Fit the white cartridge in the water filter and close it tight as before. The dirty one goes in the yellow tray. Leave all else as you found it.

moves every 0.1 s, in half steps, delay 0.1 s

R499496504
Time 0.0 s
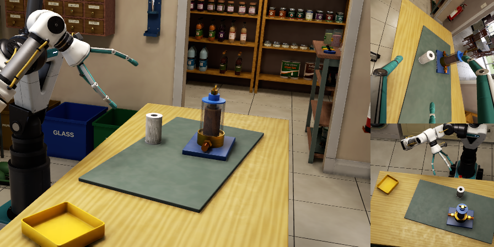C518 R451589602565567537570467437175t500404700i583548700m417548700e363604530

B501505505
B504518518
B507532531
B509537535
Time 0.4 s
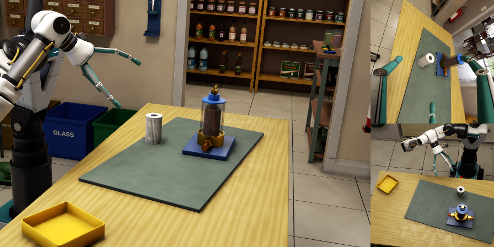C518 R455589608564566540572467439175t500404700i583548700m417548700e369604533

R506494520 B507531529
B504515515
R494496490
hold
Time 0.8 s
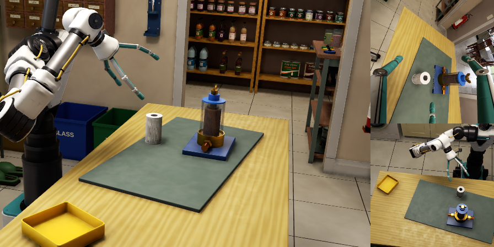C518 R467588630561567542576466445175t500404700i583548700m417548700e387603546

R495502482
hold
hold
hold
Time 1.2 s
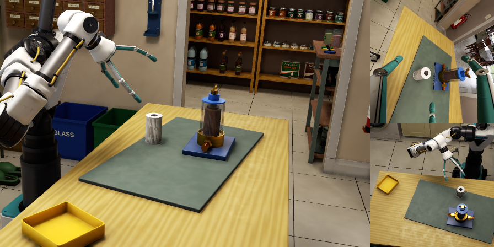C518 R465589624561567544576467444175t500404700i583548700m417548700e385605544

R500496512
hold
hold
hold
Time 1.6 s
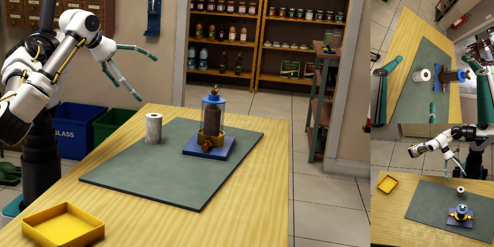C518 R465589626561567543576467444175t500404700i583548700m417548700e386604545

R508494504504506506500t500502500i498499500m502499500
R518488503509516514500t500508500i493496500m507496500
R538480505517530525500t500512500i490494500m510494500
R552474506523542535500t500511500i490495500m510495500
R564470506528552541500t500511500i491495500m510495500
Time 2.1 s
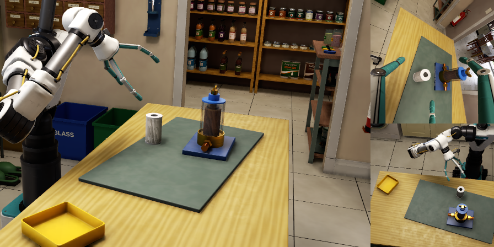C518 R468588626559569542574474438162t500413700i575543700m424543700e390601545

R570470505528558545500t500511500i491495500m509495500
R572468505528562545500t500511500i491494500m509494500e591438525
R572468507528564543500t500511500i491494500m509494500e581434525
R572468505526566541500t500511500i491494500m509494500e565424522
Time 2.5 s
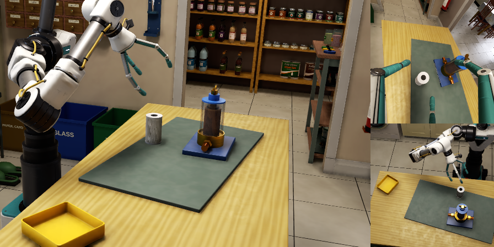C518 R477585626554575537558498419136t500426700i565538700m436538700e408593549

R572470505524568539500t500511500i490495500m510495500e555418520
R572472505522570539500t500511500i490495500m510495500e549416522
R572472505521572537500t500511500i490495500m510495500e545416524
R572472505521572535500t500511500i490494500m510494500e541414528
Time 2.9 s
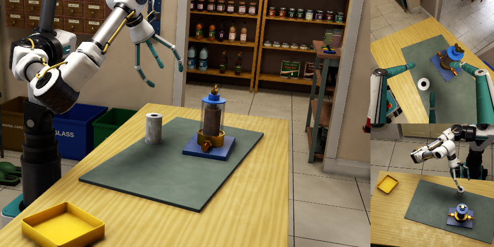C518 R490581626546584529518523404103t500443700i551529700m450529700e419579553

R572474503519574533500t500512500i490494500m510494500e541420532
R572474503517574531500t500512500i490494500m510494500e541418538
R572474505515576529500t500512500i490494500m510494500e544426544
R574476505513576528500t500512500i489494500m510494500e542420550
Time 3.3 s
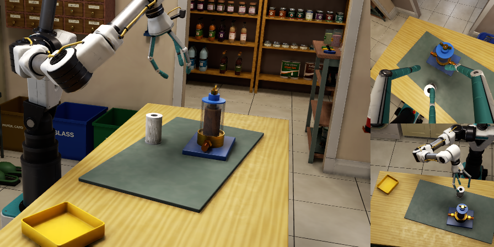C518 R501577626538590521474533409073t500459700i538522700m463522700e427566559

R576478505511578526500t500513500i489494500m511494500e544428556
R576480503509578526500t500506500i489494500m511494500e544430562
R576484503509578524500t500506500i495497500m505497500e543430566
R576490503507580522500t500501500e545440572
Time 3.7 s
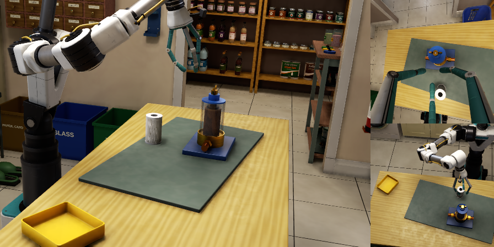C518 R512574625532594514438532428044t500474700i525515700m474515700e434553568

R574494505505580520500t500511497i489493496m511493496
R568504505503576516500t500502500i498498500m503498500
R560516506501570514500t500507499i491495498m508495498
R542524504500558510500t500496501i504502501m496502501
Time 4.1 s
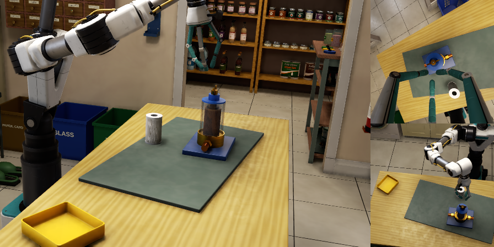C518 R524573625523597506410524463024t500481698i516509698m484509698e442544580

R524522503500544508500i504502501m496502501
R510516502498528504500
hold
R500502504
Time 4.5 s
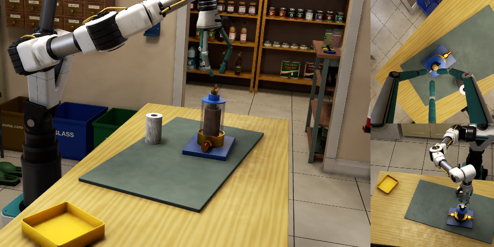C518 R531578625517599500402517495031t500478699i519511699m481511699e446543587

hold
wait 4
R496496506
R496494506
hold
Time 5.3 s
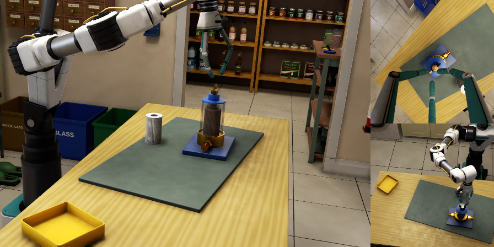C518 R531578625517599498402517497032t500478699i520511699m481511699e447543588

R496496506
hold
hold
hold
R498504502500502504500
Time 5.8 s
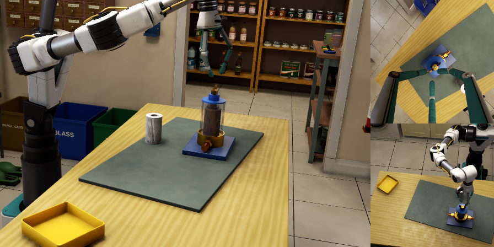C518 R531578625517599498402517497032t500478699i520511699m481511699e447543588

R500512500502502510500
R502528498503504520500e523502533
R504540496503506528500e530506547
R504548498501506526500e524510541
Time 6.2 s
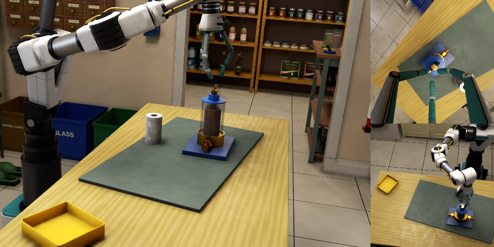C518 R530581625510599499401510499032t500478699i520511699m481511699e448543590

R502550500501504518500
R498548500
R496540500500498504500
R496526500500484500500
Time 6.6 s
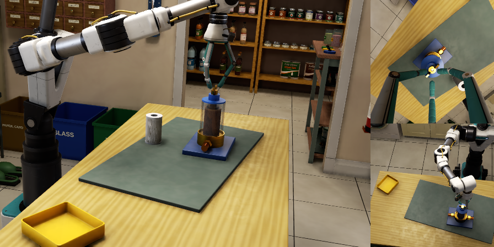C518 R530588625500600500400500501032t500478699i520511699m481511699e451545594

R496512500500468500500
R494504500500456500500
R494500500500450500500
R494498500500448500500
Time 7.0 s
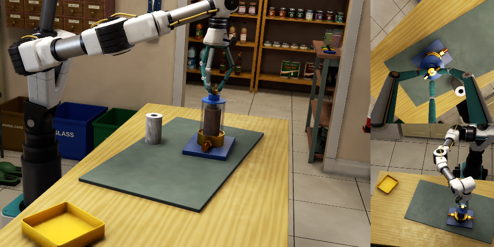C518 R530592624500600500401500484032t500478699i520511699m481511699e451547593

R494498500500448500500
R494498498500448500500
R496498498500448500500
R496496498500446500500
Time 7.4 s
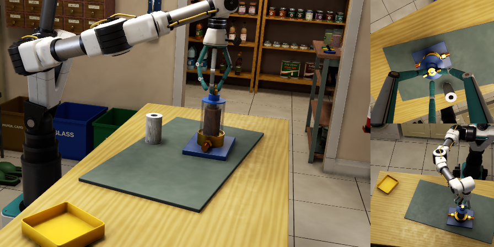C518 R529592624500600500410500456032t500477699i519511699m481511699e451547592

R496496498500446500500
R496498498500446500500
R496498498500448500500t500501500
R496498498500448500500
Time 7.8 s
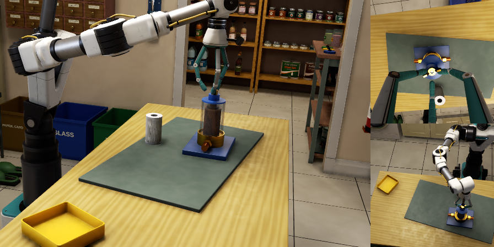C518 R529592623500600500425500434032t500477699i519512699m481511699e451548591

R496498498500448500500
R496498498500448500500
R498498498500446498500t500502500
R498496498500446498500
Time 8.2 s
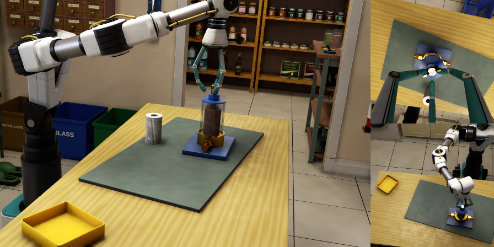C518 R529592622500600500446500416033t500477700i519512699m481511699e450548591

R498496498500450500500
R498498498500464500500
R498498500
hold
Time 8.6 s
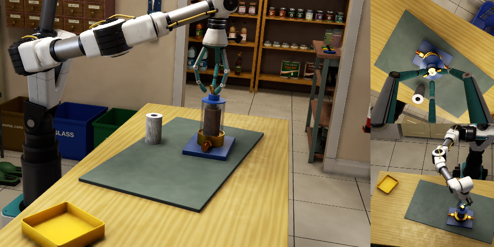C518 R529592622500600500471500404032t500477700i519512699m481511699e450548591

hold
Rt500502499
hold
Ri500499500
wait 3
R496496500
hold
hold
R496498502
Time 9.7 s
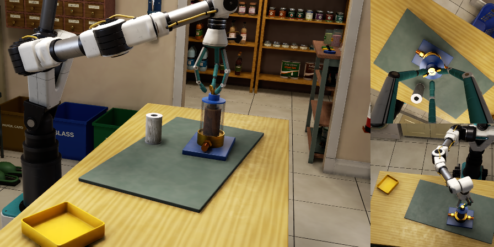C518 R529592621500600501474500403032t500477699i519511700m481511699e450548590

hold
hold
R496502494512498498500t500496500i505503500m495503500
R494506488524498493500t500489500i510506500m490506500
R491510480536500491500t500487500i510506500m491506500
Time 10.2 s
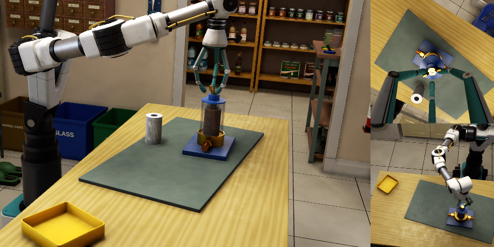C518 R529592621500600503475503403039t500474699i522513700m478513699e450548590

R491512480540500490500t500492500
R493512482540500490500t500498500m498501500
R491512484538502491500t500501500
R479508483528510491500
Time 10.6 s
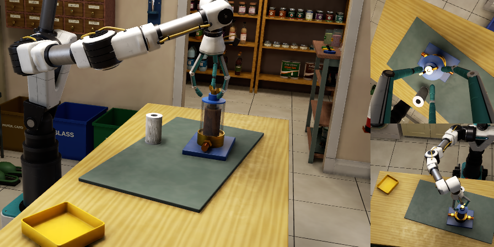C518 R528594619506597524476525406057t500464699i530517700m470517700e445556579

R467504479516520495500
R465498471506526498500t500502500
R471496467502530500500t500504500
R487496464500530500500t500505499
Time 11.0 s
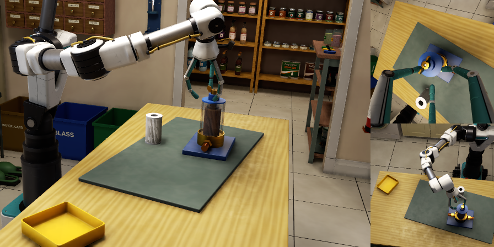C518 R525595616512594532467534412059t500461700i530517700m470517700e438561570

R501498466500532500500t500506499
R515498475500532500500t500507499
R529498485500534500500
R532498507500532500500t500501500
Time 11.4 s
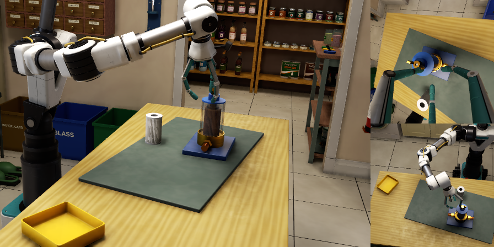C518 R525595611517594530453535419056t500467699i530517700m470517700e434562565

R529496523500532500500t500498500
R520496539500532500500t500496500
R508496550500532500500
R492498554498532500500t500493501
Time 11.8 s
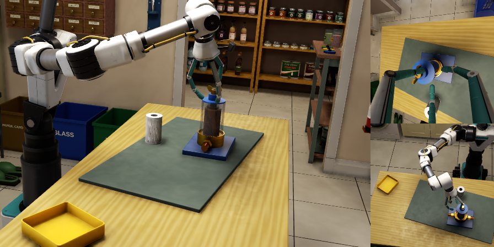C518 R530595612521594527441535427053t500470698i530517700m470517700e436561567

R478496555500532500500t500492502
R460496550500530500500t500493502
R449494534500530500500t500496501
R448496514500522500500t500498500
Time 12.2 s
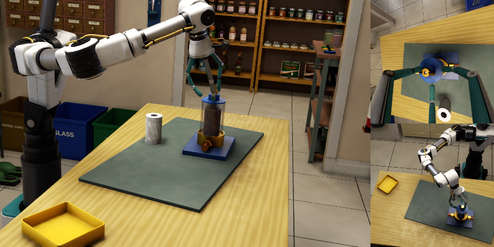C518 R527595620526594522428535440059t500462700i530517700m470517700e435560567

R454496494500514500500t500501499
R465498477t500503499
R477498465t500506499e473502477
R495498460t500507499
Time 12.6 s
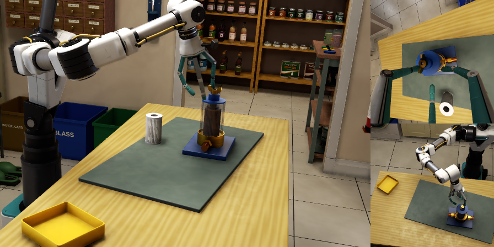C518 R521595619528594520423535446061t500458700i530517700m470517700e430560563

R510496458t500508499
R529498461t500509499
R539500473
R542500494t500501500
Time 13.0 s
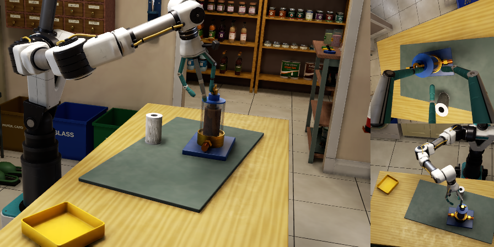C518 R522594613528594520423535446055t500468699i530517700m470517700e428560561

R541498514
R531496531t500496501
R520496541t500494501
R502496546t500493501
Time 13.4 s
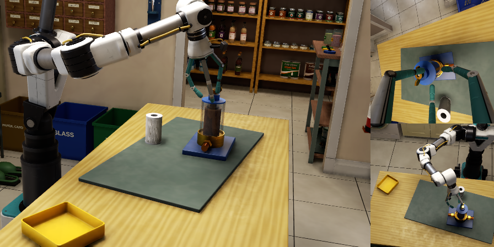C518 R528595615528594520423535447053t500471699i530517700m470517700e433559565

R486496547t500492501
R469496539
R459496528t500496500
R454496510t500499500
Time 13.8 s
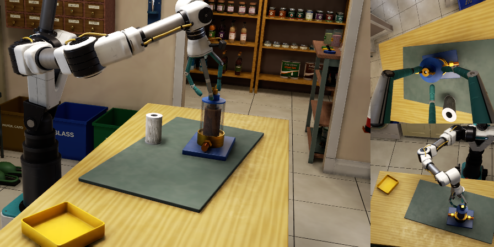C518 R528595620528594520423535447058t500463700i530517700m470517700e434559566

R456496494t500502500
R465496477t500504500
R477496465t500506499
R493496460t500507499
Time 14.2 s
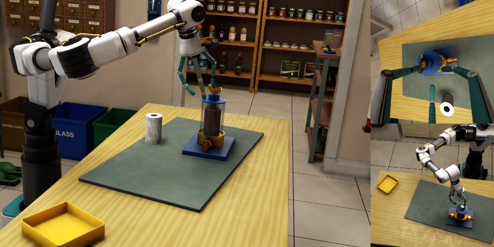C518 R522594620529594520423535447061t500459700i530517700m470517700e430560563

R508496458t500508499
R527498461t500508499
R539500471
R542500492t500501500
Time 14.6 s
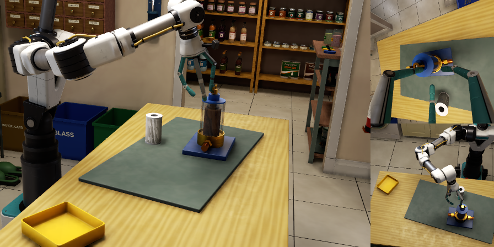C518 R522594614528594521424535446056t500466699i530517700m470517700e429560561

R541498512
R531498531t500496501
R520496541t500495501
R504498546t500493501
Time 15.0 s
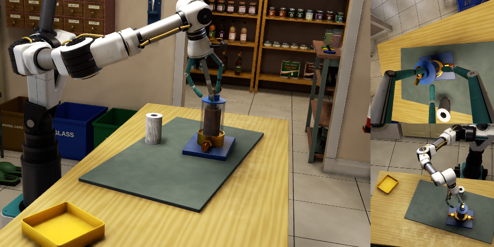C518 R528594614528594520423535446053t500471699i530517700m470517700e433560565

R490496546t500493501
R472496541t500494501
R461494530
R454496512
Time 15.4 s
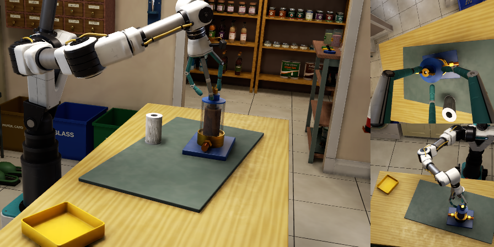C518 R527594620528594520423535447059t500462700i530517700m470517700e435559566

R456496494t500502499
R463496477t500504499
R475496467t500506499e473502477
R491496460t500507499
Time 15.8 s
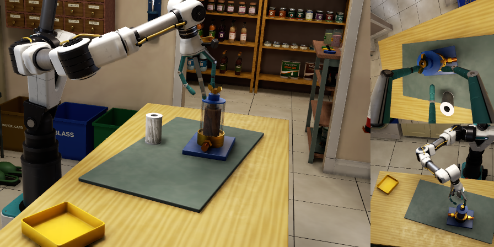C518 R521594620528594520423535447061t500459700i530517700m470517700e431560563

R506496458t500508499
R525498461t500508499
R537500471
R542500492t500501500
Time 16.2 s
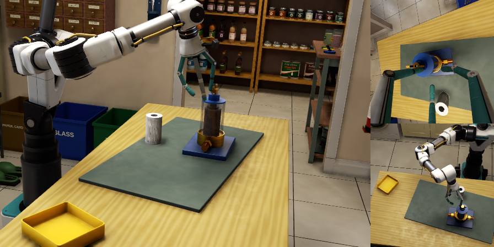C518 R522594614528594520423535446055t500468699i530517700m470517700e428560561

R542498510
R533496527t500496501
R522496539t500495501
R506496546t500493501
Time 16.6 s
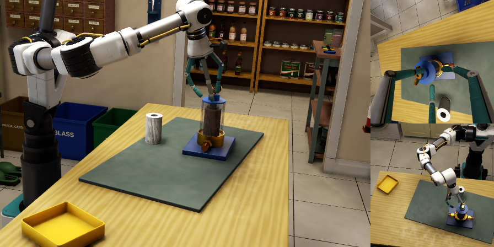C518 R528594614528594520423535446053t500470699i530517700m470517700e432559564

R492496548t500493501
R474496541t500494501
R463494531
R467496519
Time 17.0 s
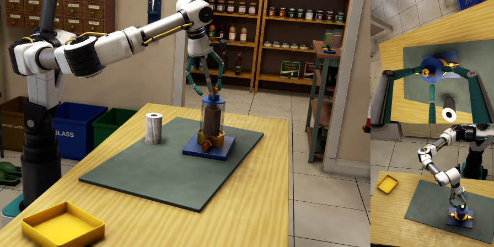C518 R527594620528594520423535447059t500462700i530517700m470517700e435559566

R478496511t500501500
Rt500503499
hold
hold
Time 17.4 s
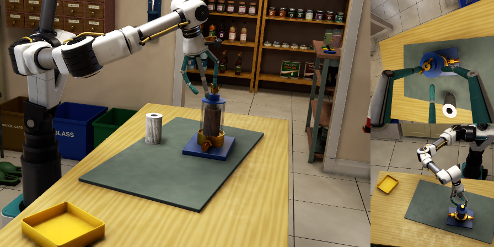C518 R524594622528594520423535447058t500463700i530517700m470517700e433559565

Rt500501500
hold
hold
hold
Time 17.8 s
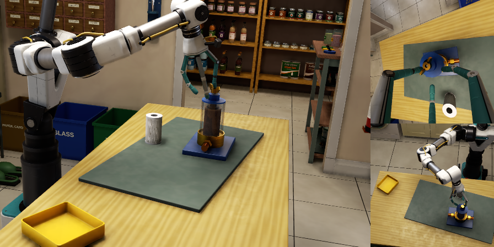C518 R524594622528594520423535447057t500465699i530517700m470517700e433559565

R516492505488502512500
R532488507477506523500
R549484514467508531500
R549484514465508533500
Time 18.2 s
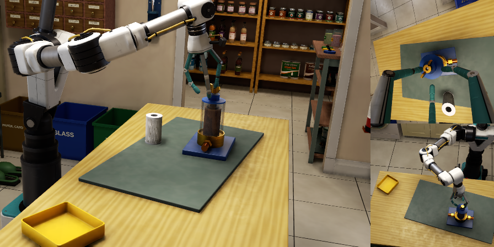C518 R527593622521597514420525446057t500465699i530517700m470517700e437556570

R532484511475506523500
R516490505484504513500
hold
hold
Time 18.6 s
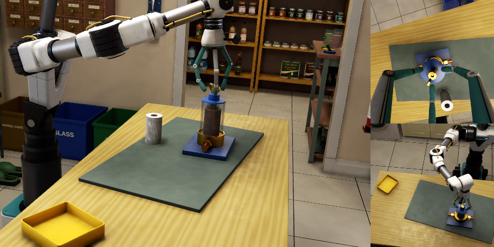C518 R531592622509600500416507446057t500465699i530517700m470517700e448549586

hold
R498496504
R498496504500498500500t500503500i497499500m502499500
R498496504500492500500t500508500i493496500m507496500
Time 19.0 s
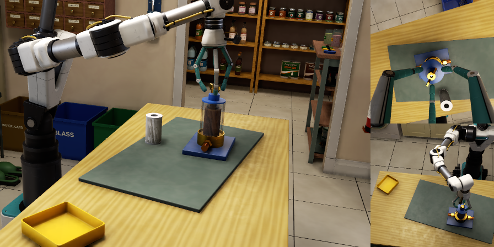C518 R532592622509600500416507446057t500465699i530517700m470517700e448548587

R498498504498486500500t500512500i489494500m510494500
Rt500512500i489494500m510494500
R498498504498492500500t500512500i489494500m510494500
Rt500503499i496498499m504498499
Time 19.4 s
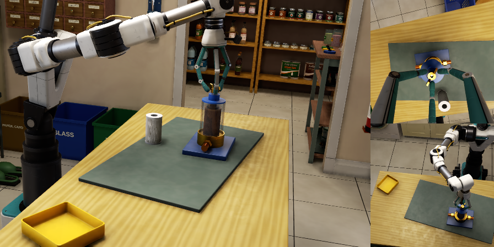C518 R532592622509600499419507441029t500480699i518511700m481511700e448548587

Rt500507498i491494497m510494497
Rt500512496i486492494m515492494
Rt500514496i484491494m516491494
hold
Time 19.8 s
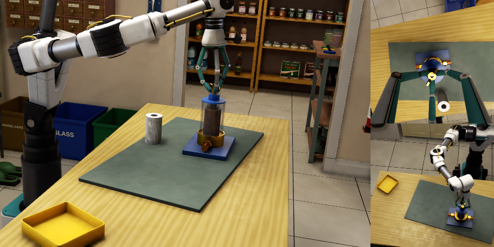C518 R532592622508600499420506441017t500485698i512508698m488507698e448548587

Rt500512496
Ri486491494
R496494500
R496490500
R496486502
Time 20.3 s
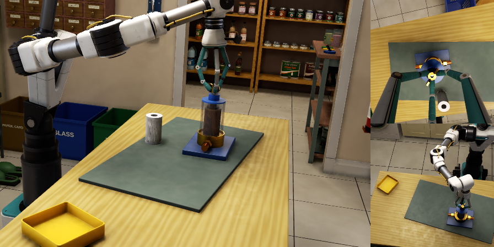C518 R532592622508600499420506441016t500485698i512508698m488507698e448548587

R496482502
R498474502t500510497i489492496m512494496
R496464498
R487462482500502500500t500509497i488491495m511495496
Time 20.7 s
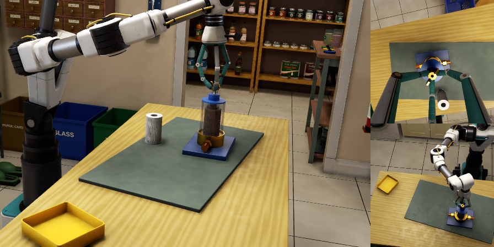C518 R532589622509600499420506441016t500485698i513508698m488506698e448547588

R475468461500506500500i487491495
R459494431500512500500
R448524408500516500500
R442554396500516500500
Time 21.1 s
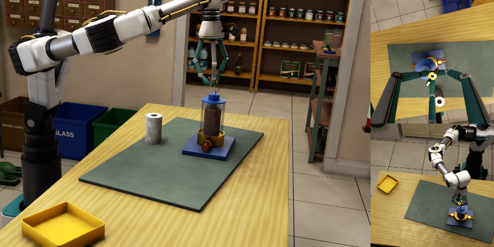C518 R528585615509600499418507444016t500485698i513508699m488507698e446545585

R442572396500518500500
R442582402500518500500
R444592406500518500500
R449598412500518502500
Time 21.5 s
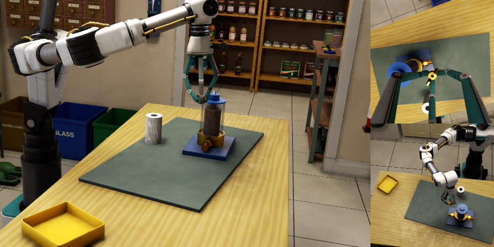C518 R519597598509600498412507452016t500485698i513508699m488507698e435552569

R451606418500518502500t500510497i486490494m512495496e431552435
R457612428500516502500
R462618435500516500500
R468626447500516500500
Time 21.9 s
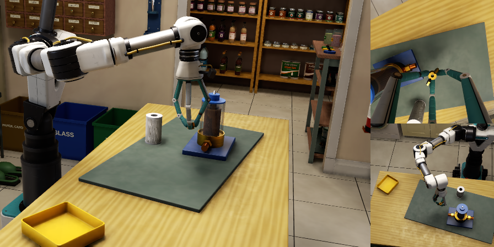C518 R511615584508600498408506461016t500485698i513508699m489507698e425561558

R474628457500518500500i485490494m513495496
R481614473500516500500t500511497
R487592484500512500500i484490493m513494495
R492564494m514494495
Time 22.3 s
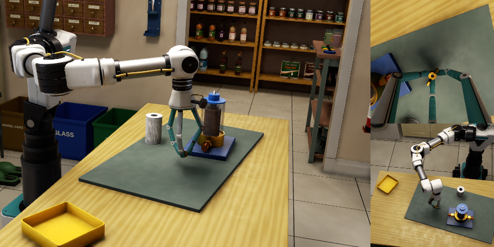C518 R508633578508600497405506469016t500485698i513508699m489507698e418570552

R496540500
R498522502
hold
hold
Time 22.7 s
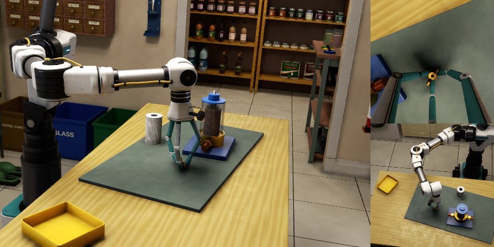C518 R507642577508600497404507471016t500486698i513508699m489507698e417573551

R498498502
hold
hold
Rt500505498i492495497m507497497
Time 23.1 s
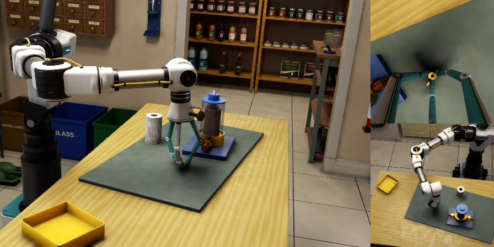C518 R507642577508600497404507471016t500486698i513508698m489507698e417574552

R498496502t500501500i500500501m500500501
R498494502t500499500i501500500m499501500
R498490502t500499500i501501500m499501500
R498478502t500498499i501501499m498501499
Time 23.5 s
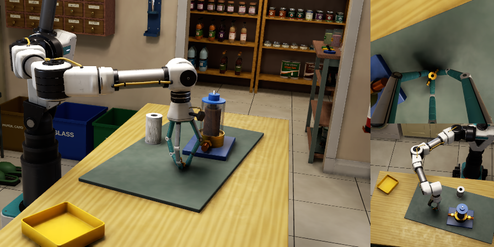C518 R507642577508600497404506471019t500484699i515509699m487508699e417573552

R498460502500502498500t500497500i502501500m498501500
R498430504500512496500t500491501i507504500m491505501
R498402506502524494500t500486501i512507501m487507501
R500378512504542490500t500483501i515508501m484509501
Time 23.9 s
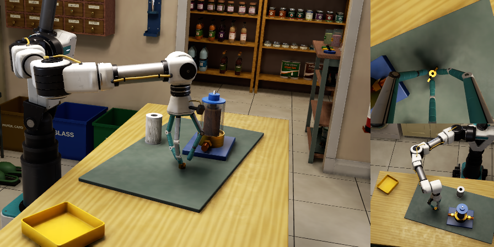C518 R507635577509600497404508474033t500476699i520512699m481511699e416572551

R505364520506558488500t500483500i516509500m484509500e500450506
R511360534509568486500t500483500i516509500m484509500e513446514
R518362545511570486500t500483500i515509500m484509500
R526370561511572484500t500483500i515508500m485509500
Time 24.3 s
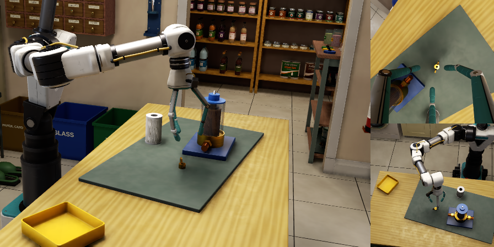C518 R509614580515599497401515505081t500453699i540524700m460523699e416564552

R533380577513572483500t500484500i515508500m485508500
R540392593515572483500t500484500i515508500m485508500
R546406604517572483500t500484500i515509500m485508500
R552426614517572483500t500484500i514509500m485509500
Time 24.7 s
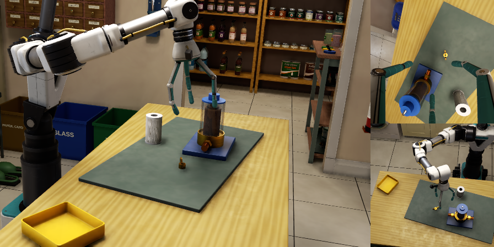C518 R515596592522597497413521544126t500430700i560535700m440534700e422556557

R557444622519572483500t500484500i514508500m486508500
R557464622519568483500t500489500m490506500
R555482618519564485500e554482558
R542498594518552487500
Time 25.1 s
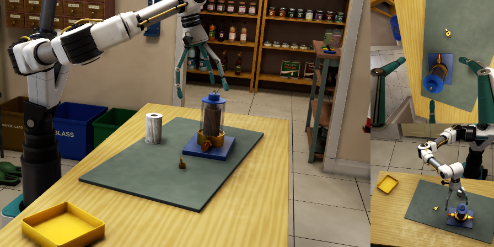C518 R525587610530595497439522576165t500411700i577544700m423544700e432550567

R531508569514538491500
R516508539
hold
R500500508502504498500
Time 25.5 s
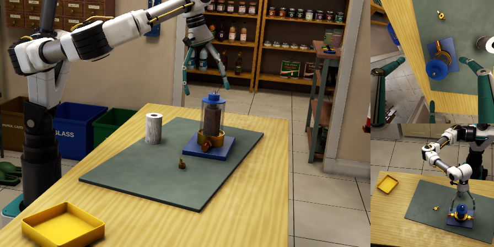C518 R530588621533594497456518588166t500411700i577544700m422545700e438549573

hold
hold
R498498502
R498500502t500502500i499499500m502499500
R500506506502502500500t500508500i494497500m507496500
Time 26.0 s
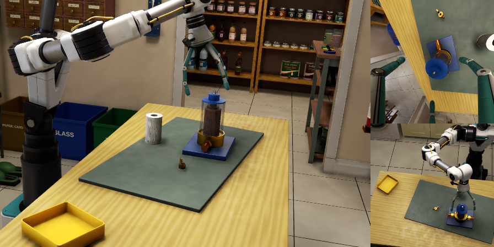C518 R530588621534594497458518589166t500411700i577544700m422545700e438549573

R500514508502506498500t500511500i491495500m510494500
R502534510502506498500t500511500i491495500m509495500
R500552508t500511500i491495500m509495500
R500566504t500511500i491495500m509495500
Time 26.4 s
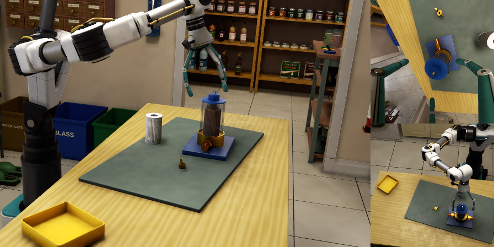C518 R531591622534594497460518590142t500423700i568539700m433539700e438550573

R498570502t500511500i491495500m509495500
R498562502t500511500i491495500m509495500
R498546504t500511500i491495500m509494500
R498528504t500511500i491495500m510494500
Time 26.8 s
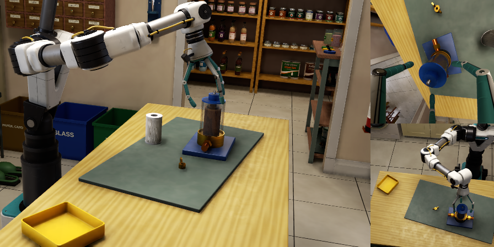C518 R531602622535594497460518590115t500438700i556532700m444532700e438555571

Rt500511500i491495500m510494500
Rt500511500i491494500m510495500
Rt500505500i490494500m509495500
R498498502t500504500i496498500m504498500
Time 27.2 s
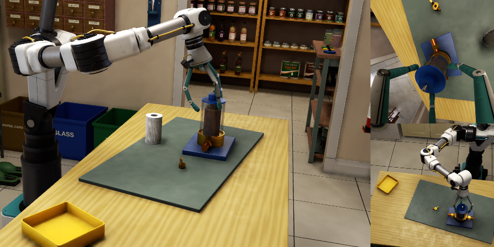C518 R531605622535594497460518590085t500453700i544525700m457525700e438557570

Rt500501499m501499499
Rt500510498i489494498m512493498
Rt500519497i478487496m523486496
Rt500524495i471483493m530482493
hold
Rt500522496i473484494
Rt500521497i474484494m527483494
R498496504t500520497i475485495
Ri476485495m526484495
Rt500519497i477486495m525484495
hold
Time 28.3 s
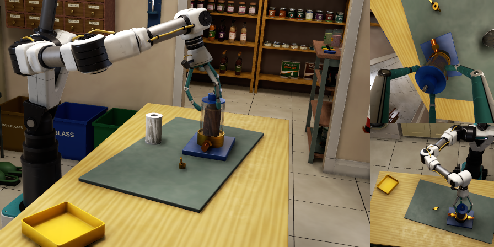C518 R531606622534594497460517590076t500457699i538522699m460524699e438557570

hold
R498484504
R498470504i476486495m526483494
R498448504
R496428504
R496400504
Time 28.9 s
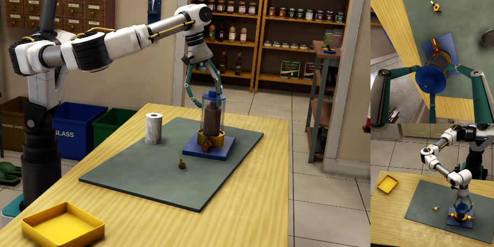C518 R531601622534594497460517590076t500457699i538522699m461524699e438556571

R498376504
R498358504
R498352502
R496354506i477486495m525483494
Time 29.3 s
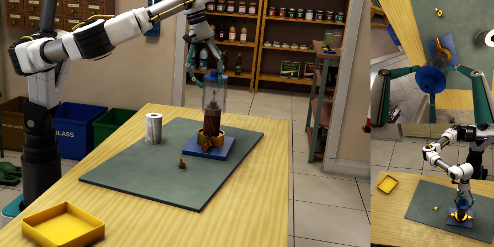C518 R531582622534594497460517590076t500457699i538523699m461524699e439548575

R497362514500498500500
R502396548500496500500
R507438584500492500500e524460565
R512492614500490500500
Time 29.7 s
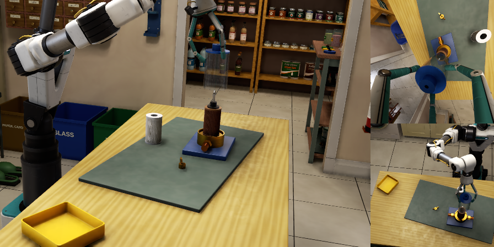C518 R531562626534594498459517590076t500457699i538522699m461524699e441537583

R515534624500488500500
R513570620500488500500
R512592610500486498500
R510608596500486498500
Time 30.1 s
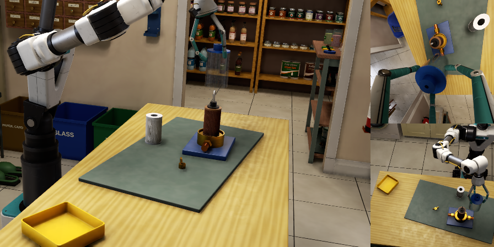C518 R534566642534594500454517587076t500457699i538522699m461524699e446536593

R507618584500486498500
R505626570500486500500m524482494
R504634558500486500500
R504638546500486500500
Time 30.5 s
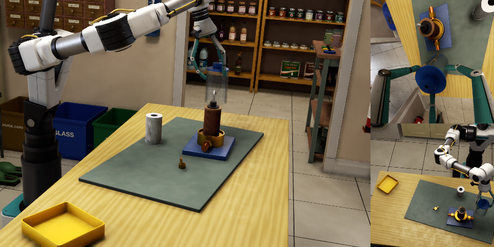C518 R536588658534594502447518583076t500457699i538522699m460523699e451545595

R501638534502488500500
R499622522502488500500
R496598512
R496568506500494498500
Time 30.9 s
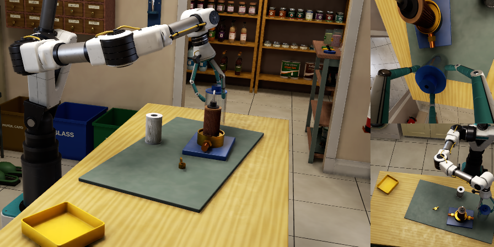C518 R536608663534594505442517580076t500457699i538523699m460523699e454556594

R496544504
R498522502500498500500
R498510502
hold
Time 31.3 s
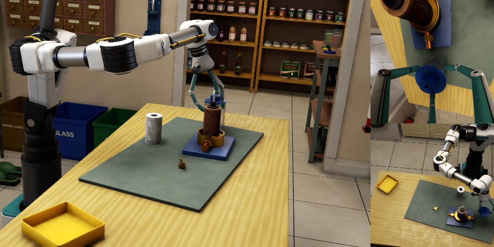C518 R536617663534594506440517578076t500457699i538523699m460523699e454561592

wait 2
Rt500510499i488493498m513491498
R498494502t500501500i500500501m500500501
Rt500499500i501500500m499500500
R498490502t500498500i501500500m499500500
R498478502t500498500i501500500m499500500
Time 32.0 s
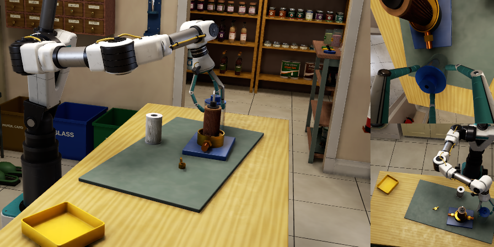C518 R536618663534594506440517578080t500455699i540524700m459525700e454562592

R498462504t500498500i502501500m498501500
R498434504t500491500i507504500m493504500
R496412500t500492501m495503500
R497394484500506506500m498501500
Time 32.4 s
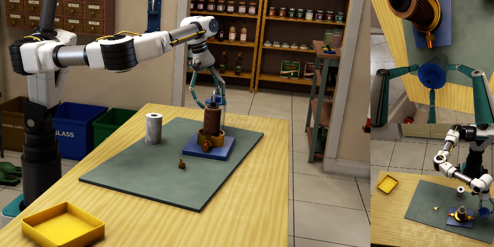C518 R536613663534594506440517578088t500450699i543525700m455526700e454559593

R495388462500510510500
R493398430501516516500
R490416400499518520500
R487436378499520522500
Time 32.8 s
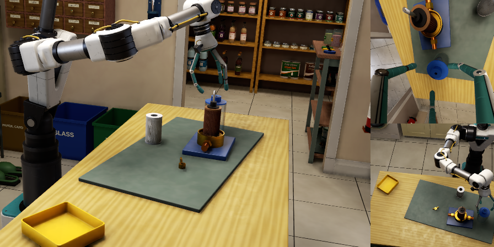C518 R536596658530595505443514581096t500445700i547527700m453527700e453551594

R487452368499522522500
R487470366499522520500
R487486374499520518500
R488500398497516516500
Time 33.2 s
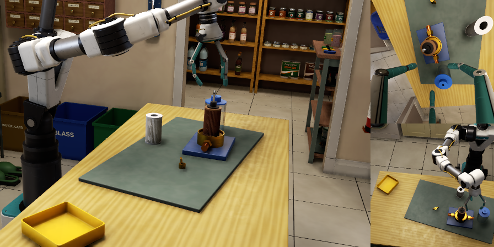C518 R534588637519598502451508587096t500445700i547527700m453527700e450547590

R491510430496512512500
R495510462
hold
hold
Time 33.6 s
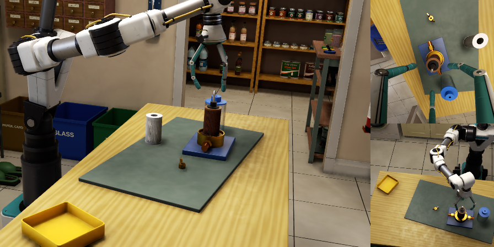C518 R532589623511599500457505590096t500445700i547527700m453527700e448547587

hold
hold
R498510502t500502500i498499500m502499500
R498524502t500508500i493496500m507496500
R498548500t500511500i490494500m510494500
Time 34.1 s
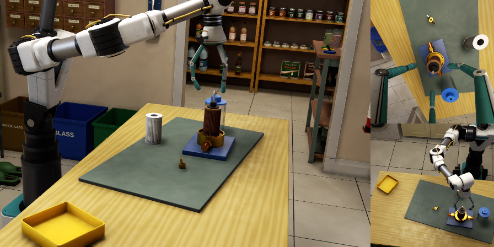C518 R532590622511599499458505590095t500446700i547527700m453527700e448548587

R498564500t500512500i490494500m510494500
R496566502t500512500i490494500m510494500
R498552502t500512500i490494500m511494500
R496532504t500513500i489494500m511494500
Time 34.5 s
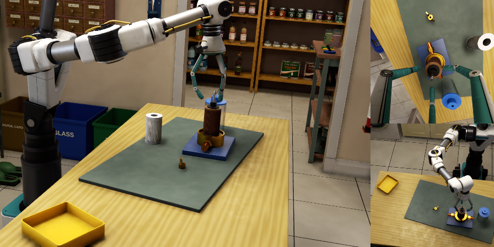C518 R532599622511599499458505590066t500461700i534520700m466520700e448552584

Rt500513500i489494500m511494500
R498504502t500513500i489494500m511493500
Rt500512500i489493500m511493500
Rt500506500i495497500m505497500
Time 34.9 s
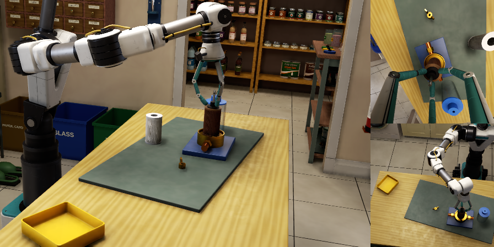C518 R532603622511599499458505590036t500476700i522513700m478513700e447555583

Rm502499499
Rt500502499i498499499m502499499
Ri498499500m502499500
Rt500506498i495497498m505497498
Rt500510497i489494496m511494496
Rt500514495i484491493m516491493
Ri485491494
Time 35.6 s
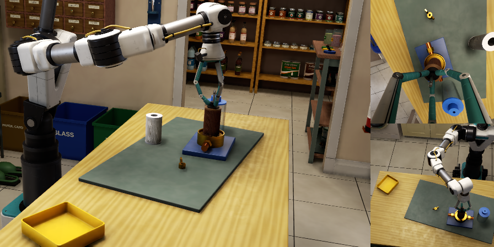C518 R532603622511599499458505590017t500486699i513507699m487508699e447555583

Rt500512496
hold
Rm515490494
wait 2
R498488504
R498478504
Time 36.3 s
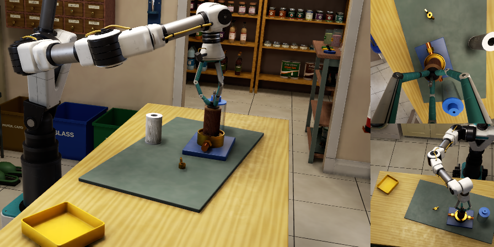C518 R532603622511599499458505590016t500486699i513507699m487508699e447555583

R498462504i485493494
R496448504
R496432504
R498426504
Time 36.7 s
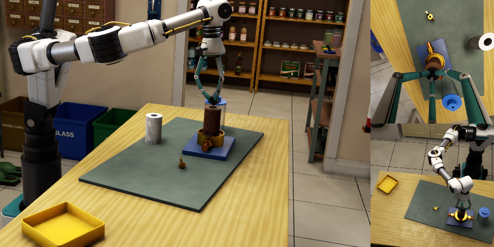C518 R532599622511599499458505590016t500486699i512507699m487508699e448552584

R498432504
R498446504
R496468502
R498482502
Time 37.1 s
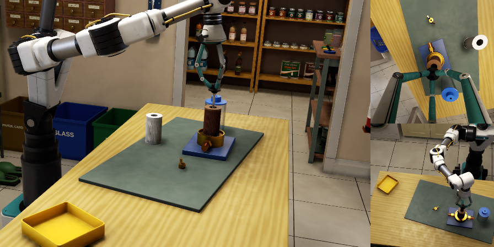C518 R532588622511599499458505590016t500487699i512507699m487508699e448547587

hold
R498496502
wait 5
R498500502
hold
hold
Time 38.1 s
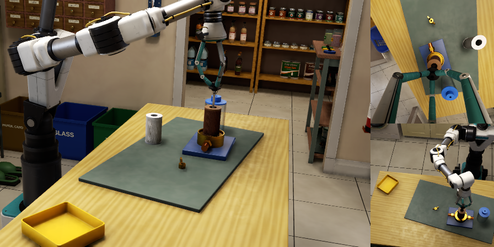C518 R532587622511599499458505590016t500487699i512507699m487508699e448546588

hold
hold
R492484502500498502500
R484472505500494502500
R452464508500484500500e475476475
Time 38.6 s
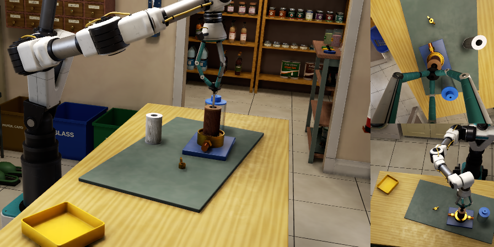C518 R532587622511599499457505590016t500487699i512507699m487508699e448546588

R416468513500476500500e454472448
R385484516500468500500e433476422
R365504519500464502500e427490413
R359524521500462502500e427506413
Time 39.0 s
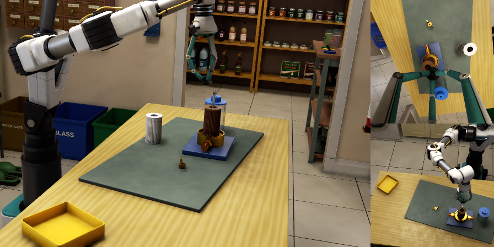C518 R521582624511599500448506585016t500487699i512507699m487508699e442542581

R359538521500460502500
R365554521500460502500t500511497i485494495
R373566521500460502500
R389582518500462502500
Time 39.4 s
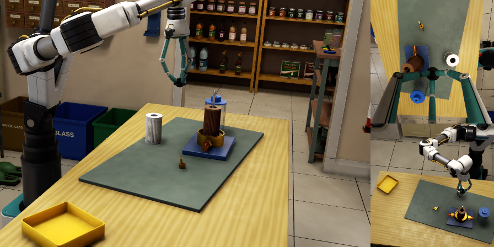C518 R499587627511599502431506572016t500487699i512508699m487508699e430544568

R409588515500464502500
R436578512502472502500
R462562507502478502500
R482538505
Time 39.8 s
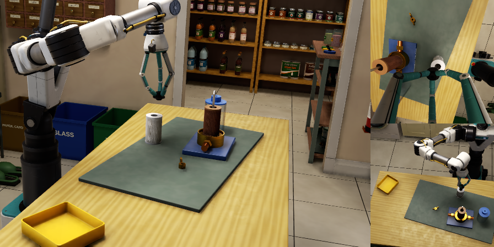C518 R484601629510599504418506557016t500487699i512508699m487508699e423551559

hold
hold
hold
hold
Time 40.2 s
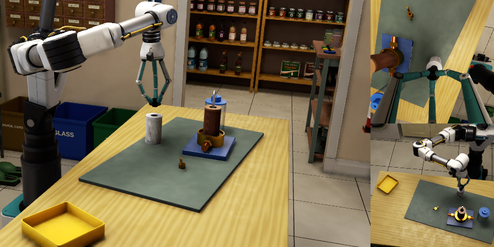C518 R482606629509599505415505552016t500487699i512508699m487508699e422554558

R498510502i485492494m518489492
R498522502t500512496i484491494m519489492
R496534500
R496540500i483491494
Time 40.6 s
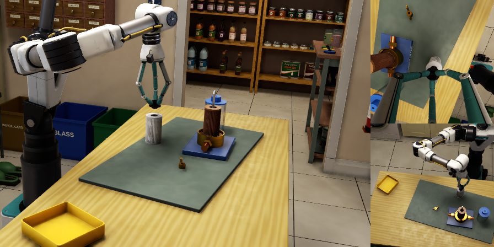C518 R482608629509599505415505552016t500487699i512507699m487508699e422555558

R496538500500500498500
R498532502e490510490
R498526502e492510492
R498522502i484493494m517489492e494508494
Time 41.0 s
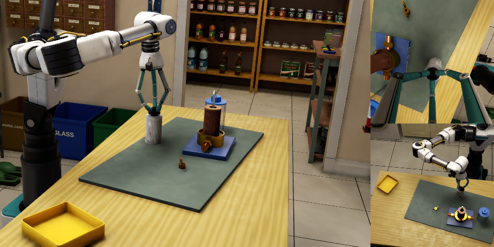C518 R481614629510599505415505552016t500487699i512507699m487508699e421558556

hold
R498510502t499511497i485493494m517490493
Rt499512496i484492494m518489492
Rt499513495i482491493m521488491
Rt499514495m522488491
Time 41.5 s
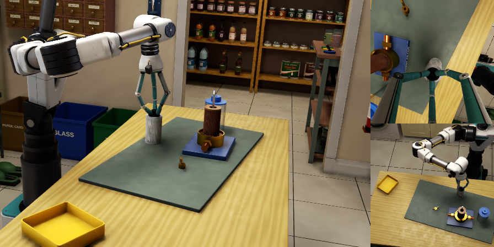C518 R481616629510599505415506552015t500487699i511507699m487507699e421558556

Rt499515495i480490492m523487490
Rt500512496i485492494m518490492
R500502502t500504499i495497498m506496498
Rt500499500i501500500m499500500
R498500502t500498500i501501500m499500500
R498496502t500498500i501501500m499501500
R498484504t500498500i502501501m499501500
R502468504500502500500t500494500i506503501m496503500
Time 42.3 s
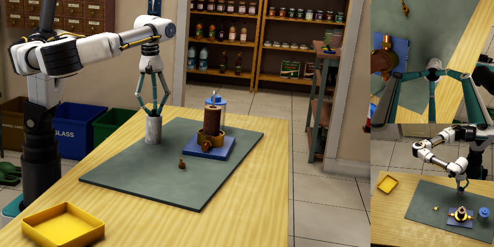C518 R481616629510599505415506552020t500484699i513508698m484508699e421558556

R516442501500510496500t500488500i510506500m490506500
R536422499500522492500t500484500i514508500m487508500
R566418494500530488500t500483500i515508500m485509500
R592426491499538486500t500483501i515508501m485509501
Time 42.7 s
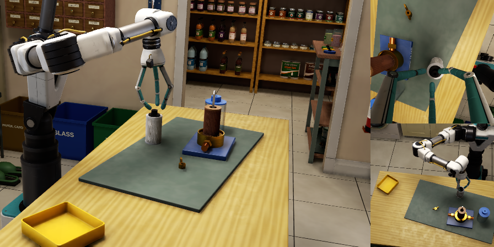C518 R483611629511599505416506555039t500474699i521513699m477513699e422555557

R612442488499540484500t500484500i515508500m485509500
R624454487501540482500t500484500i515509500m485508500
R628464485501540480500t500484500i515509500m485508500e539482539
R630474485503540480500t500483500i515509500m485509500e540482541
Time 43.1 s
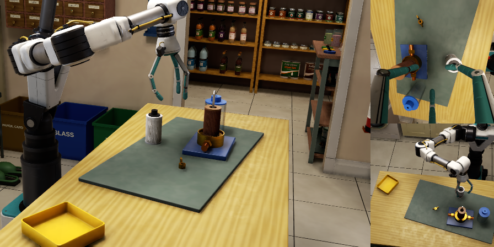C518 R501599626520598502432512572090t500449699i543525699m455526699e428550563

R626486485503540480500t500486500i513507500m488507500
R618498488505536482500
R592508491503528484500i504502500
R562514494504520488500t500499500
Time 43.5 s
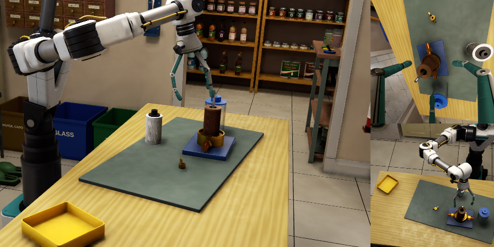C518 R522596623529596499451517585128t500430699i561535700m439535700e434548570

R534510497502512492500
R514504499
hold
hold
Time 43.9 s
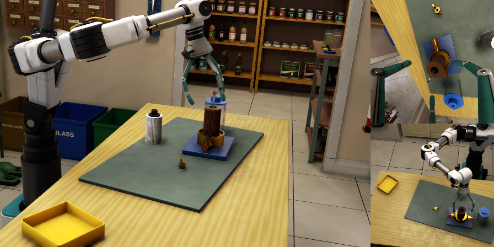C518 R530598622533594497459517590129t500429700i562535700m438535700e437549572

hold
hold
R498510502500502500500t500506500i496498500m505497500
R500526502t500511500i491495500m510495500
R500548502500502498500t500512500i490494500m510494500
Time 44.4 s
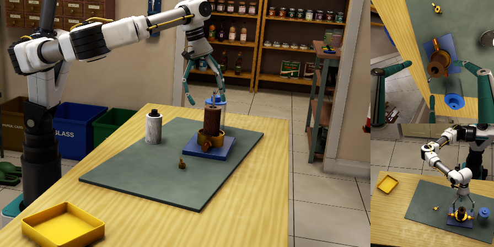C518 R531598622534594497460517590127t500431700i561535700m440535700e437549572

R500564502t500512500i490494500m510494500
R498564502t500512500i490494500m510494500
R498552502t500512500i490494500m510494500
R498532504t500512500i490494500m510494500
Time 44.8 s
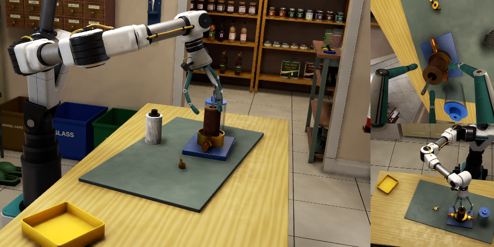C518 R531609622535594497461518590090t500450700i545526700m455526700e437553570

Rt500512500i490494500m510494500
Rt500512500i490494500m510494500
R498500502t500505500i490495500m509495500
Rt500504500i495498500m504498500
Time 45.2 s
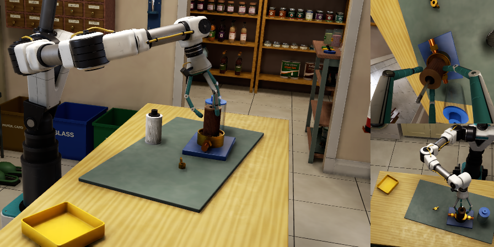C518 R531612622535594497461518590063t500464700i534519700m467519700e437555570

Ri498499499m502499499
Rt500510498i489494497m512493497
Rt500518495i479488494m522488494
Rt500522494i474485492m527485492
Rt500520495i475486493
Ri476486493m525484492
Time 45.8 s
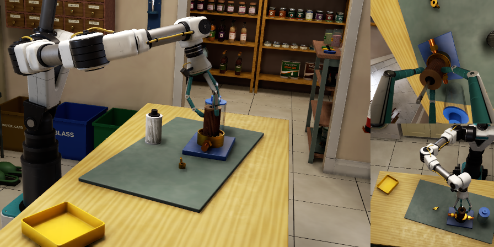C518 R531612622535594497461518590052t500469699i528517699m471517699e437555570

Rt500518496i478487494m523485493
R498492504t500516496i479487494m522486494
R498480504m521487494
R498462504i479488494
R498440502m522486493
R496412502
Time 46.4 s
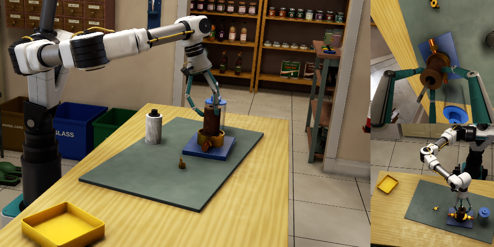C518 R531611622534594497460517590053t500469699i529517699m471518699e437555570

R496386504
R496372502
R498360502e501436530
R498356504
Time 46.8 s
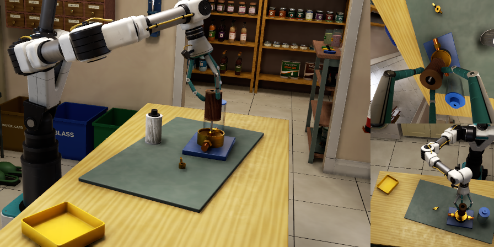C518 R531597622535594497461518590052t500469699i528517699m471517699e437548572

R498356504
R494370498500502500500
R488390488500506502500
R473418465500510502500
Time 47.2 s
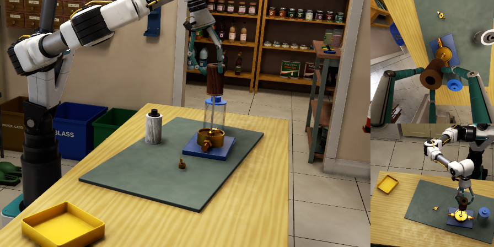C518 R531573622535594497461517590052t500469699i528517699m471517699e437537578

R453442432500516502500
R436464404500520502500
R424480387502522502500
R419492381502524504500
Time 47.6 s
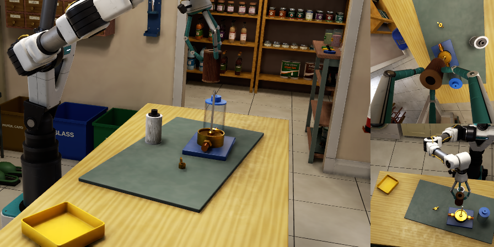C518 R525562613533594495467517593052t500469699i528517699m471517699e432533576

R419500381500524504500i478488494m523486493
R419504381500524504500
R419508381500526504500
R417510381500526502500e422524439
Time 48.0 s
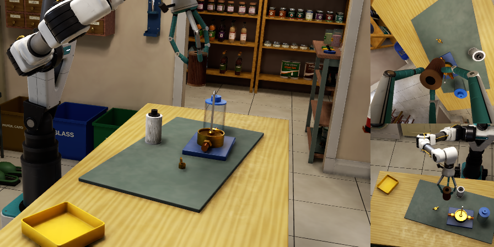C518 R514562595531595492478515596052t500469699i528517699m471517699e421536564

R417514381500526502500e416526441
R419518381500524502500
R419520381500524502500
R419522381498524502500
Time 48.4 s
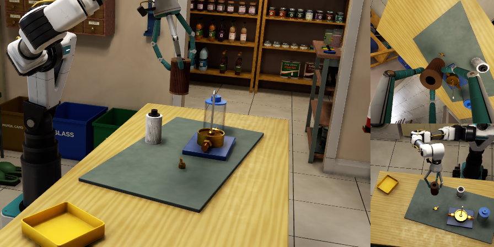C518 R501564575529595488492515599052t500469699i528517699m471517699e407540555

R419524381498524502500
R420526383498524502500
R422528383500526502500
R422530383500526502500
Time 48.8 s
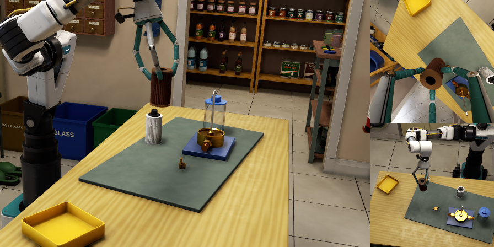C518 R488568555526595484505515599052t500469699i528517699m471517699e394546547

R422532383498526502500
R422534385498524500500
R422536385498524500500
R422540385498524500500
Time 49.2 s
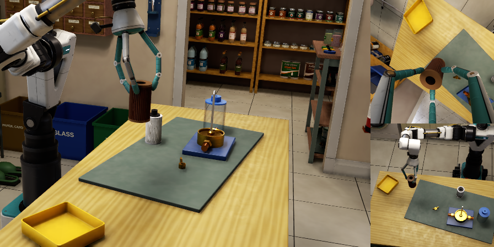C518 R474574533523595480520515597052t500469699i528517699m471517699e383553543

R422542385498526500500
R422546387496526500500
R424550389496526500500
R426554391496524498500
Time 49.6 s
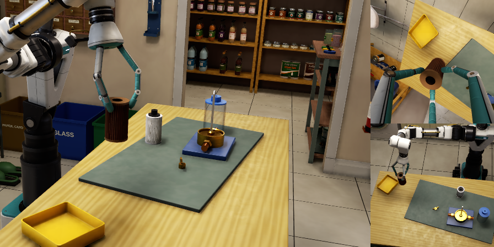C518 R463580517520595477531515594052t500469699i528517699m471517699e373560541

R426558393496524498500
R428566395498524498500
R430574399498524498500
R436586408496524498500
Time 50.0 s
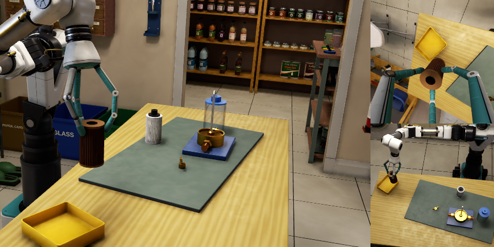C518 R452590498518595473544517588052t500469699i528517699m471517699e364566540

R445596422496524498500i478489494
R460590443496520498500
R475574467496516498500
R487548484498510498500
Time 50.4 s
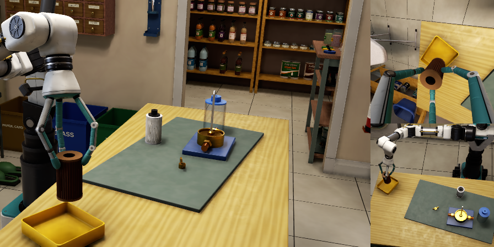C518 R441606482515594470556517581052t500469699i528518699m471517699e356572540

R494526496
hold
R498500504
hold
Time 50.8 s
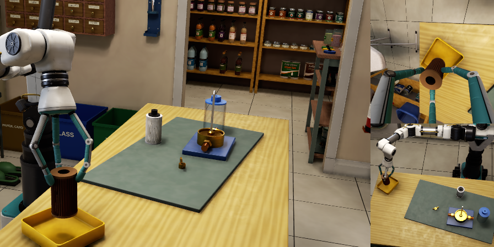C518 R439613479514594468560517578052t500469699i528518699m471517699e353574541

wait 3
R500494504
hold
hold
R496504502
R492518502
R492536502
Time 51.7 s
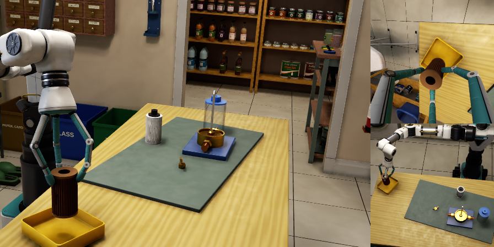C518 R440613480514594468560517578052t500469699i528518699m471517699e353574541

R492548502
R494552502
R496550502
R498538502
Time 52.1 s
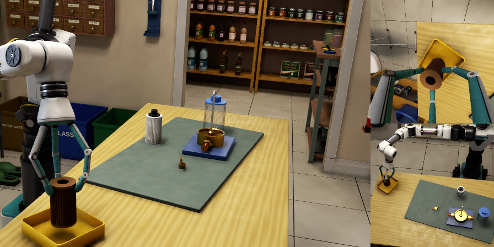C518 R439620479514594468560518578052t500469699i528518699m471517699e351575541

R498528502m524487493
hold
hold
R498500504
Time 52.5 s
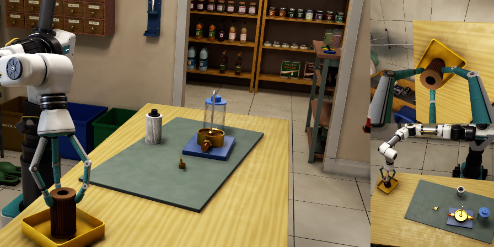C518 R439626479514594468560517578052t500469698i528518699m471518699e350576541

hold
hold
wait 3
R498496502t500508499i489494498m512493497
R498494502t500501500i500500501m500500501
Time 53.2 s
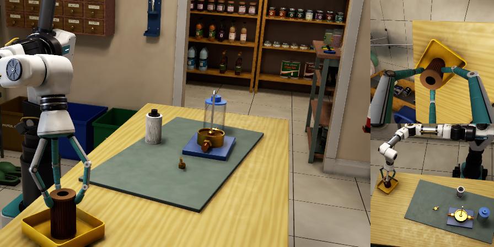C518 R439626479514594468560517578052t500469699i528518699m471518699e349576542

Rt500499500i501500500m499500500
R500490502t500499500i501501500m499501500
R500478502t500498499i501501499m499501499
R500462504t500497500i502501500m498501500
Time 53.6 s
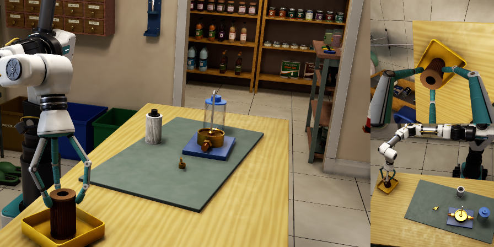C518 R439626479514594468560517578057t500467699i530519699m469519700e349576541

R500442510500496500500t500491500i507503500m493503500
R503426522500490502500t500486501i512506500m489506500
R512422552502480504500t500483501i515508500m486508500
R521426585504470508500t500483500i516508500m485508500
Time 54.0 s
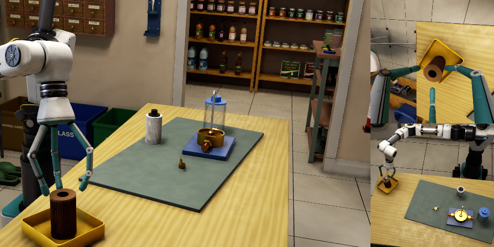C518 R439617481515594469558517580080t500454699i540524699m460524699e351575541

R530440613504464508500t500483500i515508500m485508500
R533452627506460508500t500483500i514508500m485508500
R535462635506458508500i509505500m491505500
R535468639506456508500
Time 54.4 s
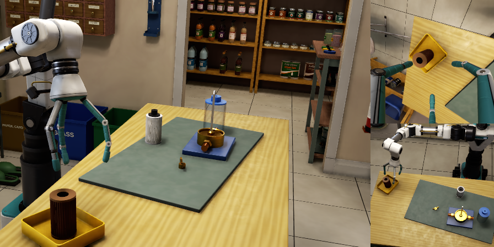C518 R443609496516595473543518589120t500433700i557533699m442533700e353573541

R537474641506456508500
R535476641506456506500
R535480641506456504500
R535482641506456504500
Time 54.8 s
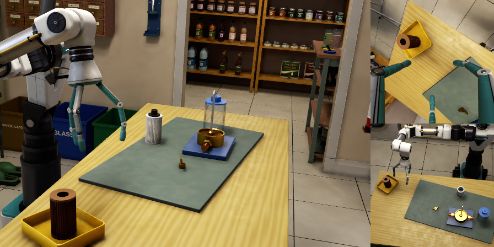C518 R450605518518596480520516597130t500428700i561536699m439536700e356572540

R535486641504456504500
R537488643504456502500
R537490643504456502500
R537490643506456500500
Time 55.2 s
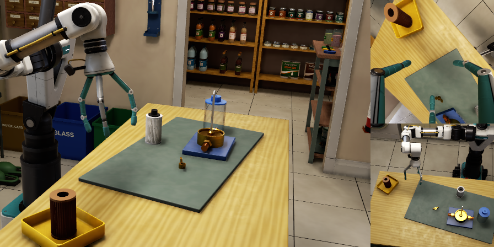C518 R457602543520597488492514599130t500428700i562536699m439536700e362570540

R535494641506456500500
R535494641504456500500
R535496643504456498500
R537498643504456498500
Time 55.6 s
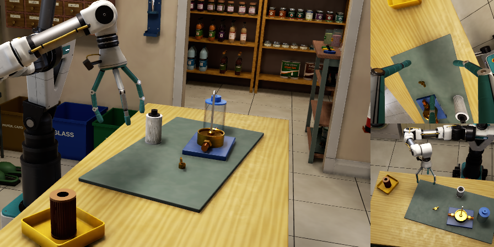C518 R463602566522597495469512594130t500428700i562536699m439536700e371568540

R537500643504456498500
R537502643504456496500
R535504641504456496500e561454514
R535508641504456494500e557448518
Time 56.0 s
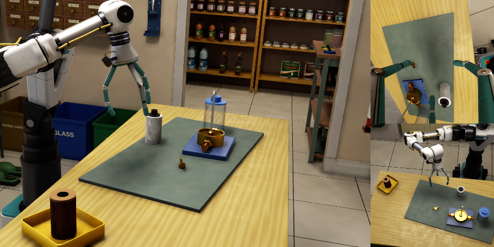C518 R470602589524597502447512584130t500428700i562536699m439536700e384566541

R535510641502456492500
R535516641502456492500
R535522635502458492500
R531528625502462492500
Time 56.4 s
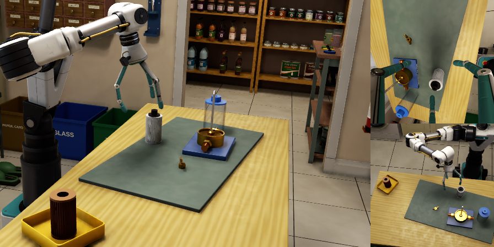C518 R475604609526596508431513571130t500428700i562536699m439536700e396559545

R524528597502470494500
R517526569502478494500
R508516540502486496500
hold
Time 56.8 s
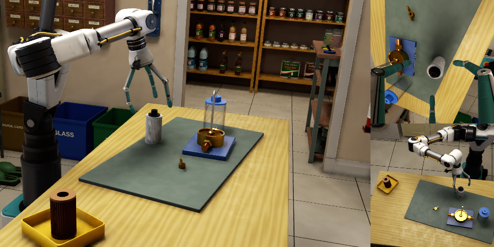C518 R480609627527595514419515556130t500428700i562536699m439536700e407558549

hold
hold
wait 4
R498500502
hold
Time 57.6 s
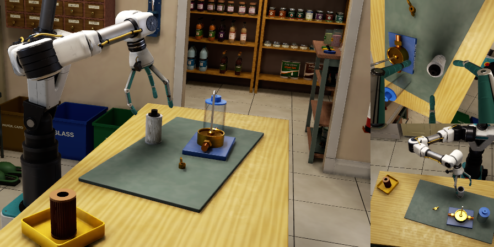C518 R480610629528595515418516555130t500428700i562536699m439536700e408559549

hold
hold
R500510504500496500500t500503500i498499500m502499500e492500496
R500526506500492500500t500508500i493496500m507496500e492510494
R500550506500492498500t500512500i490494500m510494500
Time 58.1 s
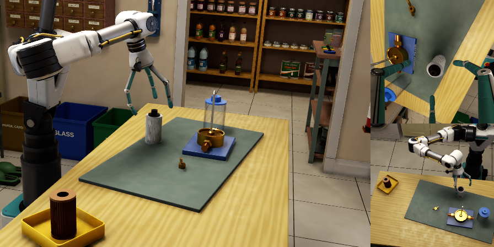C518 R480610629528595515417516554129t500429699i561535699m439535700e408559549

R500568506500492498500t500512500i489494500m510494500
R500568504t500512500i489494500m510494500
R498556502t500512500i489494500m510494500
R498534502t500512500i490494500m510494500
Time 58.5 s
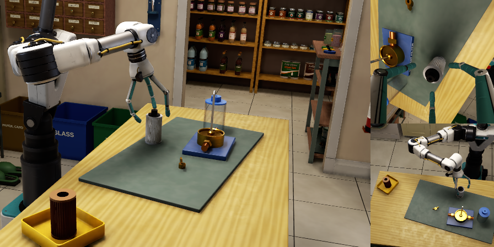C518 R481620629528595516415516551098t500445700i548528699m452528700e407562548

Rt500512500i490494500m510494500
Rt500512500i490494500m510494500
R498500502t500510500i490494500m510494500
Rt500505500i496497500m504498500
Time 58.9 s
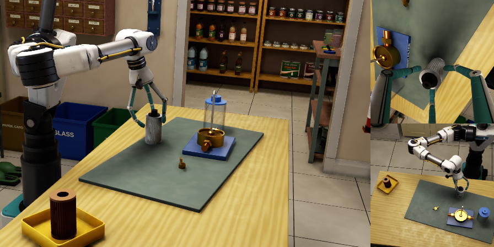C518 R481624629528595516415516550066t500462700i534520699m465520700e407564548

Rt500503500i497498500m504498500
Rt500508498i491495498m509495498
Rt500516496i481489495m519489495
Rt500521494i474485491m526485491
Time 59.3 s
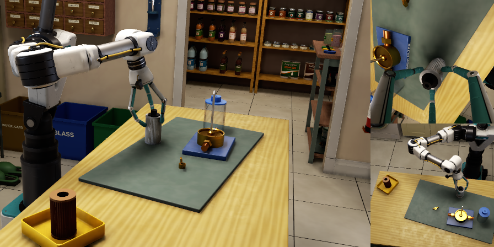C518 R481624629528595516415516550055t500467699i529517699m470517700e407565548

hold
R500496502t500518496i476485493m525485493
R500484502
R500466504500504500500m525485492
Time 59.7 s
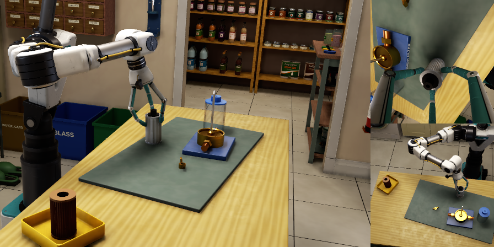C518 R481624629528595516415516550052t500469698i528517699m471517699e407565548

R504434504500510502500
R510406504498518502500t500517496i477486493m523486493e512456512
R522382501498524502500
R536370501498528502500t500516496i478486493
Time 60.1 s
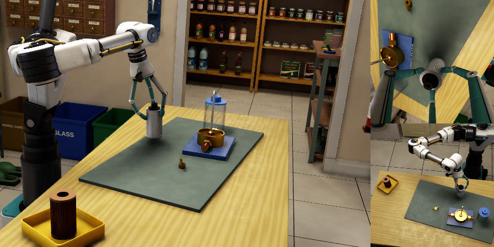C518 R481618629528595516417516553052t500469699i528517699m471517699e408561549

R552368498500530502500
R564372498500530502500t500517496i477486493
R576378495500530500500i476485493m524485493
R584384495498530500500e548438552
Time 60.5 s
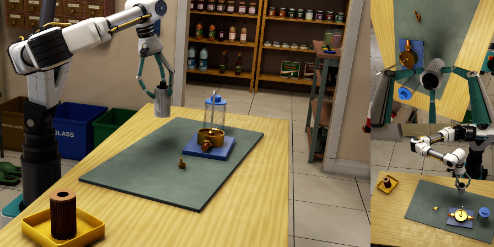C518 R488599628528595511425515565052t500469698i528517699m471517699e415551554

R594392492498532498500
R602400490498532498500
R610408490500532498500
R614418490500530496500i477486493m523486493
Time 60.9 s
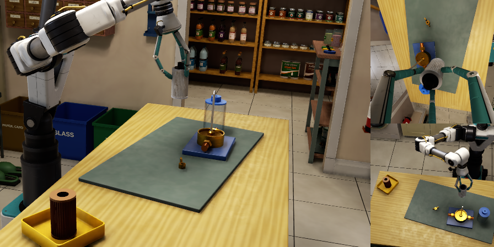C518 R502581626529596506437515577052t500469698i528517699m471517699e424541564

R616432488500530496500
R612446490498528496500
R590472491498524496500
R562492496498516496500
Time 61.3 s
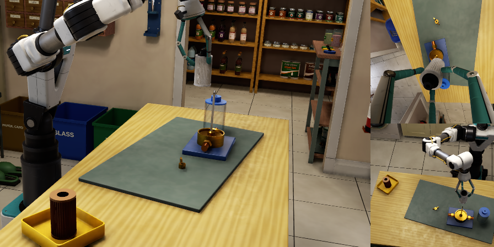C518 R523567623530595500453515587052t500469698i528517699m471517699e434534577

R532502497500510496500
hold
hold
R500498502
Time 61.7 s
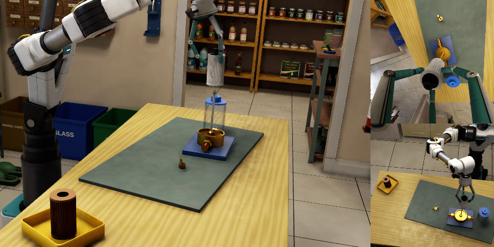C518 R531567622531595498459516590052t500469698i528517699m471517699e438533582

hold
hold
R500512502500500504500
R500530502500500506500
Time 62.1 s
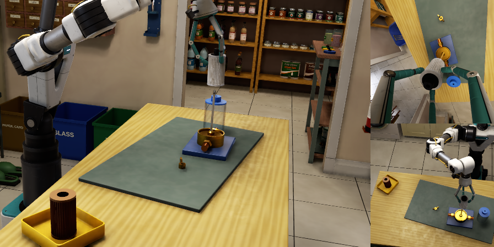C518 R531567622532595498460516590052t500469698i528517699m471517699e438533582

R502562502
R500586502500500504500
R498604502
R496610502e497548466
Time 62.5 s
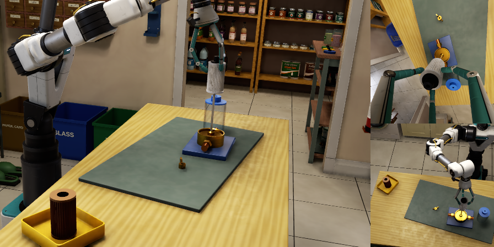C518 R532575622529596498460514590052t500469698i528517699m471517699e439537581

R498596504e497544472
R498576502
R496556504
R496542502
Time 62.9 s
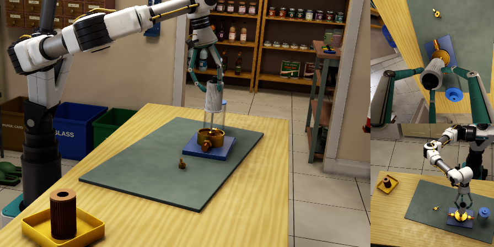C518 R532591622529596498460514590052t500469698i528517699m471517699e438544576

R498540502
R498542502
R498554504
R498562504
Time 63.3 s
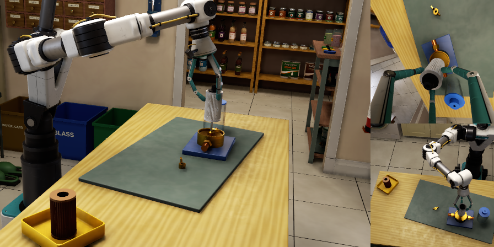C518 R531599622529596498459514590052t500469698i528517699m471517699e438547574

R498558502
R498546502
R498536502
R498532504
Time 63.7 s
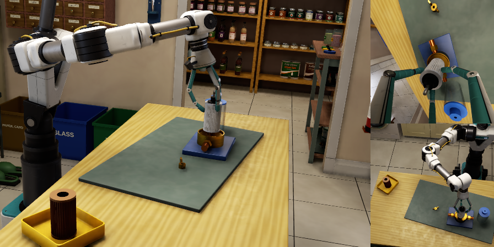C518 R531608622529596498459514590052t500469698i528517699m471517699e438552573

R498530502
R498532502m525486493
R500528502i476485492m526486492
Rt500518496
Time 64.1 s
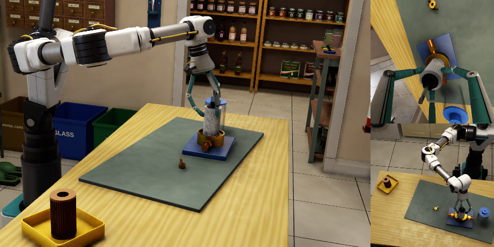C518 R531612622529596498460514590052t500468698i527517698m471516699e439554572

R500518502500500502500t500519496i477486493m527487492
Rm527488492
R500516500i478486494
hold
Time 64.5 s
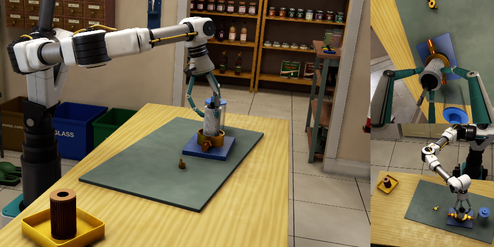C518 R531613622529596498460514590052t500468699i527516698m470515699e439554572

Rt500515497i483489496m521491495
Rt500505499i494496499m507497499
R500514500t500499500i501500500m499500500
R500510500t500499500i501501500m499500500
R500496502t500498500i501501500m499500500
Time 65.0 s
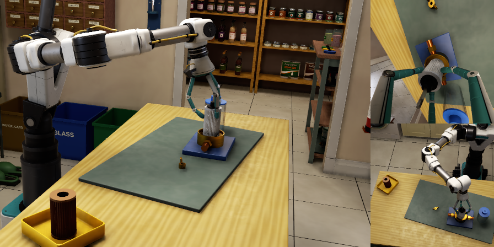C518 R531614622528596498459513590054t500467699i528516698m469516699e439555572

R498476502t500497500i501501500m499501500
R498460504t500494500i505503500m496503500
R498432504t500489501i512506501m491506500
R498408506t500485501i515508501m487508500
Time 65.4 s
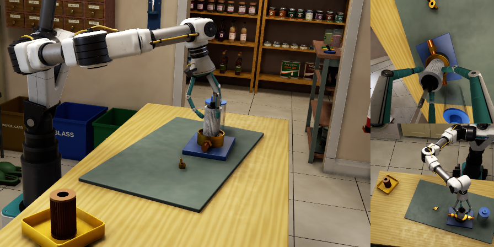C518 R531613622528596498459514590061t500463699i531518698m467518699e439554572

R499396518500496498500t500483500i515508501m486509500
R499402538500492498500t500483500i514508500m486509500e511454532
R505428574500488496500t500483500i514508500m485509500
R510456612500484496500t500484500i515509500m485509500
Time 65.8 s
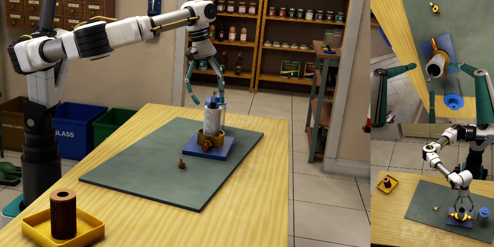C518 R532598624529596499458514590104t500441699i550529699m450529699e439547575

R513484636500480494500t500484500i515509500m485509500
R513502646500478494500t500484500i515509500m486509500
R511522642500478494500t500486500i512507500m488507500
R511534632500480494500
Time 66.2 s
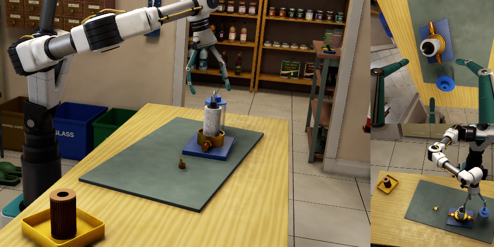C518 R534593643531595502450515585150t500418700i570541700m429541700e445544585

R508538602500484496500
R505534570500488496500
R501524538
hold
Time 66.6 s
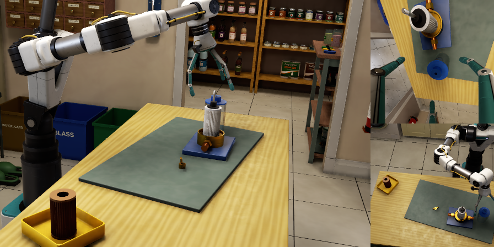C518 R536599661533594504442517580166t500410699i577545699m422545699e451546594

hold
hold
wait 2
R498506506500498500500t500506500i495497500m505497500
R500518508500496500500t500511500i490494500m510494500
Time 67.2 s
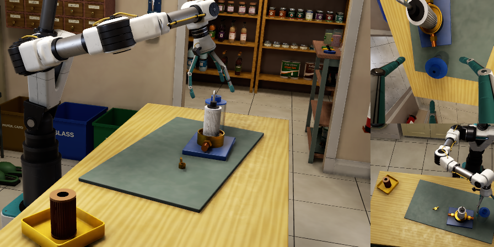C518 R536601663534594505441517579166t500410699i577545699m422545699e452547594

R500538508t500512500i490494500m510494500
R502556506t500512500i490494500m510494500
R500568504t500512500i490494500m510494500
R500570502t500512500i490494500m510494500
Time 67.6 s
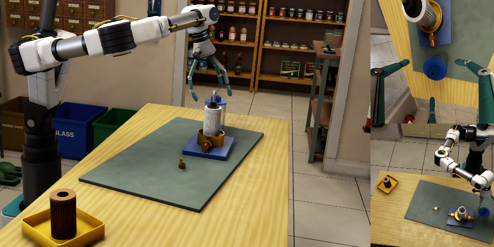C518 R536606664534594506440517578137t500425700i565537700m435538699e453549594

R498560502t500512500i490494500m510494500
R498544502t500512500i490494500m511494500
R498526502t500512500i490494500m511494500
Rt500512500i489494500m511494500
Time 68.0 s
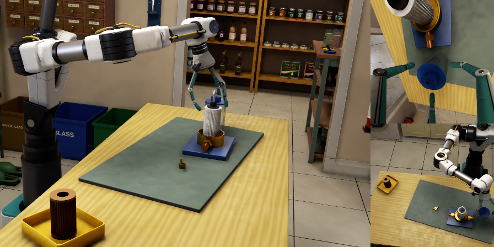C518 R537616663534594506440517578105t500442700i551529699m449530699e453554593

Rt500511500i489494500m510494500
Rt500504500i495497500m505497500
Rt500510498i488493498m513493498
Rt500518497i478487496m523487496
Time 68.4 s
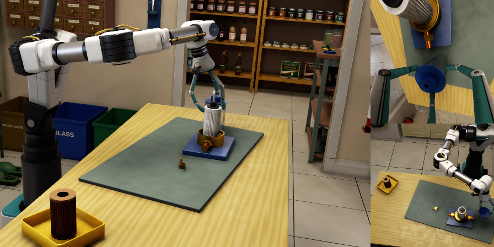C518 R537618663534594506440517578080t500454700i540523700m459524700e453555593

Rt500523496i473485494m528483494
hold
Rt500521496
Rt500520497i476485495m526483494
R498496502t500519497i477486495m525484495
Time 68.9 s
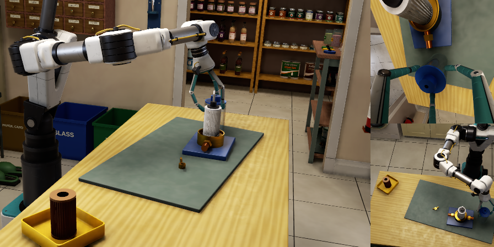C518 R537618664534594506440517578076t500456699i538522699m461523699e453555593

R498486502
R498468502e496484502
R498436500500504498500
R498406498500508498500
R496382492500510500500
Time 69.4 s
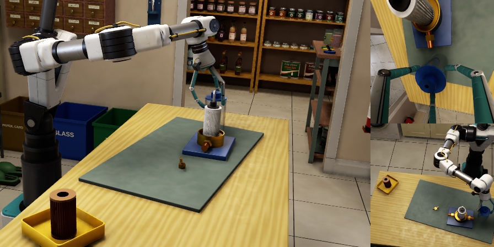C518 R537612663534594505440517579076t500456699i538522699m461524699e453553593

R495368484500512500500
R493362476500512500500
R491362466500512500500t500518497m524483494
R490366454498512500500
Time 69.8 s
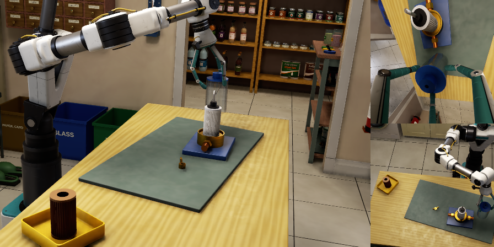C518 R536592660534594503446517582076t500456699i538522699m461524699e451543595

R490372442498512500500
R487380428500512500500
R485390415500514498500
R482404401500514498500
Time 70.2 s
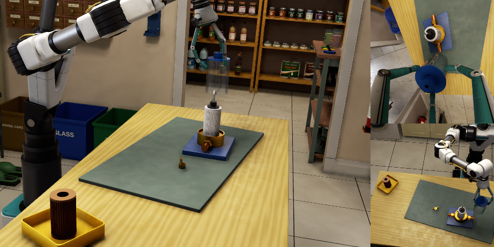C518 R535573650534594501451517586076t500456699i538522699m461523699e447535595

R482418393500512500500
R482440389500512500500
R482464391498510500500
R485488415498510500500m523482495
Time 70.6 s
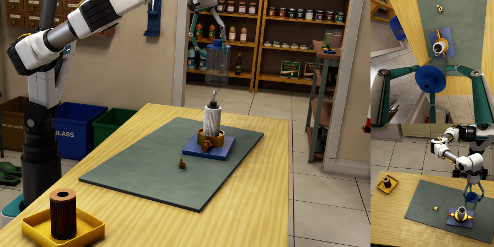C518 R533561635534594499457517589076t500456699i538522699m461523699e441530590

R488506442
R493510474i478487496
hold
R498500500
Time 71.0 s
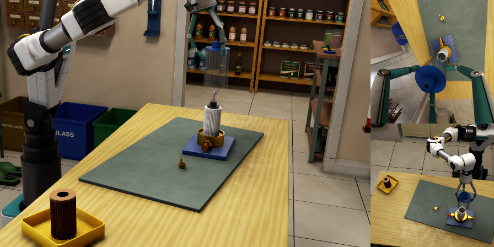C518 R531561622534594497460517590076t500456699i538522699m461523699e437531583

hold
hold
R498510502
R498526502
R498554502502500502500e497528476
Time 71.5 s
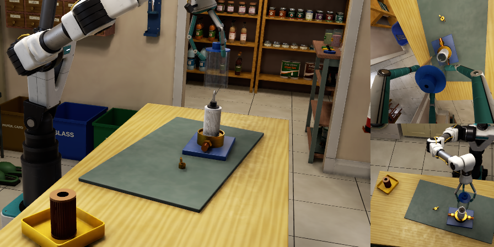C518 R531563622534594497460517590076t500456699i538522699m461523699e437531583

R498576500
R498596500
R498606502502500502500
R498610502
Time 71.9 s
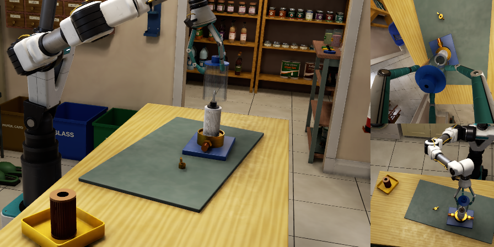C518 R531573622533594498460516590076t500456699i538522699m461523699e437536579

R496608504
R496596504
R496578504
R496558502
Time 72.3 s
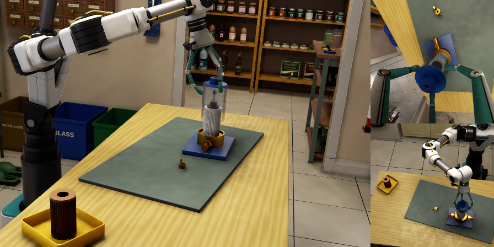C518 R531593622533594498460515590076t500456699i538522699m461523699e437544574

R498546502i478486495
R498538504
R498534504
R498528504
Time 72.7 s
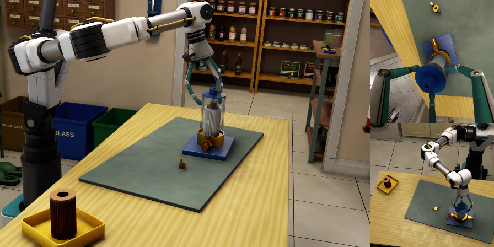C518 R531601622533595498460515590076t500456699i538522699m461523699e437549572

R496522502
R496514502
hold
hold
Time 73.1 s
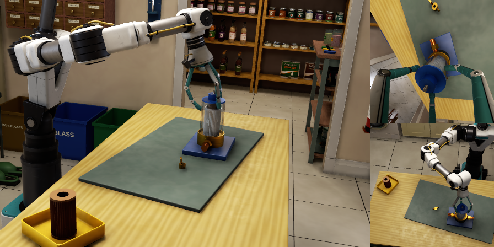C518 R531605622533595498460515590076t500456699i538522699m461523699e437551571

Ri478486495m525483494
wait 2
Rt500510499i488493498m513491498
Rt500501500i500501500m500500501
R498494502t500499500i501501500m499500500
R498490502t500499500i501500500m499500500
R500480502t500498500i501500500m499500499
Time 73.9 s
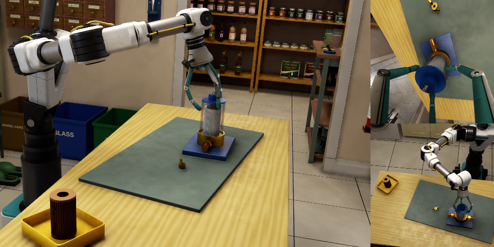C518 R531605622533595498460515590080t500454699i539524699m459524700e437551571

R498462502t500497500i502501500m498501500
R498434504t500492500i508504500m494504500e500472512
R496412500i507504500m495503500e497460514
R487406482498496502500
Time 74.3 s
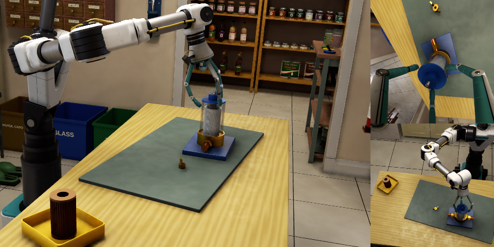C518 R531601622533595498460515591088t500450699i543525699m456526699e437549572

R476416459496494504500t500499501i501500500
R459446425494490508500
R446476400494488510500
R440508384494486512500
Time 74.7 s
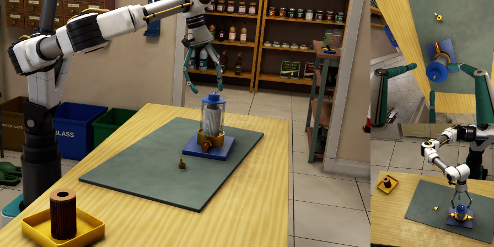C518 R528588616531595498457516589096t500445700i547527699m453527699e434543572

R437532380495484514500
R440554384495484514500
R444572392495484514500
R448590404495484514500
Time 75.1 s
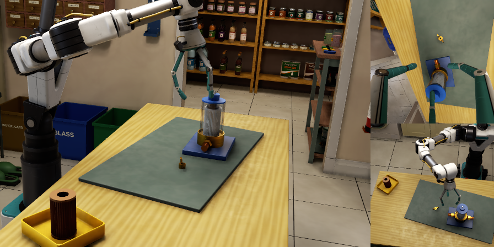C518 R518591597524597498449515585096t500445700i547527699m453527699e424547562

R455602416495484514500
R463618431497484514500e469552467
R470626445497484514500e477550475
R479630461497484514500e485548483
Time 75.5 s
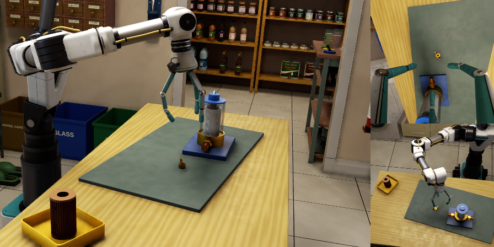C518 R510607583517599497441512579096t500445700i547527699m453527699e417555554

R485624473496486512500
R491602486496488510500
R494574494
R496542498
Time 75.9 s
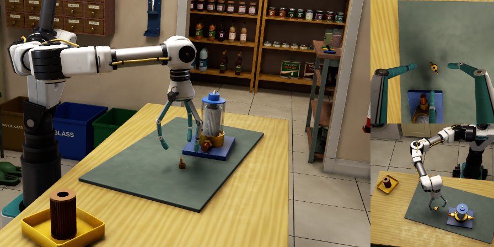C518 R507628577510599497434509574096t500445700i547527699m453527699e415562552

hold
hold
hold
hold
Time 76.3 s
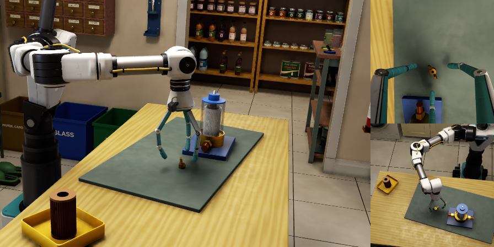C518 R507633576509600496432509573096t500445700i547527699m453527699e415564552

hold
R498504504500500502500t500505500i495497500m505497500
R500512502t500511500i490494500m510494500
R500528502t500512499i489494500m511494500
R500540502500502500500t500512499i490494500m510494500
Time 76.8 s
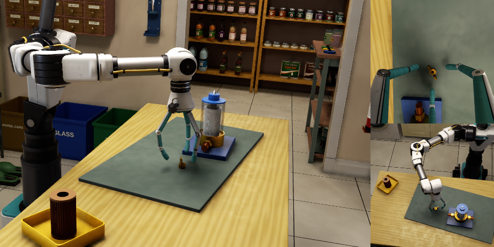C518 R507635576508600496432508573079t500454700i540523699m460523699e416565552

R498540502t500512500i490494500m510494500
R498532502t500511500i490494500m510494500
R498520502t500511500i490494500m510494500
Rt500511500i490494500m510494500
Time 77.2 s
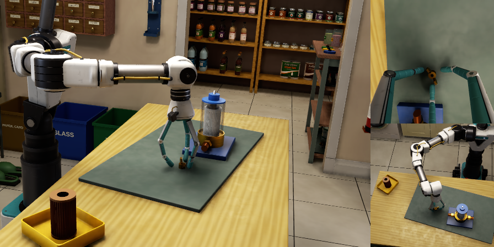C518 R507641576508600496433508574049t500469699i527515699m473516699e416567552

Rt500511500i490495500m510494500
Rt500511500i490495500m510494500
Rt500503499i495498499m505497499
Rt500508498i490494497m510494497
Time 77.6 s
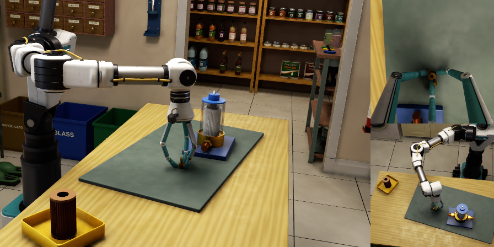C518 R507642576508600496433508574021t500484699i515509699m485508699e416568552

Rt500509497i488493496m512494496
hold
hold
R498482502500498500500
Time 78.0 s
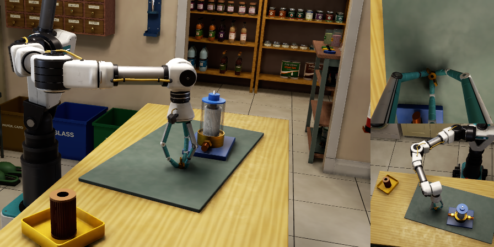C518 R507642576508600496433508574017t500485698i513508699m487507699e416568552

R498464504500492500500
R500430506500476502500
R502402512500458502500
R511378524500444502500
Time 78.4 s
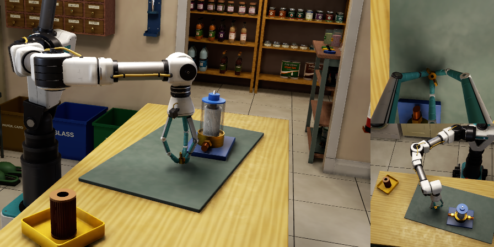C518 R507636576508600497428508569017t500485698i513508699m487507699e416566552

R517366533500434502500i488493496m511494496e531448527
R524364549500430502500t500509497i486492495m513493495
R530368561500428502500t500510497i485492494m514492494
R535376573500428502500t500511497i484491494m515492494
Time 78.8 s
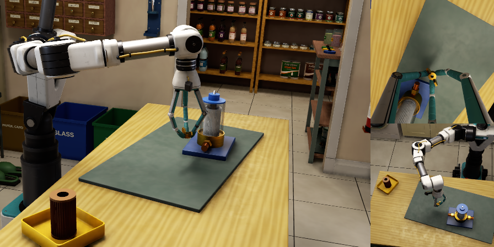C518 R510616582507600500408507539017t500486698i513508699m487507699e420559555

R541384583500426502500
R546392592500426500500
R550400600500426498500
R552412606500428498500
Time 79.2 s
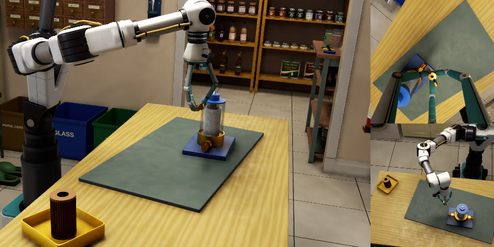C518 R516599593506600503400505504016t500486698i513508699m488507699e430551565

R556422612500428498500
R556440614502430498500
R556456610502434498500
R543480588502446496500
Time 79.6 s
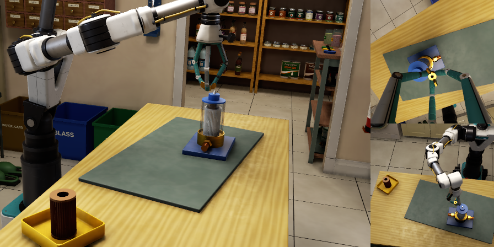C518 R526586612504600506408506461016t500486698i513508699m488507699e442544580

R528498563502462496500
R513506534500478498500
R505504514500490498500
hold
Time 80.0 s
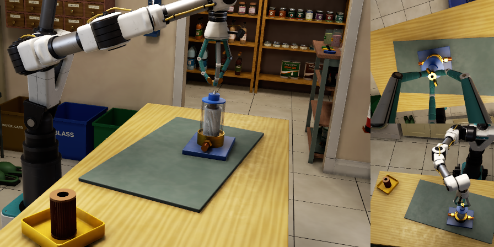C518 R531585622504600507419508442016t500486698i513508699m488507699e448543590

Rt500506498i489494496m510495497
hold
hold
R498508504
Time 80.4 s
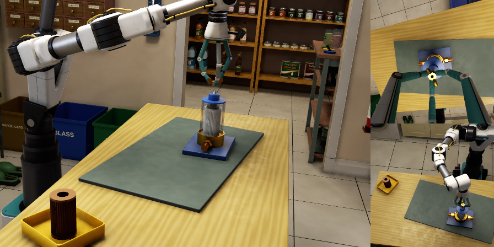C518 R532585622505600507419508442017t500486698i513508699m487507699e448543590

R498520506498500498500
R498526506496500498500
R498526504
R498522504
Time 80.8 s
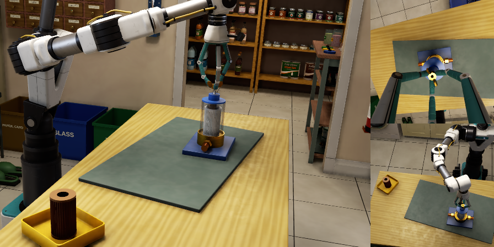C518 R532589622505600506419508441017t500486698i513508699m487507699e448545589

R498518502
R498512502
hold
hold
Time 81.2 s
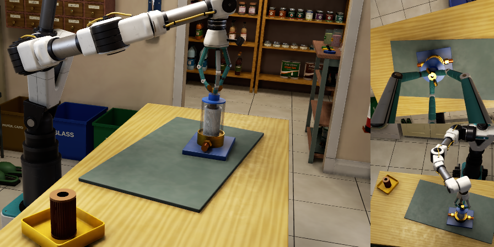C518 R532592622505600506419508441017t500486698i513508699m487507699e448546588

hold
Rt500503499i494497498m505498498
R496498502500500498500t500500501i500500501m500500501
R492498498506500492500t500499500i501500500m499500500
R486500493511500484500t500498500i501501500m499501500
R482502489515500477500t500498499i501501499m498501499
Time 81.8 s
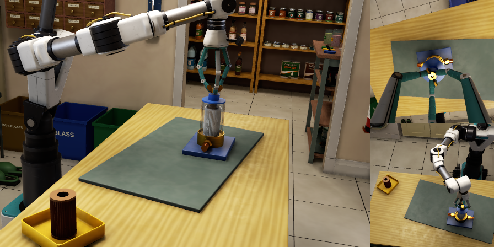C518 R532592622506600506419508441019t500484699i514509700m486508699e447547587

R481506483517500473500t500498500i502501500m497502500
R481508479517500473500t500492500i508504500m491507500
R483510473517500473500t500486500i512507500m486511500
R487508466513500481500t500483499i512507500m486509500e448528438
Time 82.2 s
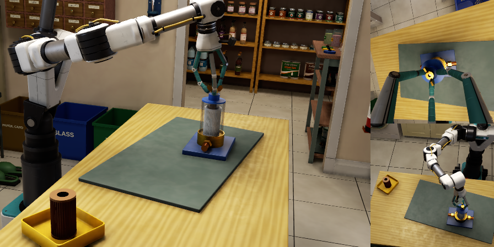C518 R530593621520597515422524443031t500476699i518511699m481510699e439551574

R489504462t500487499m493504500
R485498465t500493500
R475496471t500499500m501499500
R465496481t500503500
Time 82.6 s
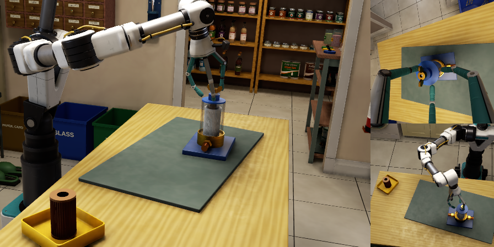C518 R529594616527594520424534444062t500457699i529517699m469518699e432554565

R460496492t500506500
R458496508t500509500
R461496522500500500500t500510500
R467496537t500510500
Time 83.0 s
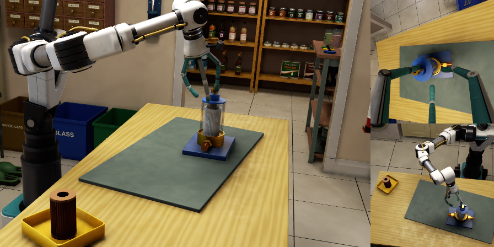C518 R525594612528594520424534445063t500456699i529518699m470517699e428555562

R478498551t500509500
R498498548t500503500
R512498546
R525498537
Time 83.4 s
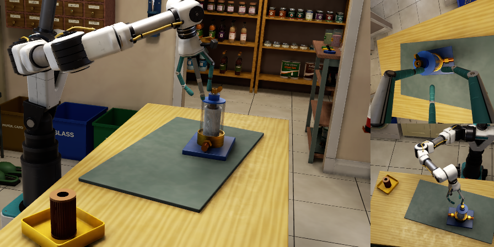C518 R520594617528594520424534445054t500469699i529518699m470517699e427555561

R533498525t500496500
R538498511t500494501
R540498496t500492501
R535498481t500492501
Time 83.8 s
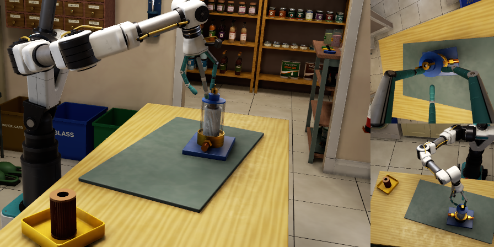C518 R524594622527594520424534445053t500470699i529518699m470517699e432554565

R525498469t500494501
R509498462
R494498460
R481498465t500501500
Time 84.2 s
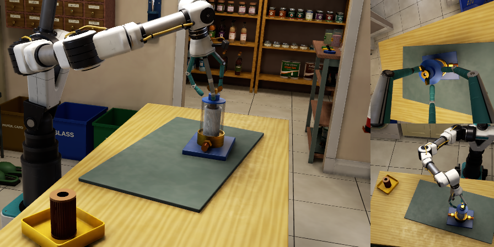C518 R529594618527594520424534444059t500461700i529518699m470517699e433555567

R469498473
R461498485t500505499
R458498500t500506499
R459496516t500508499
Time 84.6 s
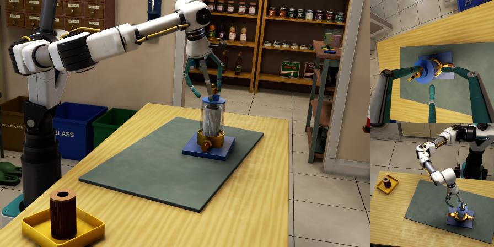C518 R526594613528594520424534444061t500458700i529518699m470517699e429556563

R463496531t500508499
R474496545t500508499
R490496546t500503499
R508498546
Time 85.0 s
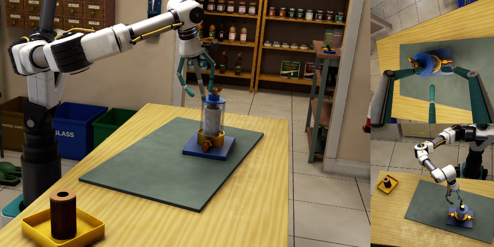C518 R521594615528594520424534445055t500467699i529518699m470517699e427556561

R520498541t500498500
R531498531t500496501
R537498517t500495501e525496523
R538498503t500492502
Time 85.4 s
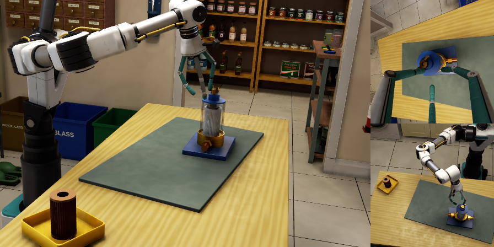C518 R522594620527594520424534445053t500471698i529518699m470517699e430555564

R538498487t500491502
R529498473t500493501
R517500463t500495501
R500498460
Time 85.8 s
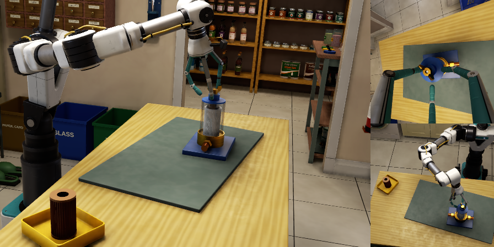C518 R528594620527594520424534444058t500463700i529518699m470517699e433554567

R487498462
R473498471t500502499
R463498481t500504499
R458498496t500506499
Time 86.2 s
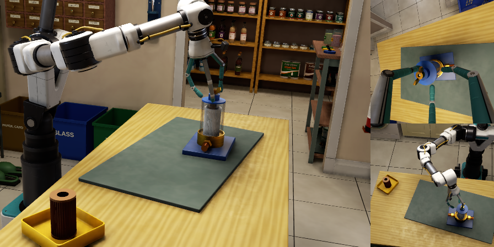C518 R528595614527594520424534444061t500458701i529518699m470517699e431555564

R456496510t500508499
R463496525t500509499
R470496541t500509498
R486496547t500504499
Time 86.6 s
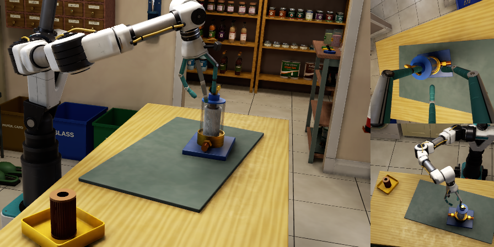C518 R522595613528594520424534445058t500464700i530518699m470517699e427556561

R500498548
R514498544
R525498537t500497501
R535498523t500496501
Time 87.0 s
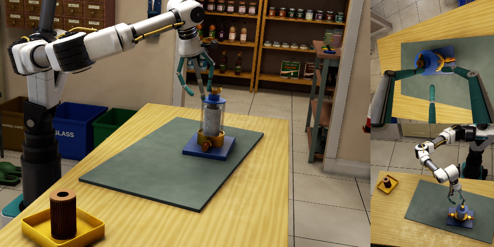C518 R521595619528594520424534445053t500470698i530518699m470517699e429555562

R538498511t500493501
R530498505t500491502
Rt500491502
Rt500494501
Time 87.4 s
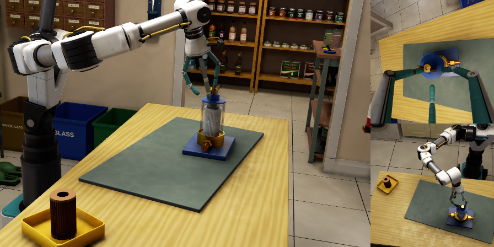C518 R526595622527594520424534444054t500469699i530518699m470517699e433555566

hold
R500498502
hold
Rt500499500
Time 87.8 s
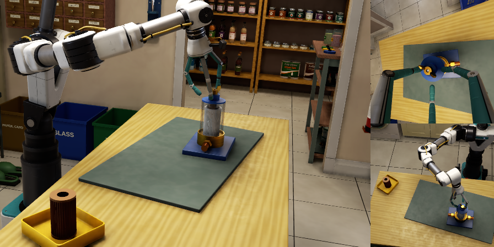C518 R527595621527594520424534444058t500463700i530518699m470517699e433555566

R500498500500502500500
R506498494500508500500t500501500
R509498486500516500500
R507498478500522500500
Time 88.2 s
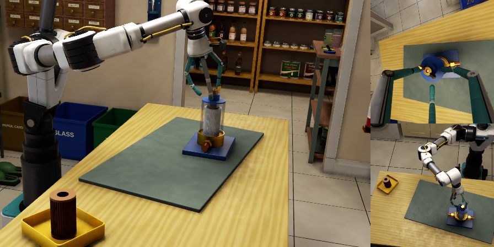C518 R528595621528594520424534445058t500463700i530518699m470517699e433555566

R499498472500526500500
R487498470500526500500t500501499
R477498475500526500500t500502499e473492479
R465498485500526500500t500504499
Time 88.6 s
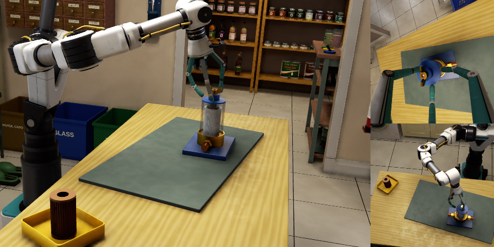C518 R528595617530594517417534455059t500462700i530518699m470517699e432554565

R458496496500526500500
R454496512500526500500t500505499
R455496524500526500500t500506499
R461498537498526500500
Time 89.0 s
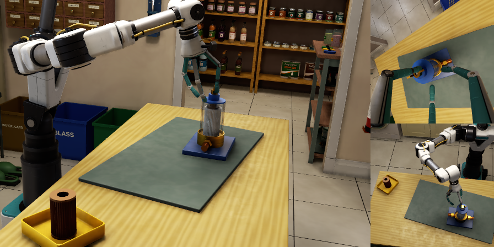C518 R523595615532594512412534468059t500462700i530518699m470517699e427553562

R472496547498526502500t500506500
R488494554498524510500t500505500
R504490556497522520500
R520488549495516526500t500501500
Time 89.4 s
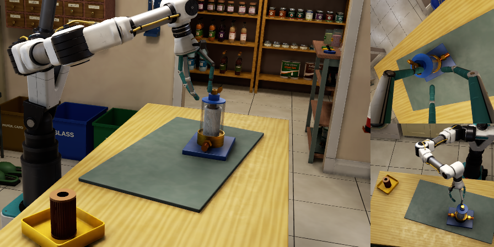C518 R519595619533594507408533481055t500468699i530518699m470517699e428550563

R532486541493508530500t500499500
R539486527495502530500t500496501
R542486510495500530500t500495501
R542488496495500530500t500493501
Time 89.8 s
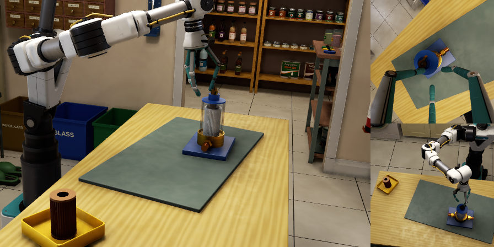C518 R522593625518598502402518487052t500472699i530518699m470517699e438546575

R540488486495500530500t500491501
R534492491497500522500t500490501
R526494503t500493501
R514494509
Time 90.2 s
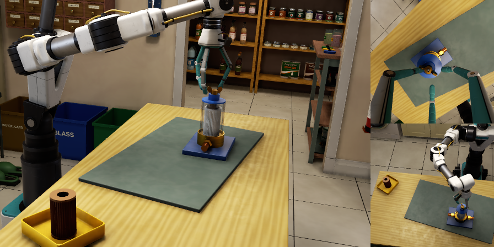C518 R528592624502600501401502487057t500465699i530518699m470517699e448544589

hold
R500496506t500503499
hold
Rt500503500
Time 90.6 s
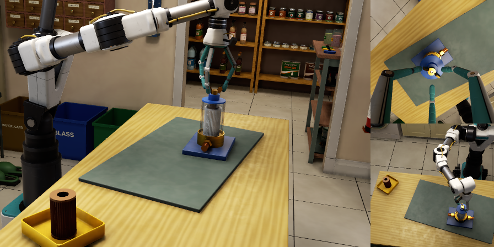C518 R530592624500600500401500487058t500464699i530518699m470517699e450544593

hold
R498498504500502500500t500502500i498499500m502499500
R500498504500516500500t500507500i494496501m507496501
R500498504500532500500t500512500i490494501m510494501
R502498504498544500500t500502500i498499500m502499500
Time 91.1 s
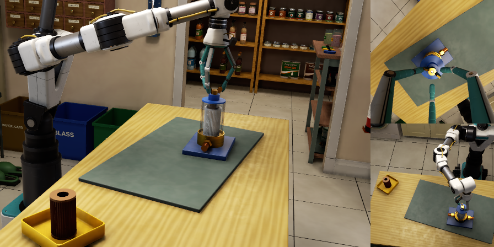C518 R530592625500600501400500491047t500470700i526515700m474515700e450544593

R502498506498550500500t500507498i491495497m508495497
R502498504498552500500t500513497i485491495m515491495
R502498504500552500500t500516496i482489494m518489494
R502496504500552500500t500508498i487493496m509495498
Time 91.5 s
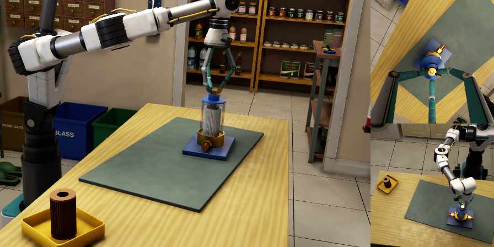C518 R531592625500600500402500518021t500482698i517509698m488506696e451544594

R502496506500554500500t500504499i490496498m501500501
R502496506500554500500t500502500i492498499m496503503
R502496504500554500500t500501500i493498499m495503502
R502498504500552500500t500500501i495499499m495503502
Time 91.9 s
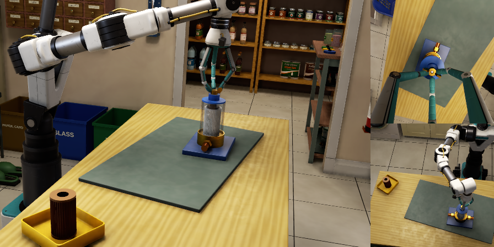C518 R532592625500600500410500543018t500483698i517508699m492505696e451544595

R502498504500552500500t500499501i496500499m495503501
R502498504500552498500i496501499m496502501
R502498502500552500500t500498501i497502500m497502501
R502498502500554500500i497501500m498501501
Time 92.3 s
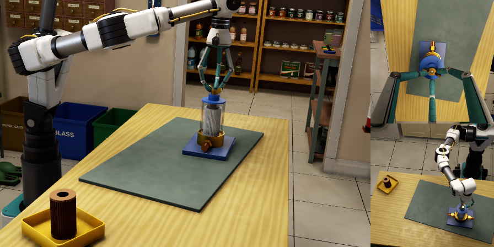C518 R532592625500600500428500569024t500482699i519508699m485508698e451544596

R502498500500554500500i497502500m498501501
R502498498500554500500
R502498498500552500500t500498500i497502499
R502498498500554500500m499501500
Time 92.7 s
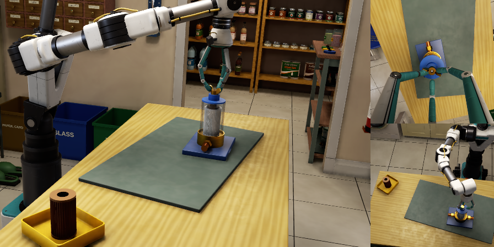C518 R533592625500600500448500585027t500482699i520508699m483510699e452543597

R500498496500554500500t500497500i496503499
R498498496500554500500
R496498496500552500500i494503500
R496498496498544500500
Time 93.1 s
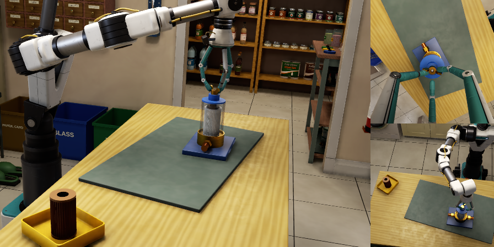C518 R534592625500600500474500597029t500482698i523507699m483510699e452543597

R494498498498534500500
R492498498498526500500
R494496502500496500500
hold
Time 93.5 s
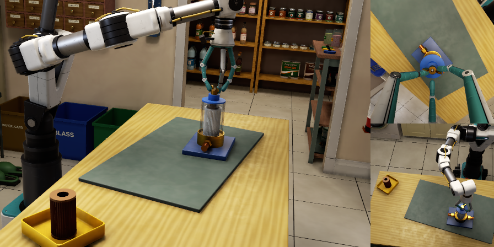C518 R535592624500600500494500600030t500483698i525507700m482510699e452543598

hold
hold
hold
R492496500500486498500i494503499m499500500
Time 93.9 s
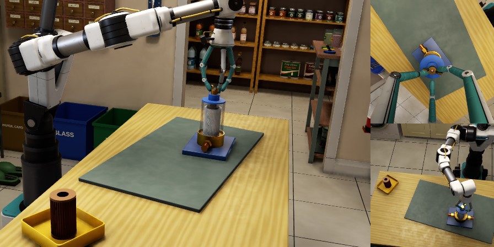C518 R535592624500600500489500599029t500482698i524507700m482510699e452543598

R488496500498470498500t500490502i499506500m494503501
R488496500498458498500t500480502i509511500m485509501
R488496502498452500500t500473501i516514500m480512500
R490494500500452500500t500476500i515510499m484509499
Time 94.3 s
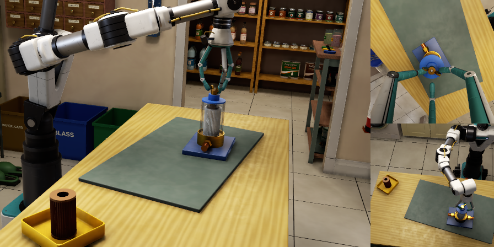C518 R534591625501600500477500597041t500476699i525513700m475514700e452543597

R492490502500456500500
R496480504500468500500t500497500
R496466506t500501500i501500500
R496444504
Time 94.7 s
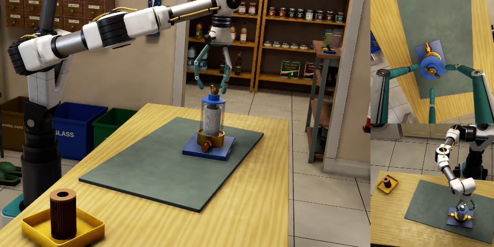C518 R533590624500600500453500588081t500452699i540523699m460523699e451543596

R490424502500498498500
R474404503500500492500
R454390504497500486500
R426392503497500476500
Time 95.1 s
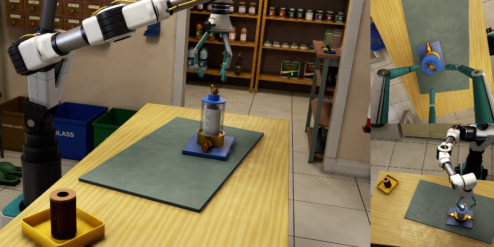C518 R532580624501600500452501588080t500453699i540523699m460523699e450538599

R404404502497500470500
R388424500497500464500
R386442500497500464500
R404460502499500470500
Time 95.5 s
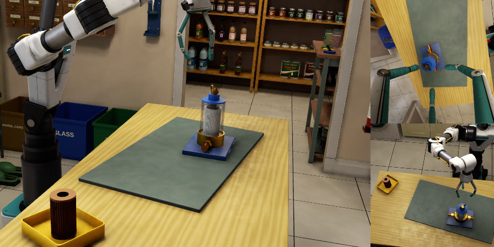C518 R518563624519598498453511587080t500453699i540523699m460523699e438531585

R428476505499500480500
R458488506
R480494505500500496500
hold
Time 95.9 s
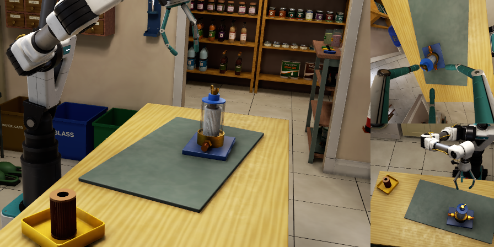C518 R508559624531595497455517587080t500453699i540523699m460523699e427530573

hold
hold
hold
hold
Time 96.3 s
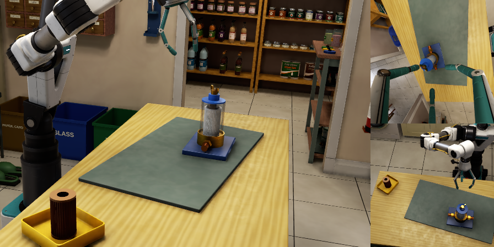C518 R507559624531595497455517587080t500453699i540523699m460523699e426530573

hold
hold
hold
hold
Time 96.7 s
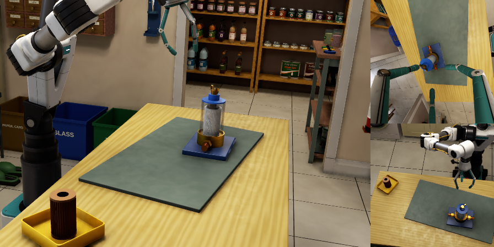C518 R507559624531595497455517587080t500453699i540523699m460523699e427530573

done
